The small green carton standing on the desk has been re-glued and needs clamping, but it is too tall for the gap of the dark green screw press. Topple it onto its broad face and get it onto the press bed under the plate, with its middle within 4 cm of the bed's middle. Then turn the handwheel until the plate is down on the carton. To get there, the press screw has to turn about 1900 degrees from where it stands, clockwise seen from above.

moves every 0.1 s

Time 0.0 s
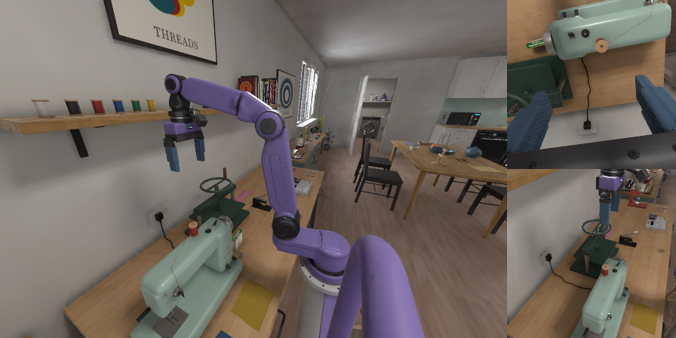C522 R452543378500600500455500411094e513510363

hold
R503505506500497500500
R509512515500493501500
R515520524499489501500
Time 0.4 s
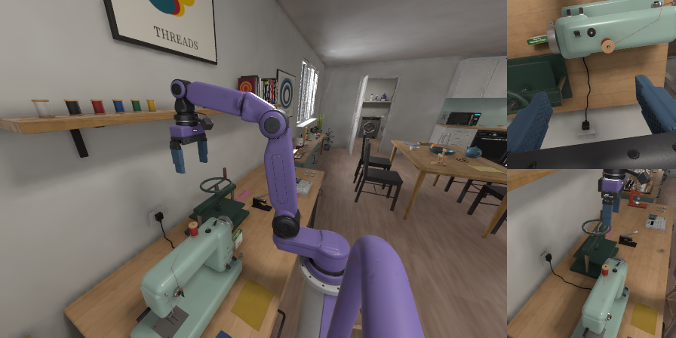C522 R453546381499600500460500408094e516509364

R519526531499485501500
R520529536500483502500
R521529537500483502500
R521529536500483501500
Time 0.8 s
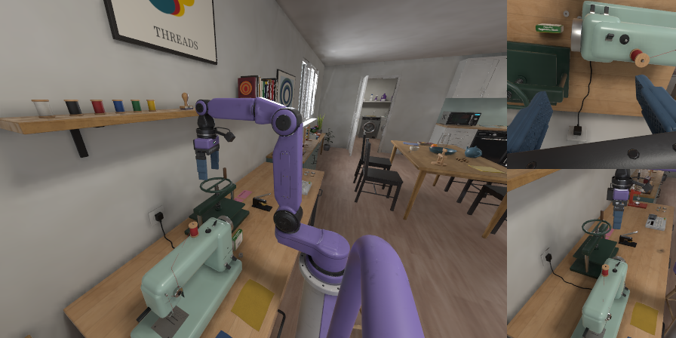C522 R462558396497600498483498401094e524509368

R521530535500483501466
R520531534500483502500
R520532533500482502500
R518534530500482501500
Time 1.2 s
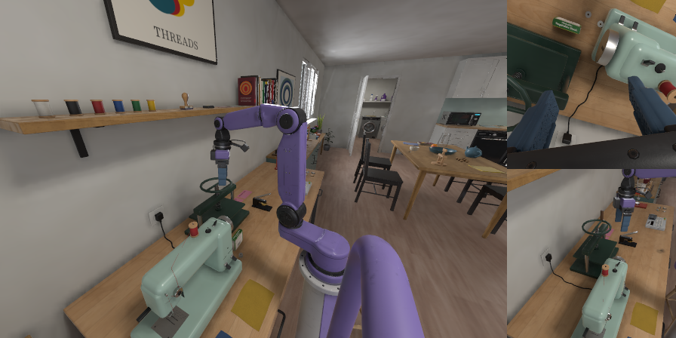C522 R471572411495600497510497401079e528509375

R516536528500482501500
R515537525500482502500
R514538522499482502500
R512540520500482501500
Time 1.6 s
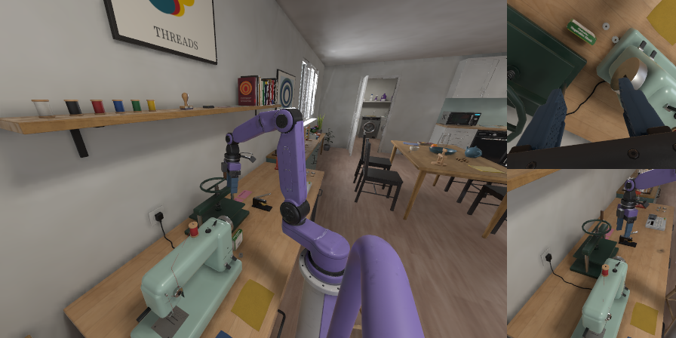C522 R477589423494600494537497407060e528509383

R510542518500482502500
R509544515500482502500
R508545512500482501500
R506546508500482502500
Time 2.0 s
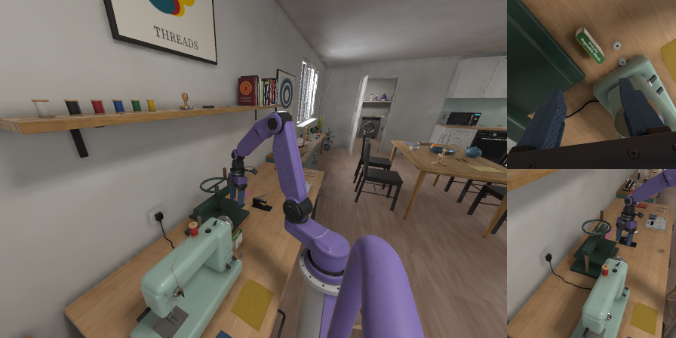C522 R482611430494599491564497423060e523513395

R504547506500483502500
R503549504500483502500
R501550502499482502500
R501548501500483501500
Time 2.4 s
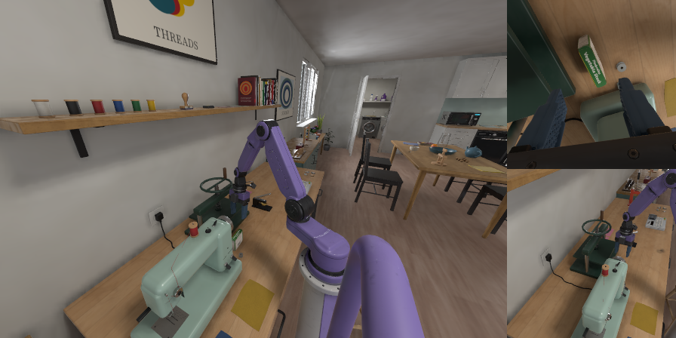C522 R483633431494599488582498443060e514520408

R500544499500485501500
R500535499500488501500
R500525500500491501500
R500515500500495501500
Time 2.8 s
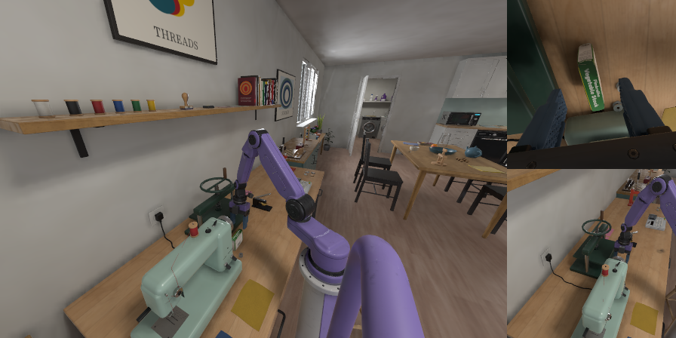C522 R483647431495599487590499457060e507530416

hold
hold
hold
R500501500500500500500
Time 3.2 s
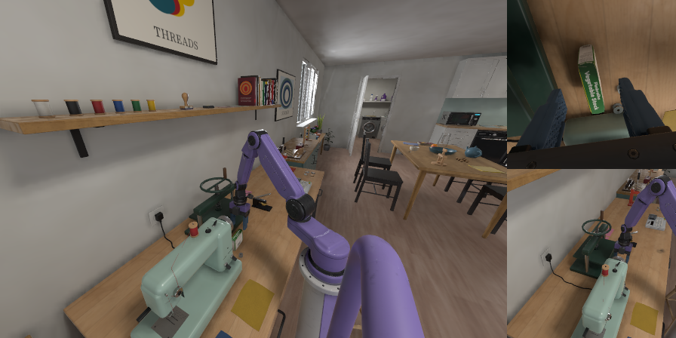C522 R483648431494599487591500458060e506531417

R499508499
R498516497
R498521496
R498521497
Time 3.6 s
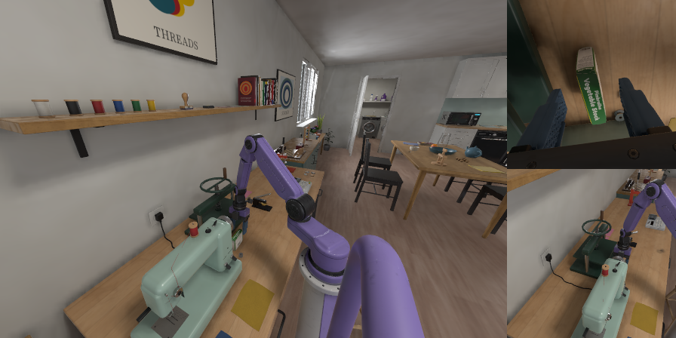C522 R482655430494599487591500458060e503535419

R498518497
R499513498
R500507499
R500502500
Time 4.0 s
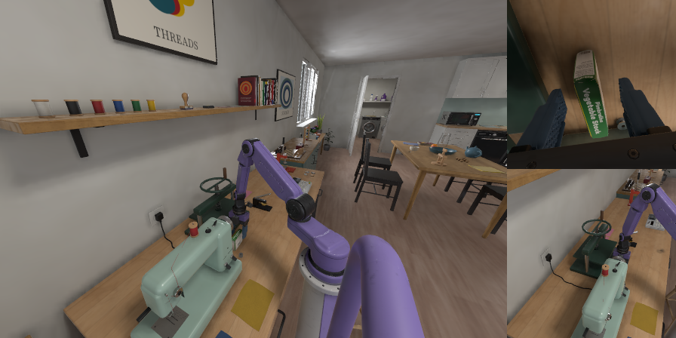C522 R482660429494599487591500458060e500540421

hold
R500500500500500500460
R500500500
hold
hold
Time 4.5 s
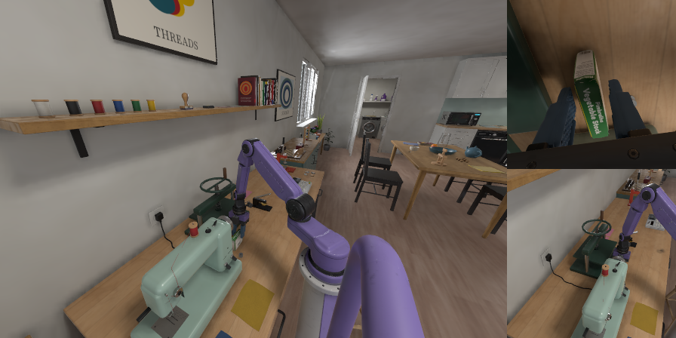C522 R482660429494599487591500458025e500540421

hold
hold
R501500501
R504500508
R508500516
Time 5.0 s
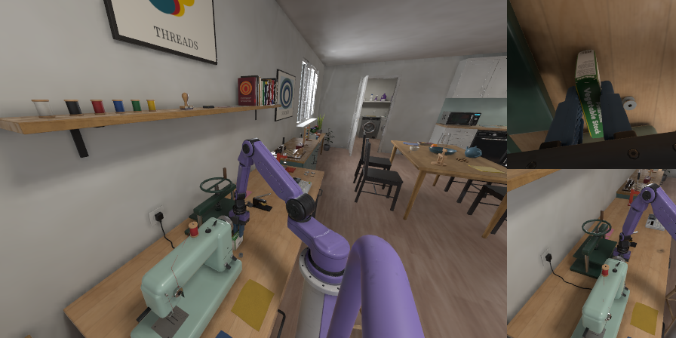C522 R482660431494599487591500458023e501540422

R508500519
R507500516500500500540
R505500509500500500540
R502500503500500500540
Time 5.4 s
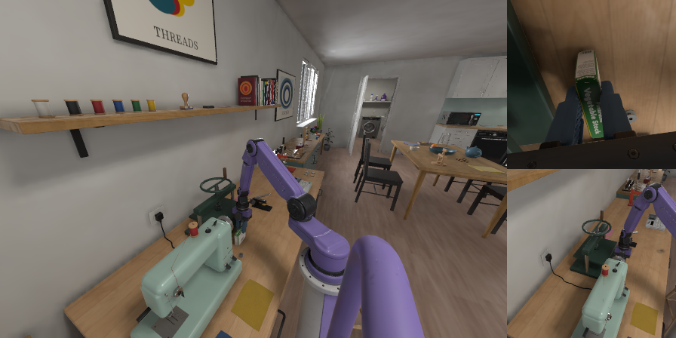C522 R485660437494599487591500458023e505541426

R500500500500500500540
R500500500500500500534
hold
hold
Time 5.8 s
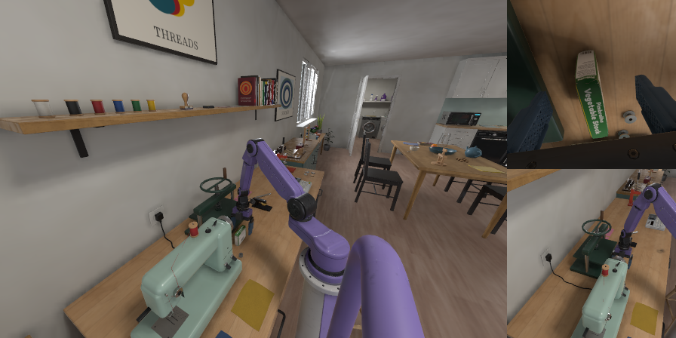C522 R485660437494599487591500458094e505541426

hold
R501500499
R510501495
R519502491
R521501490
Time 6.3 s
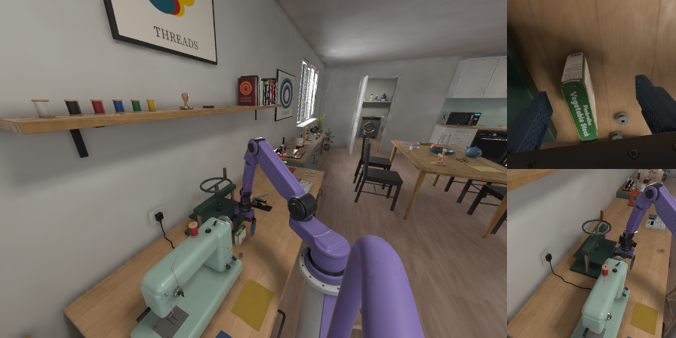C522 R490660435494599487591500458094e506540426

R518500491
R516501492
R516502493
R512505500
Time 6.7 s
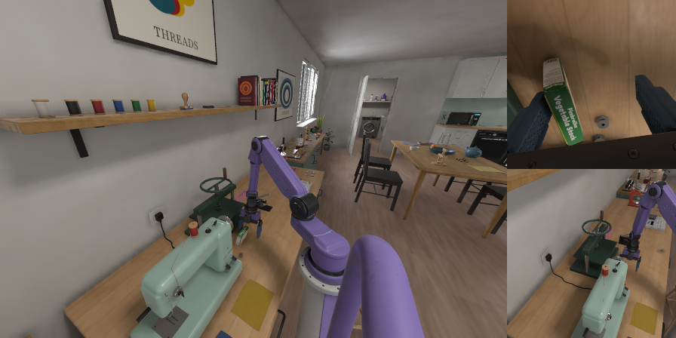C522 R497661432494599487591500458094e510539427

R508508507
R503510512
R499509514
R499505509
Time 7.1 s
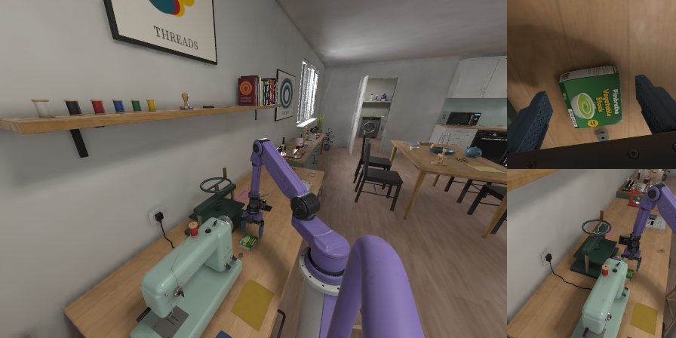C522 R499665436494599487591500458094e511543431

hold
R500500500
hold
R500501500
R500507500
R500513499500501500500
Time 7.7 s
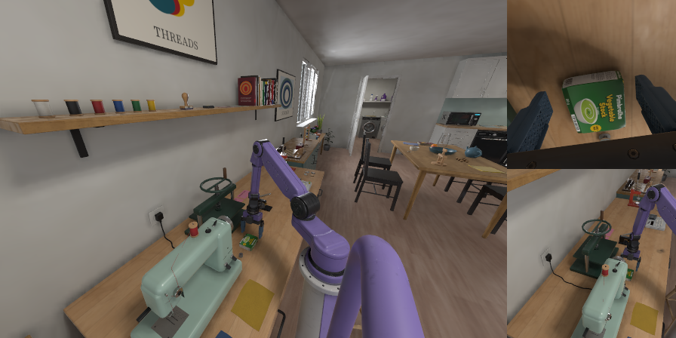C522 R499666437494599487591500458094e511544432

R501515499
R501513500
R501508500
hold
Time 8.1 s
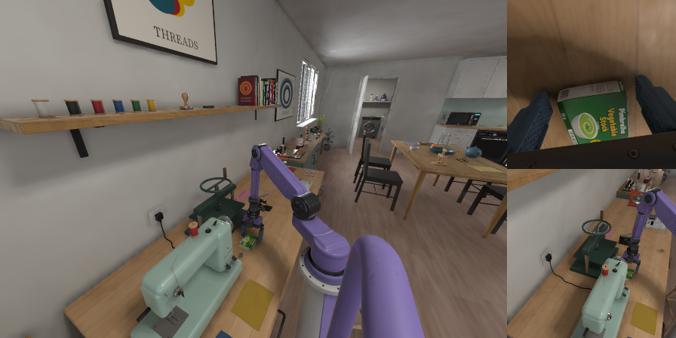C522 R499671437494599487590500457094e510549434

hold
R500499500501501500473
hold
R500500500500500500500
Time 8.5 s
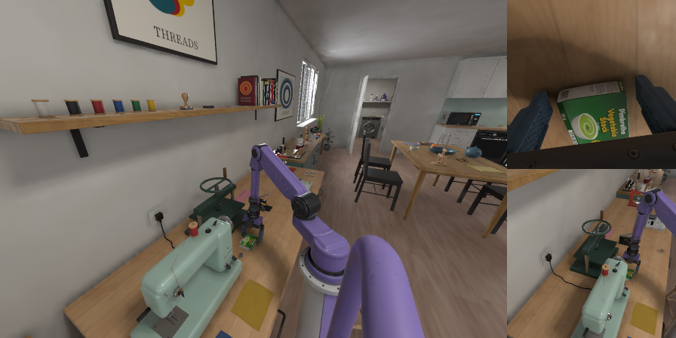C522 R499672437494599488590500456092e510549434

hold
hold
hold
R500500499500500500495
hold
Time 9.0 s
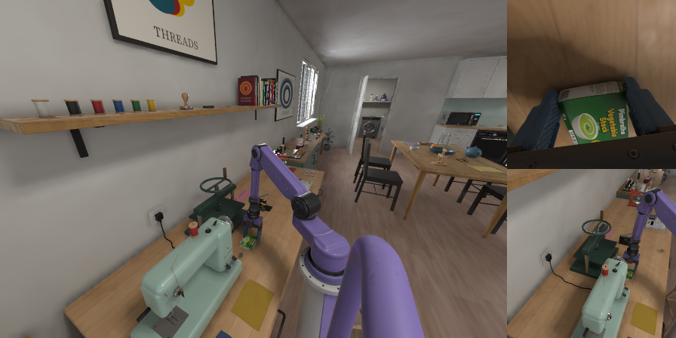C522 R499672437494599488590500456071e510549434

hold
hold
R498494502500504500500
R497487503500510500500
R496482504499514500500
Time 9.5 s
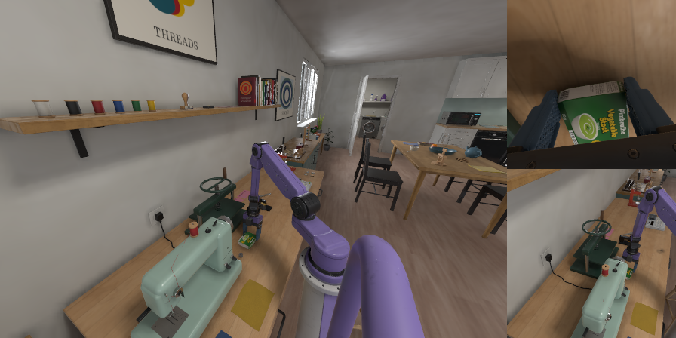C522 R498668437493599488585500448071e510546433

R496481505499517500500
R495485505500518500500
R495491506500518500500
R495495506500518500500
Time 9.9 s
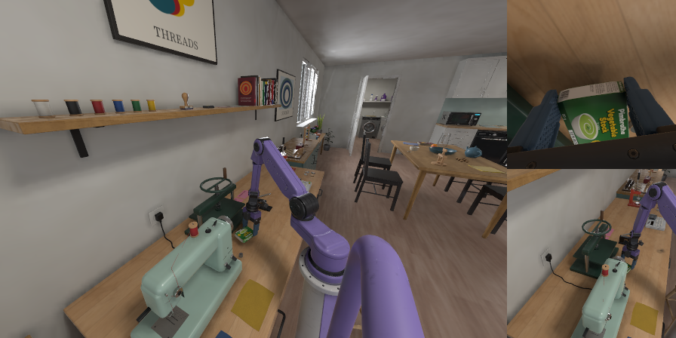C522 R496662440490599490568500426071e512541431

R494496505500518500500
R495497505500518500500
R496498506500518500500
R495499506500518500500
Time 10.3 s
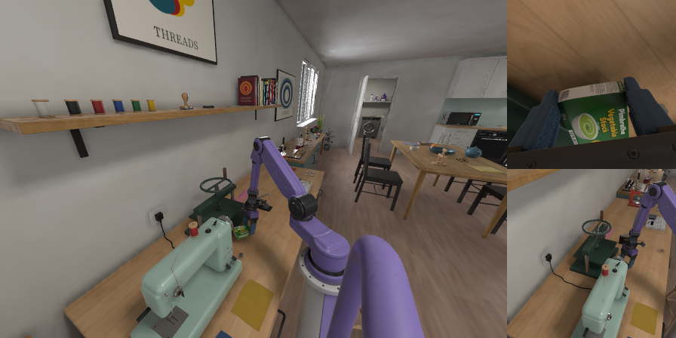C522 R494661442488599494545500411071e512540430

R495500506500518500500
R495500506500518500500
R495500505500517500500
R496500505500517500500
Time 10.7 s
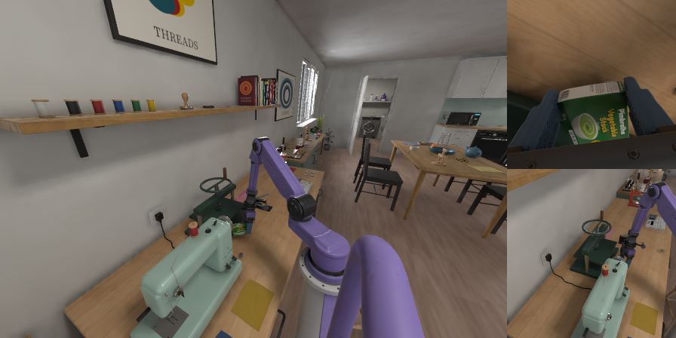C522 R492661444487599497522500402071e510540430

R496500506500518501500
R495500506500518501500
R495500505500518500500
R495500505500518500500
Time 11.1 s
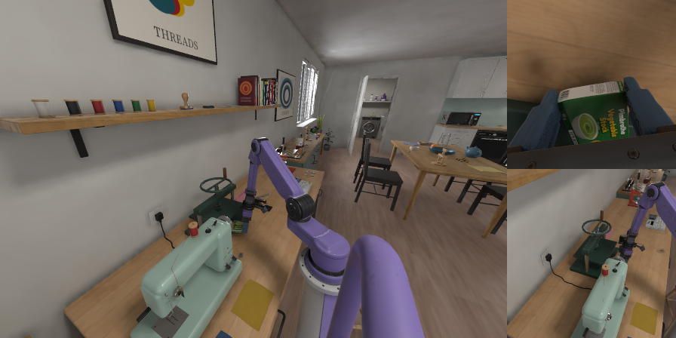C522 R490661447486599501491500400071e509541429

R495500506500518500500
R494500507500518500500
R492500508501517500500
R488502510500516500500
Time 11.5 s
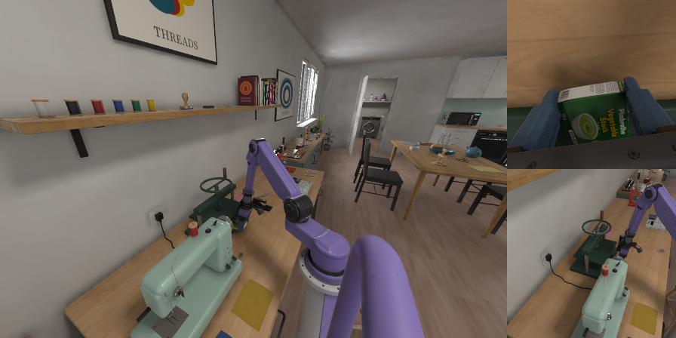C522 R487662450487599505465500406071e507542429

R484503511500514500500
R482504511500509500500
R481505510
R486506507
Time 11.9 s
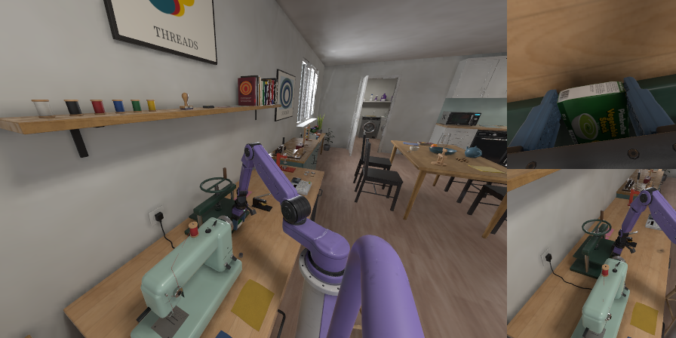C522 R479664455488599506455500411071e502546428

R491506505
hold
R498500501
hold
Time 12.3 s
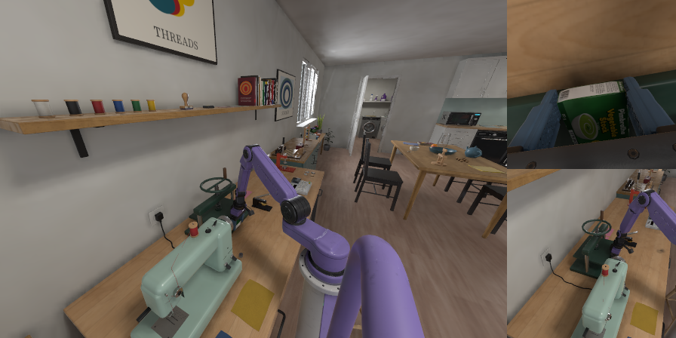C522 R477665456487599506455500411071e501548429

hold
R500501500500500500522
hold
hold
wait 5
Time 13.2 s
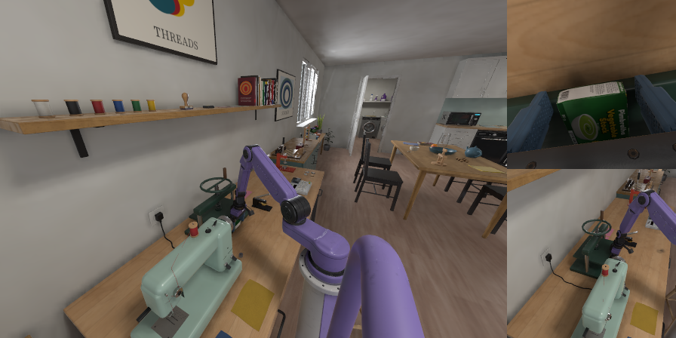C522 R477665456488599506455500411093e501548429

R500500500
hold
R501499499501500500500
R503498498505500500500
R506497497509499500500
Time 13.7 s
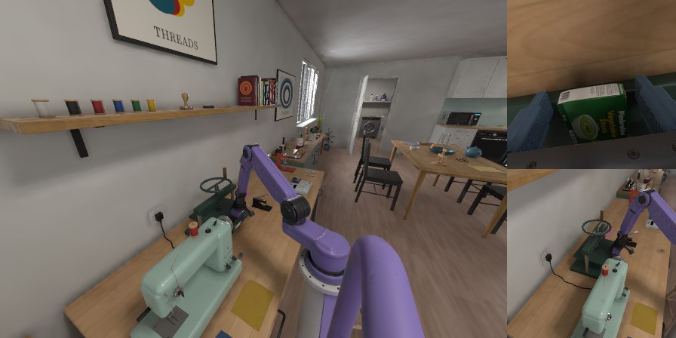C522 R478665455487599510455503411093e500547428

R508497495511499501500
R510497494513499502500
R511496495514499504500
R511497494514498507500
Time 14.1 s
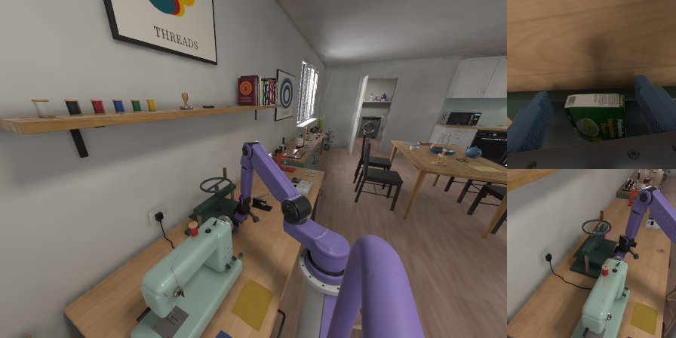C522 R483663453482594531456520413093e500544426

R509498495513497510460
R506498497511496513460
R503498498509496515460
R501499499507496516460
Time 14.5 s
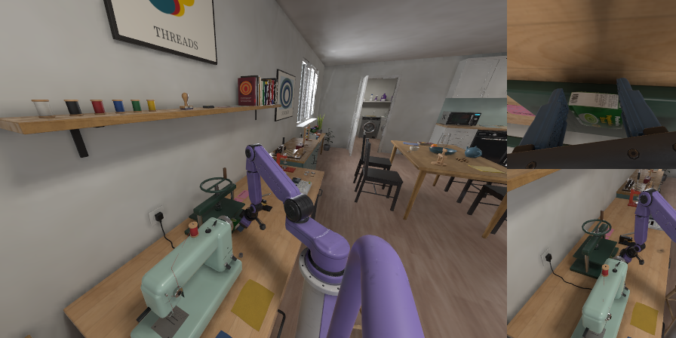C522 R485663451462582543456525414047e503548430

R500500500504496516489e514519517
R499500500502496517500
R498500501502496519500
R498500502500497518500
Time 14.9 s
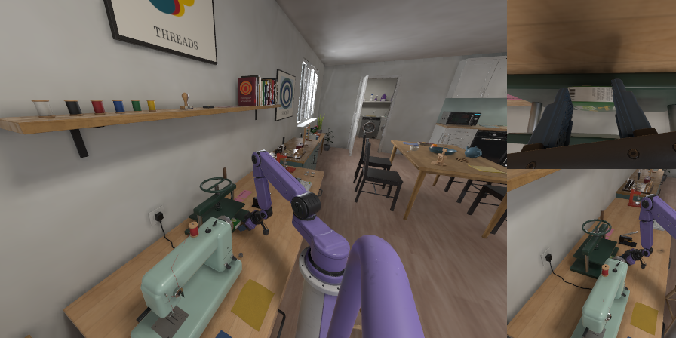C522 R484663451440568542456516412045e510557438

R497500503499498517500
R497500503499498517500
R496500503499499516500
R494501504498500512500
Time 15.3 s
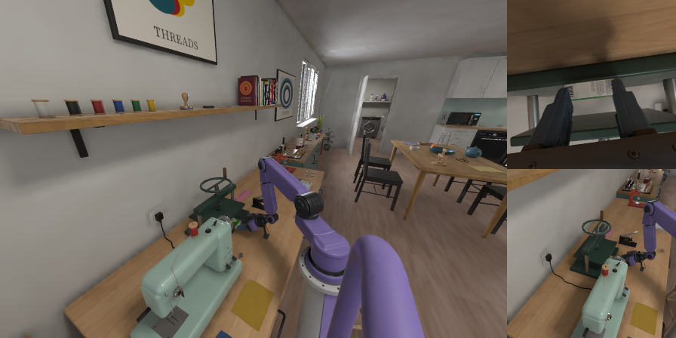C522 R483663452426553540455504411045e517567445

R490501506499500508500
R483500509
R478500511
R477500512
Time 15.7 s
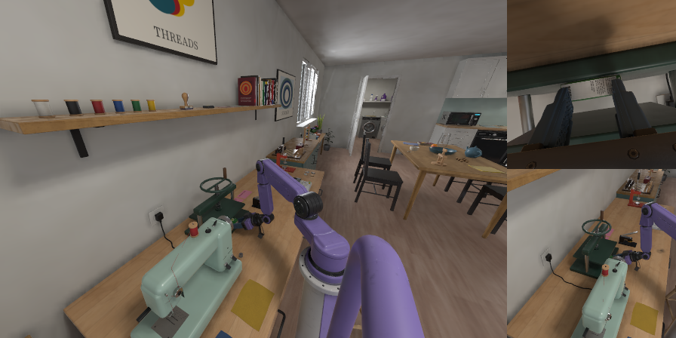C522 R476663456422548540455500411045e514569445

R478501511
R478501511
R479501511
R481500510
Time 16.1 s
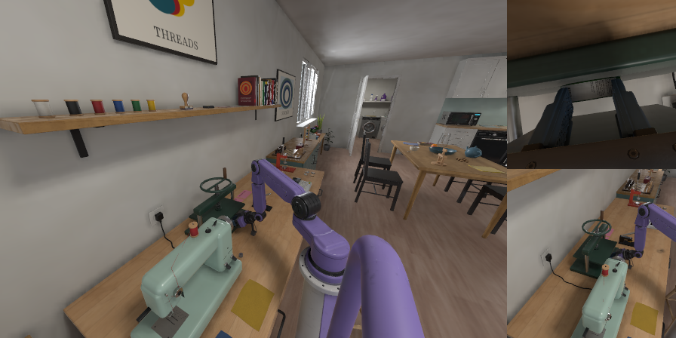C522 R465663462422548540455500411045e509568442

R487500506
R494500503
hold
hold
hold
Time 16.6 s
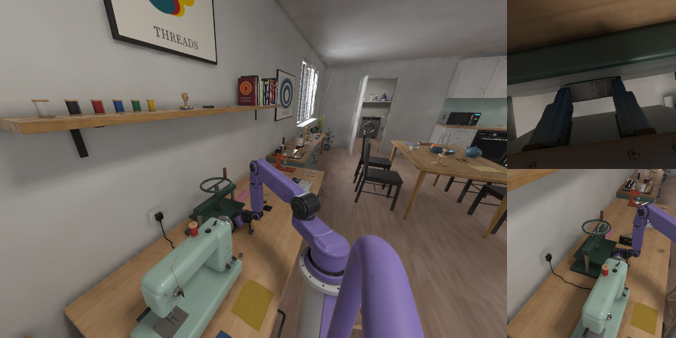C522 R463663463422548540455500411045e507568440

R512498494
R524495487
R535492483
R539488482500499500500
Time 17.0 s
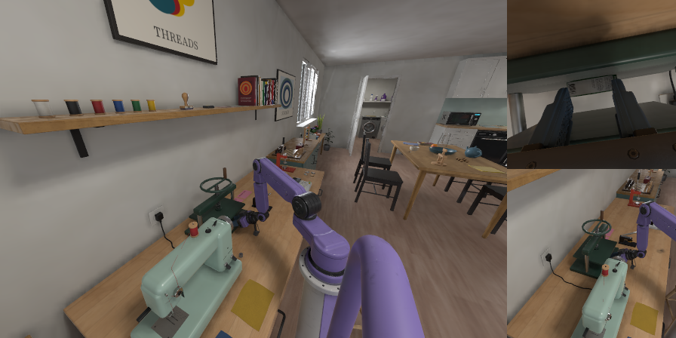C522 R472661458422549540455500411045e512567443

R535476491500498500500
R525465501
R515458510500497500500
R506455517499496500500
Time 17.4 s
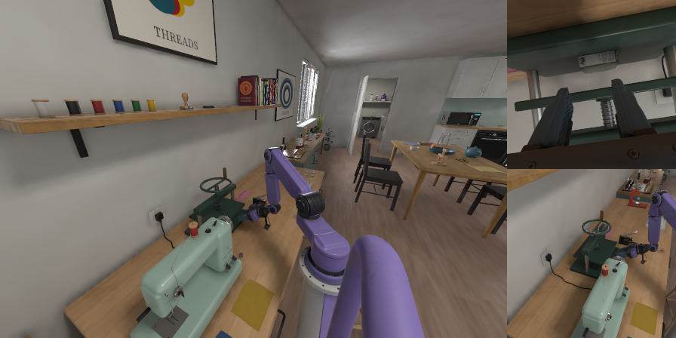C522 R484647457421549537458500409045e526552444

R503454520499496500500
R503454519500497500500
R503454519500497500500
R503454520500496500500
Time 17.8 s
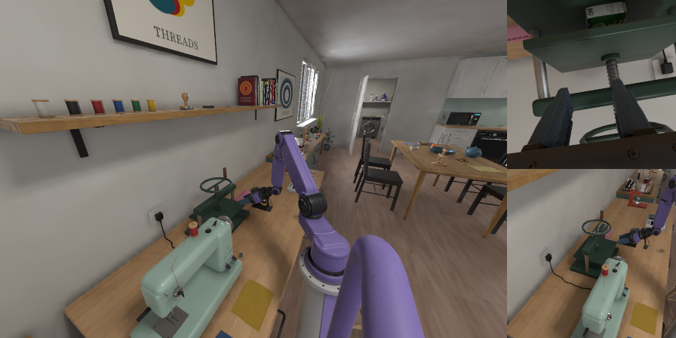C522 R485627466420550533462500407045e536532434

R502454520500496500500
R502454520500497500500e512476475
R500454520500497500500e507480477
R495457520500497500500
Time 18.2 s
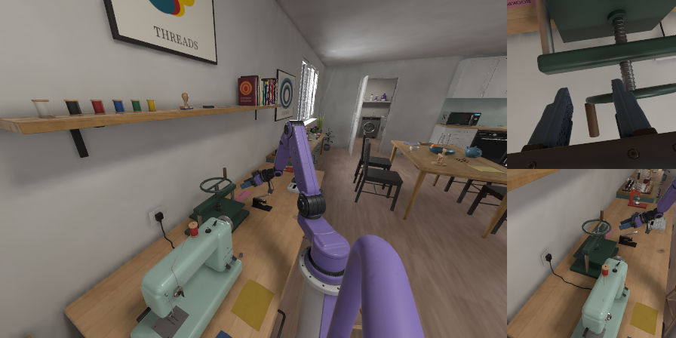C522 R486606475418550528467500405045e542521423

R484466521500497500500
R473477520
R465489516
R461498514
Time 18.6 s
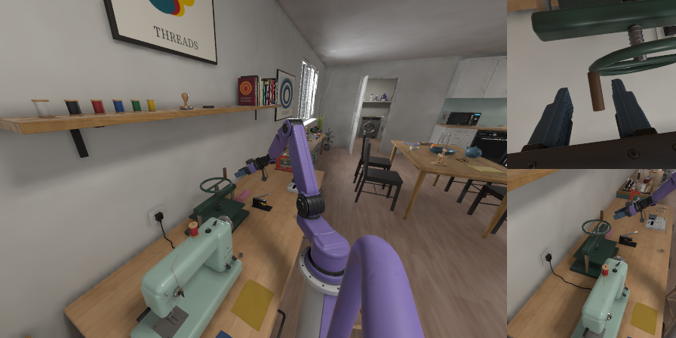C522 R476595483418551526470500405045e539521422

R460502513500500501500
R460504513
R461504512
R464503511
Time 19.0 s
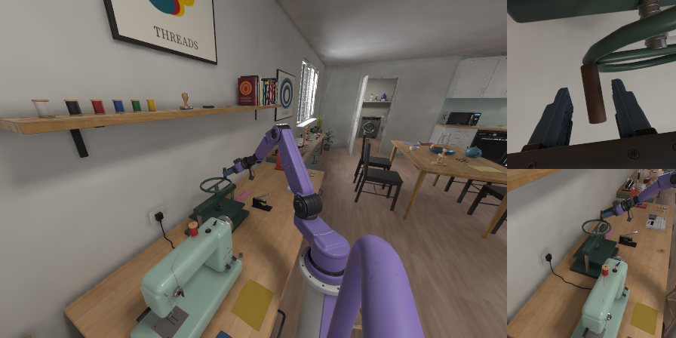C522 R460596488417550525470500404045e528527426

R472503509
R480503506
R490501504
hold
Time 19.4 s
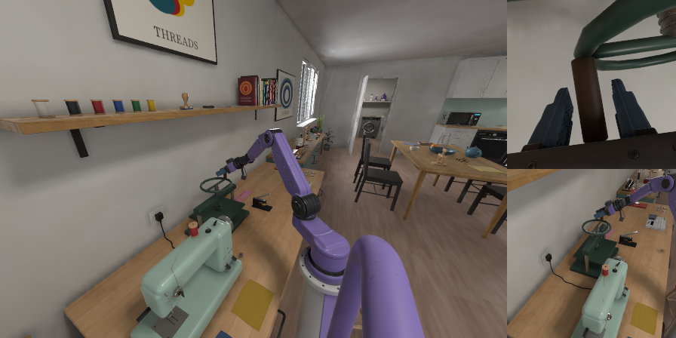C522 R449597492417550526470500405045e523531428

R500500500
R500500500500500500478
hold
hold
hold
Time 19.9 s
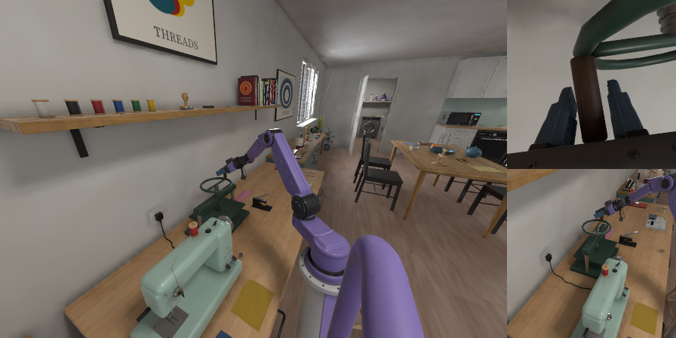C522 R448597491417550525471500404024e522531428

hold
hold
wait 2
R514500493
R526500483
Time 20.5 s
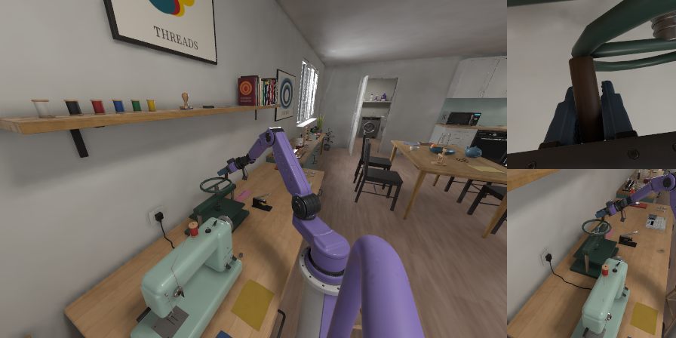C522 R452597489417550526470500405024e524530427

R530500469
R526500458
R514500449
R499500445
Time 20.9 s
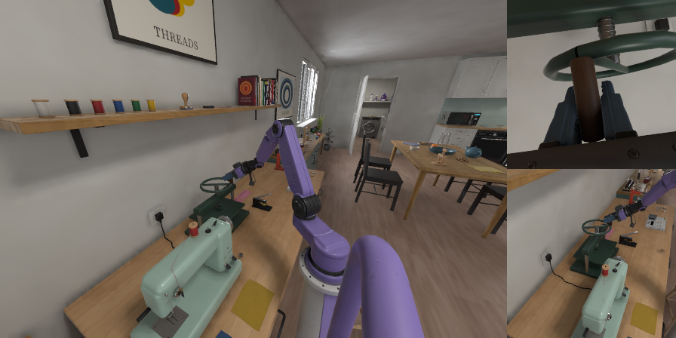C522 R461597471417550526469500405024e530520417

R482500446
R469501453
R458501464
R450501476
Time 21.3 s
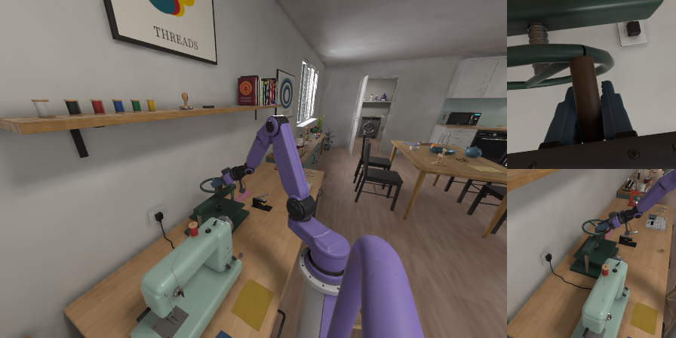C522 R449597454417550526470500405024e522517406

R446500491
R445500505
R449500520
R455500531
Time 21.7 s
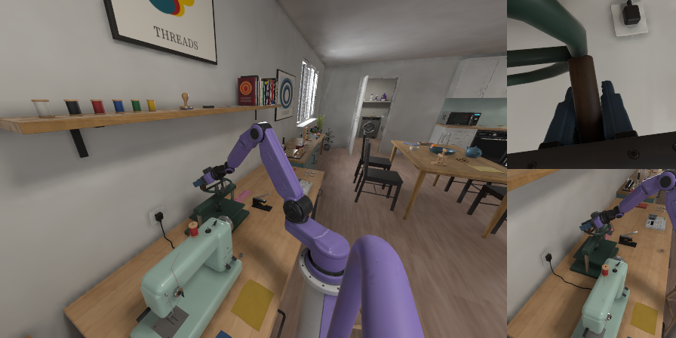C522 R426598455417550526470500405025e509523407

R467500542
R480500550
R497499555
R514499556
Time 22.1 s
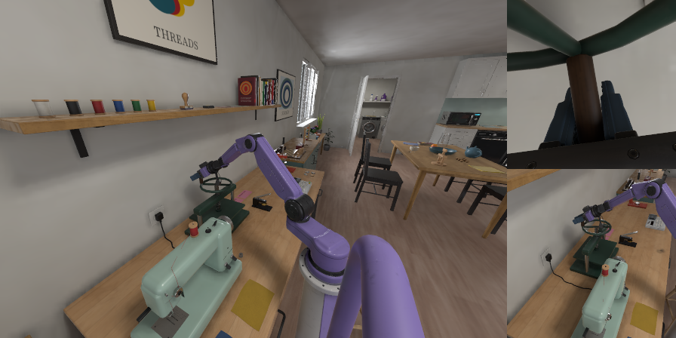C522 R416598477417550525471500404024e503534418

R530499553
R543500546
R551500533
R556500519
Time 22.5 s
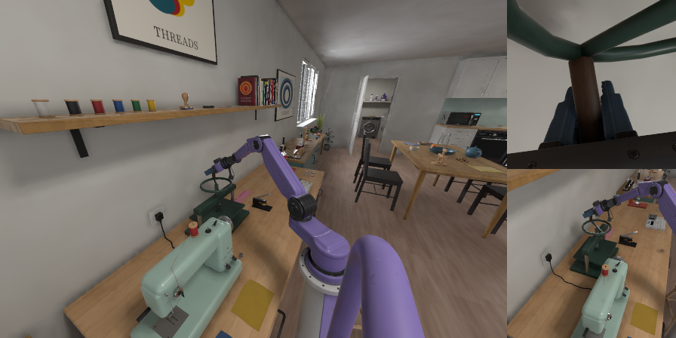C522 R431598492417550525470500404025e512538428

R557499503
R556499489
R549499474
R540500463
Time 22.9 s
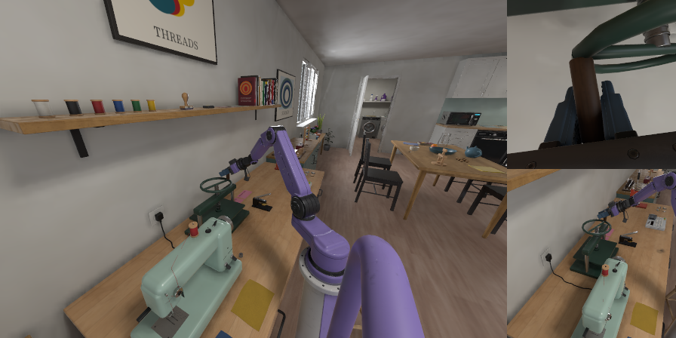C522 R456598486417550526470500405024e525528426

R526500453
R513500448
R496500445
R481500447
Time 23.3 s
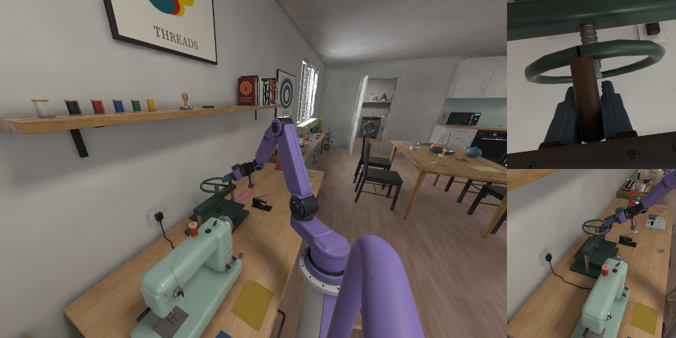C522 R459597464417550527469500405024e528518413

R466500454
R456500464
R449501478
R444501491
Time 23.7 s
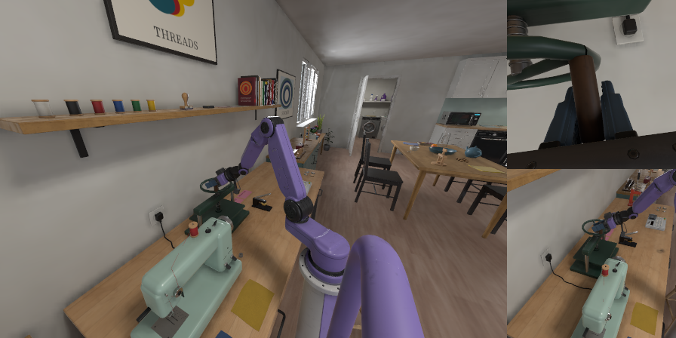C522 R440597451417550526470500405024e518517404

R446500508
R449500520
R457500534
R467500543
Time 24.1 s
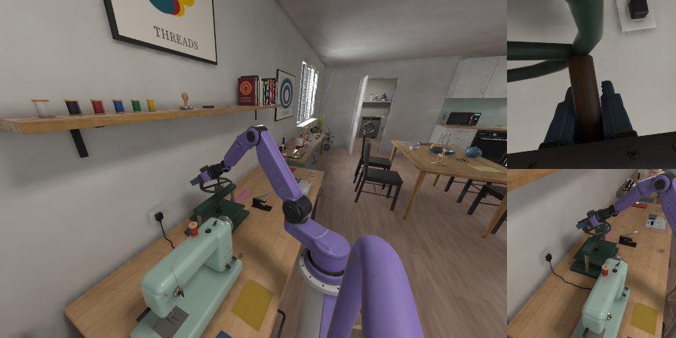C522 R419598462417550525470500404024e505526409

R482500550
R498499554
R516499556
R531500552
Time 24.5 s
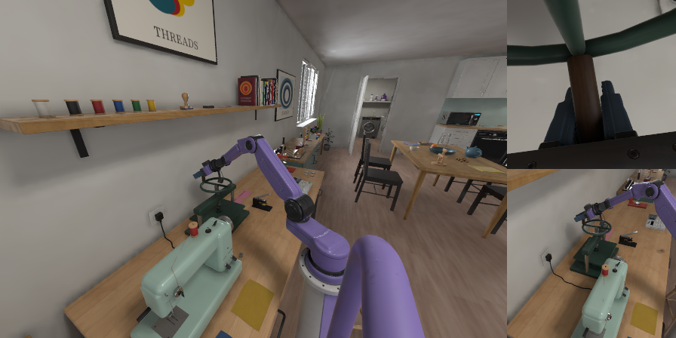C522 R419598484417550525471500404024e504537422

R544500543
R552500531
R556500515
R557499501
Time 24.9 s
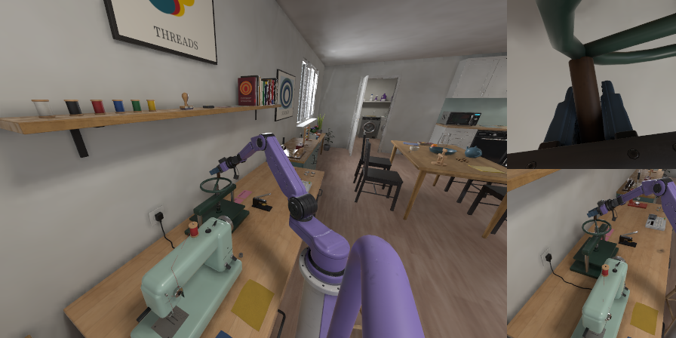C522 R438598494417550526470500405024e515536429

R553499486
R547499473
R537500461
R526500452
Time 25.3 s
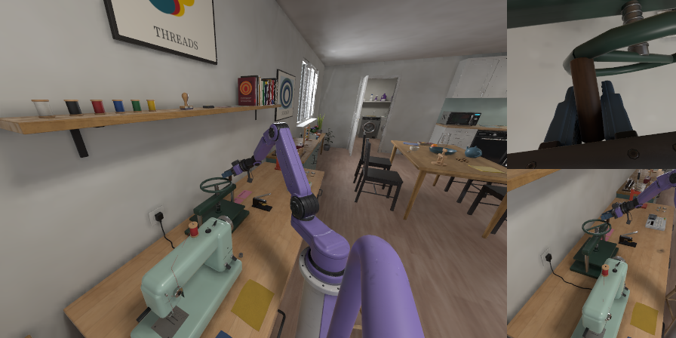C522 R458598483417550526470500405024e527525422

R509500447
R493500444
R477500447
R465500455
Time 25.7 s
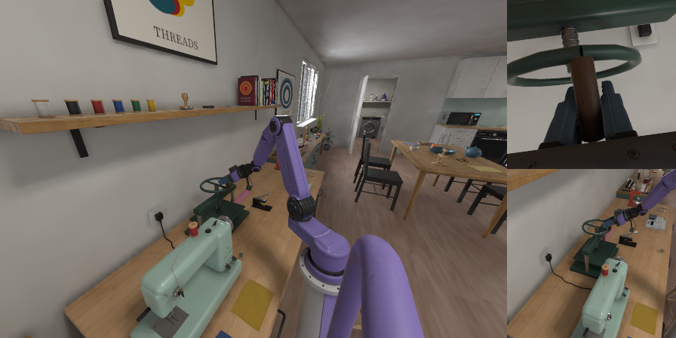C522 R458597461418550527469500405025e526517409

R453500467
R447501480
R445501496
R447501509
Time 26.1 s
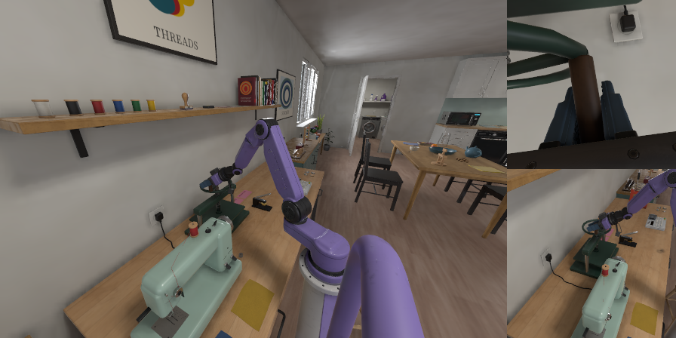C522 R433598452417550526470500405024e513519404

R459500518
R472500520
R486500513
R496500505
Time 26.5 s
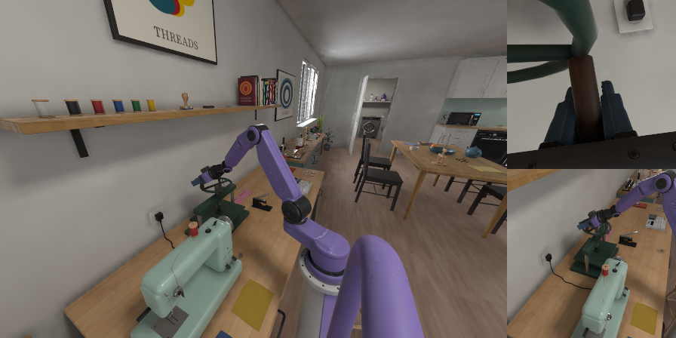C522 R423598458417550526470500405024e506524408

hold
hold
R490500512
R482500526
R484500540
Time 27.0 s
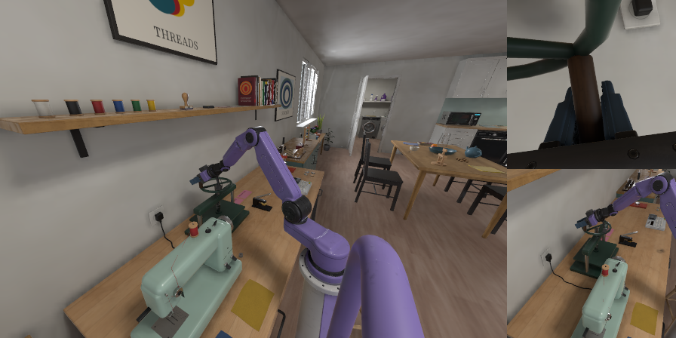C522 R419598463417550526470500405024e504528411

R492500549
R508500554
R524500552
R539500545
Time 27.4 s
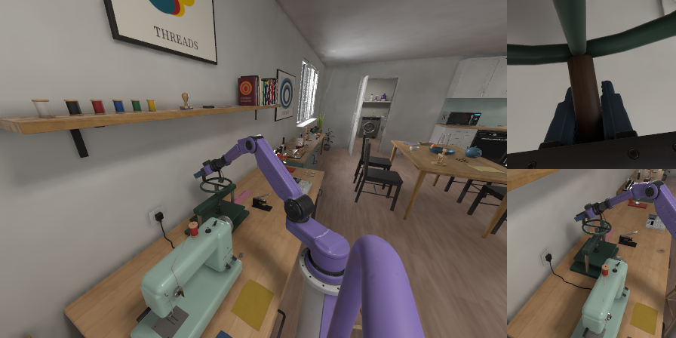C522 R420598484417550526470500405025e505538424

R547500534
R553500520
R555500507
R554499491
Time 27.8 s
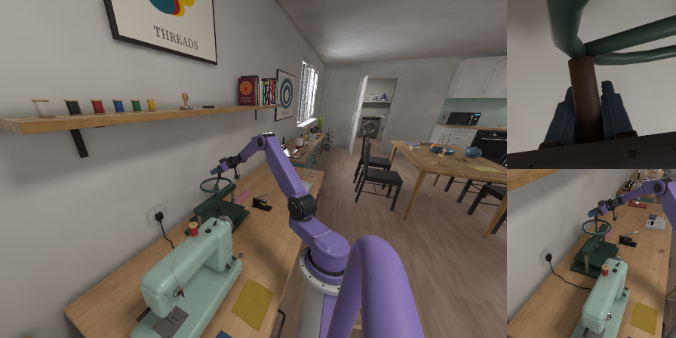C522 R442598494417550526470500405024e517535429

R550499478
R542499466
R532500457
R517500450
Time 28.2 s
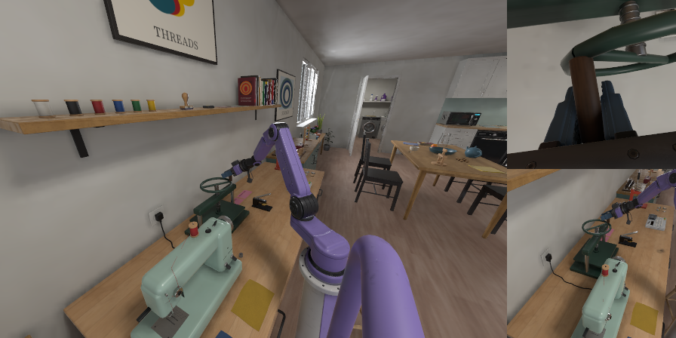C522 R459597480417550526470500405024e527523420

R503500446
R484500445
R470500450
R457500460
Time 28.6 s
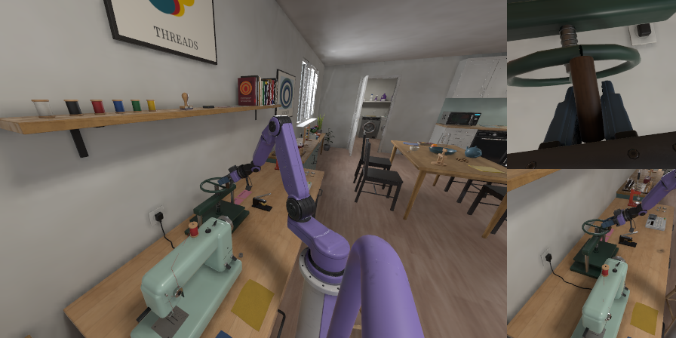C522 R457597461417550527469500405025e524517407

R450501472
R445501488
R444501502
R449500517
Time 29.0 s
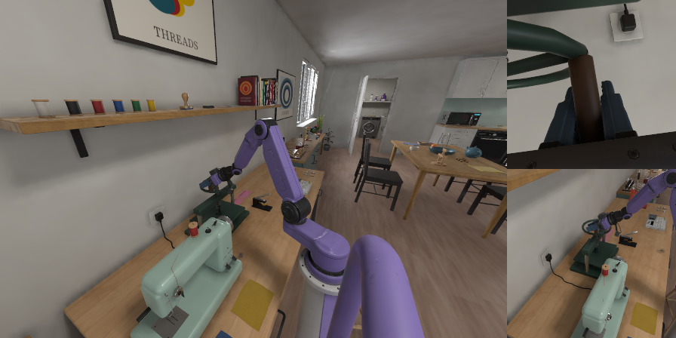C522 R432598452417550526470500405024e511520404

R455500529
R465500541
R478500549
R495500554
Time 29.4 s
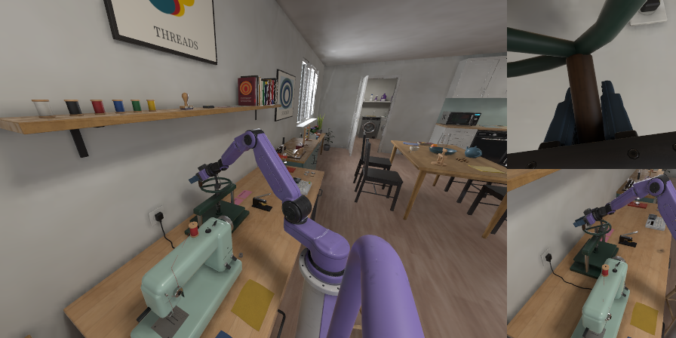C522 R416598468417550525470500404024e502531414

R511500555
R528500553
R540500546
R548499533
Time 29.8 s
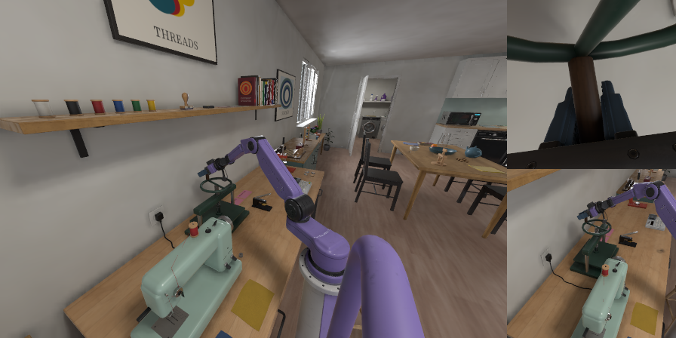C522 R425598489417550526470500405024e507538426

R554499521
R556499505
R555500491
R549500476
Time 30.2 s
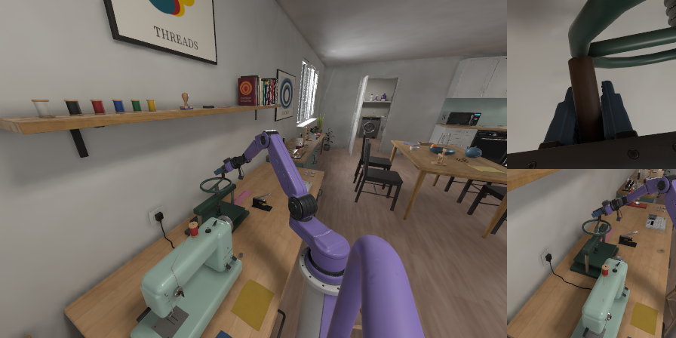C522 R445598493417550526470500405024e520532428

R542500465
R530500455
R517500449
R500500445
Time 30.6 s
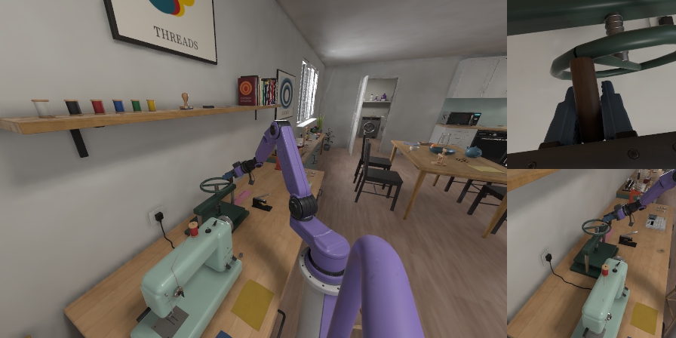C522 R461598474417550527469500405024e528521417

R484500445
R467500451
R457500461
R449500475
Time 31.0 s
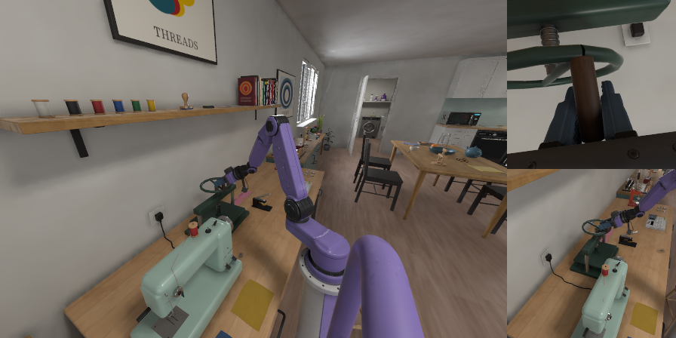C522 R450597454418550527469500405024e521516405

R444501488
R445501505
R448500518
R456500531
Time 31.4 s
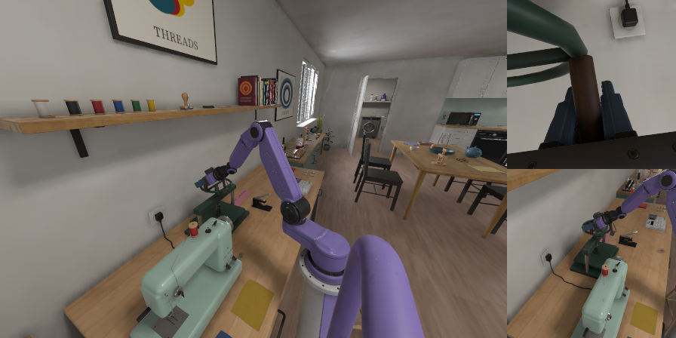C522 R429598454417550526470500405024e507522406

R466500540
R480500548
R493500554
R512500555
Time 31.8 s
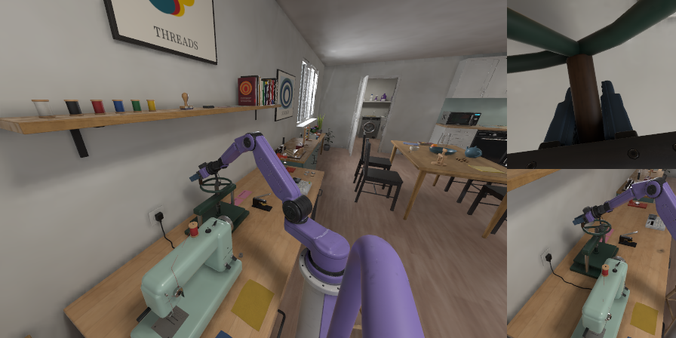C522 R416598474417550525471500404024e502534418

R527500552
R541500544
R549500533
R554500518
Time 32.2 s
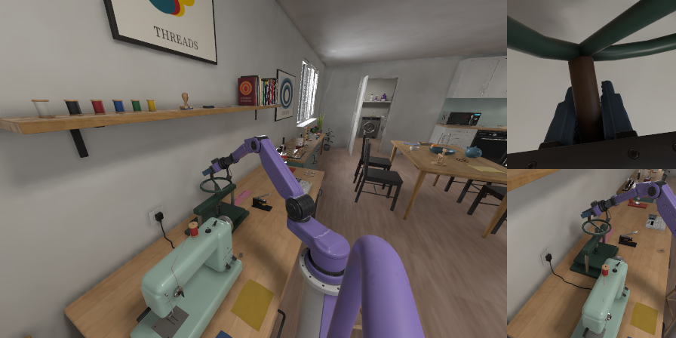C522 R431598493417550526470500405024e511538428

R556499504
R554499488
R548499476
R535500471
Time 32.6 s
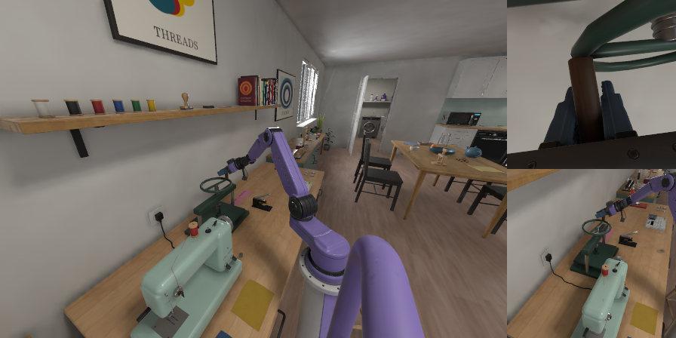C522 R453598488417550526470500405024e523528425

R522500473
R512500484
R504500494
hold
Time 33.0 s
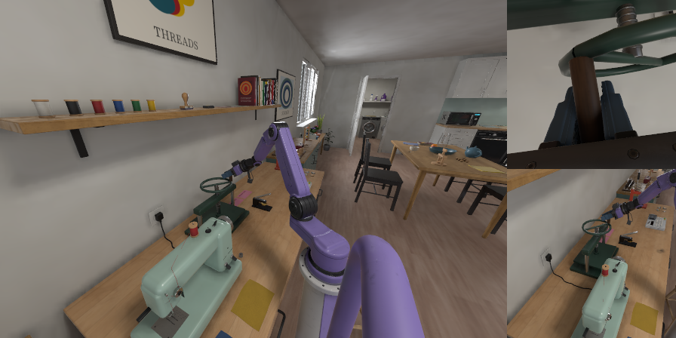C522 R458598481417550526470500405024e526524421

hold
R502500498
R502500496
R503500495
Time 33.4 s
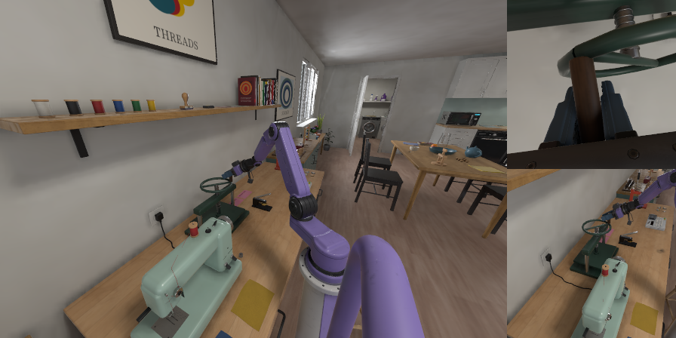C522 R459598480417550526470500405024e527524421

R503500494
R503500494
R502500494
R502500494
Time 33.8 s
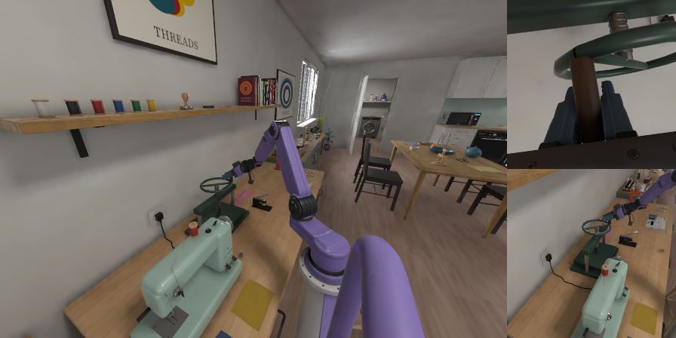C522 R460598478417550526470500405024e527522419

R502500493
R501500494
R500500494
R500500493
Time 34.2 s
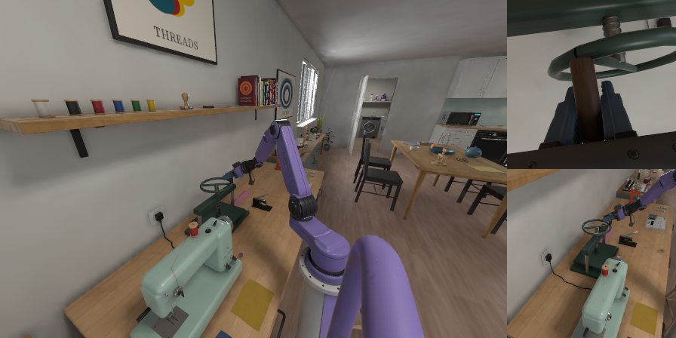C522 R460598476417550526470500405024e527521418

R500500493
R500500493
R499500493
R499500493
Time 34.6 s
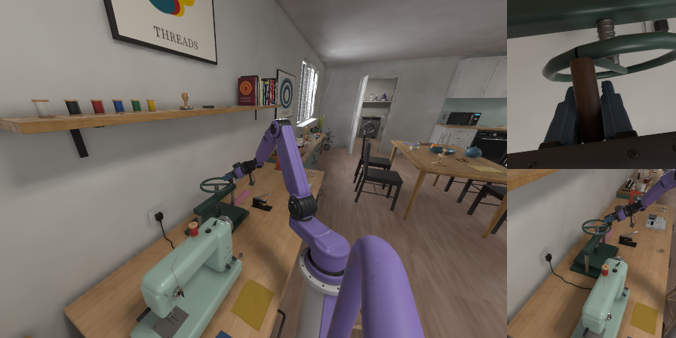C522 R461598473417550526470500405024e528520416

R498500492
R498500491
R500500500500500500500
R499500502
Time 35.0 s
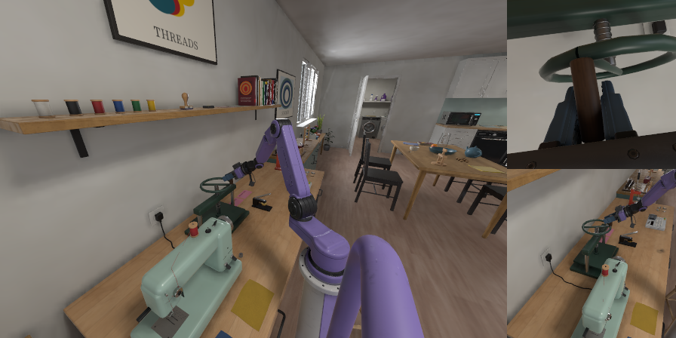C522 R461598473417550526470500405024e528520416

R499500502500500500500
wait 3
R499500501500500500540
R498500501500500500540
R498500501500500500540
R498500501500500500540
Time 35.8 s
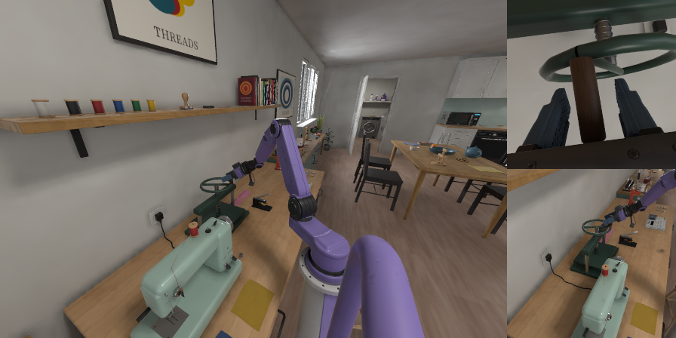C522 R460598473417550526470500405064e527520416

R500500500500500500540
R500500500500500500530
hold
R500500500
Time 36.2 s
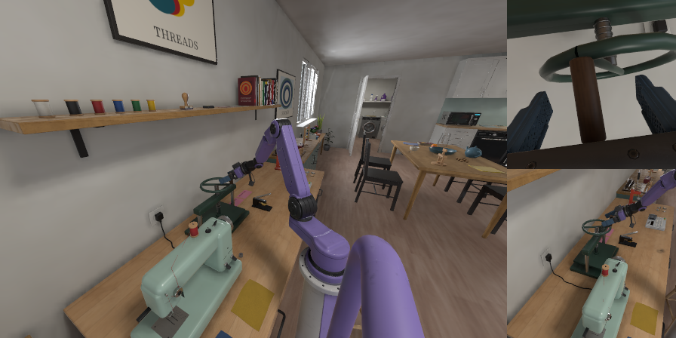C522 R460598473417550526470500405094e527520416

R501499500
R508494497
R518487494
R528479492
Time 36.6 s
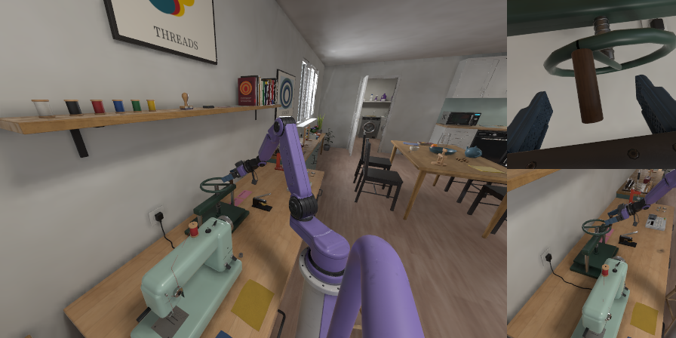C522 R464595472417550526470500405094e530518414

R535474489
R536474489
R532477490
R525482492
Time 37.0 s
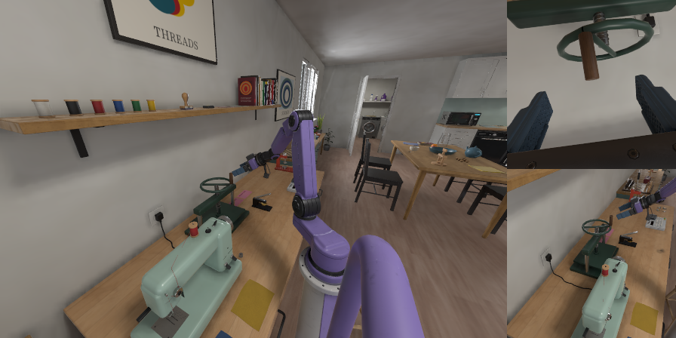C522 R481583467418550526470500405094e542512403

R517487494
R509493497
R503498499
hold
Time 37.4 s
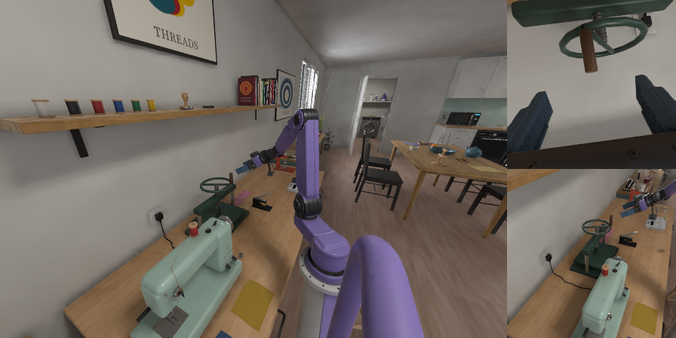C522 R484580465418550526470500405094e545510399

R500500500
hold
hold
hold
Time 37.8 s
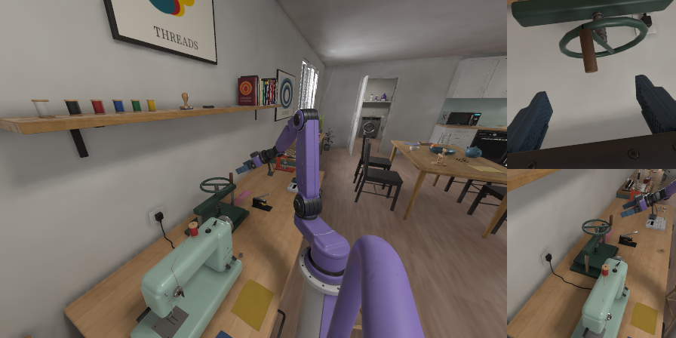C522 R484580465417550526470500405094e545510399

hold
hold
hold
hold
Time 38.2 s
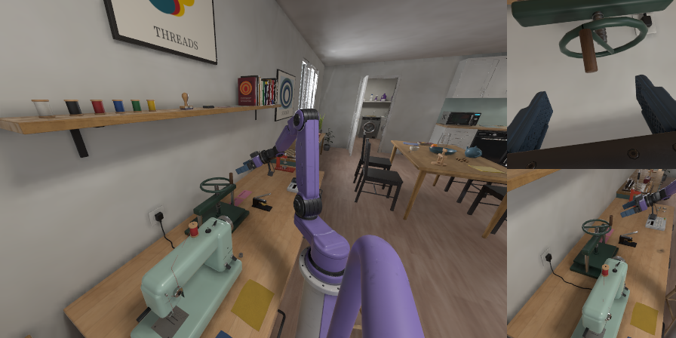C522 R484580465417550526470500405094e545510399

done
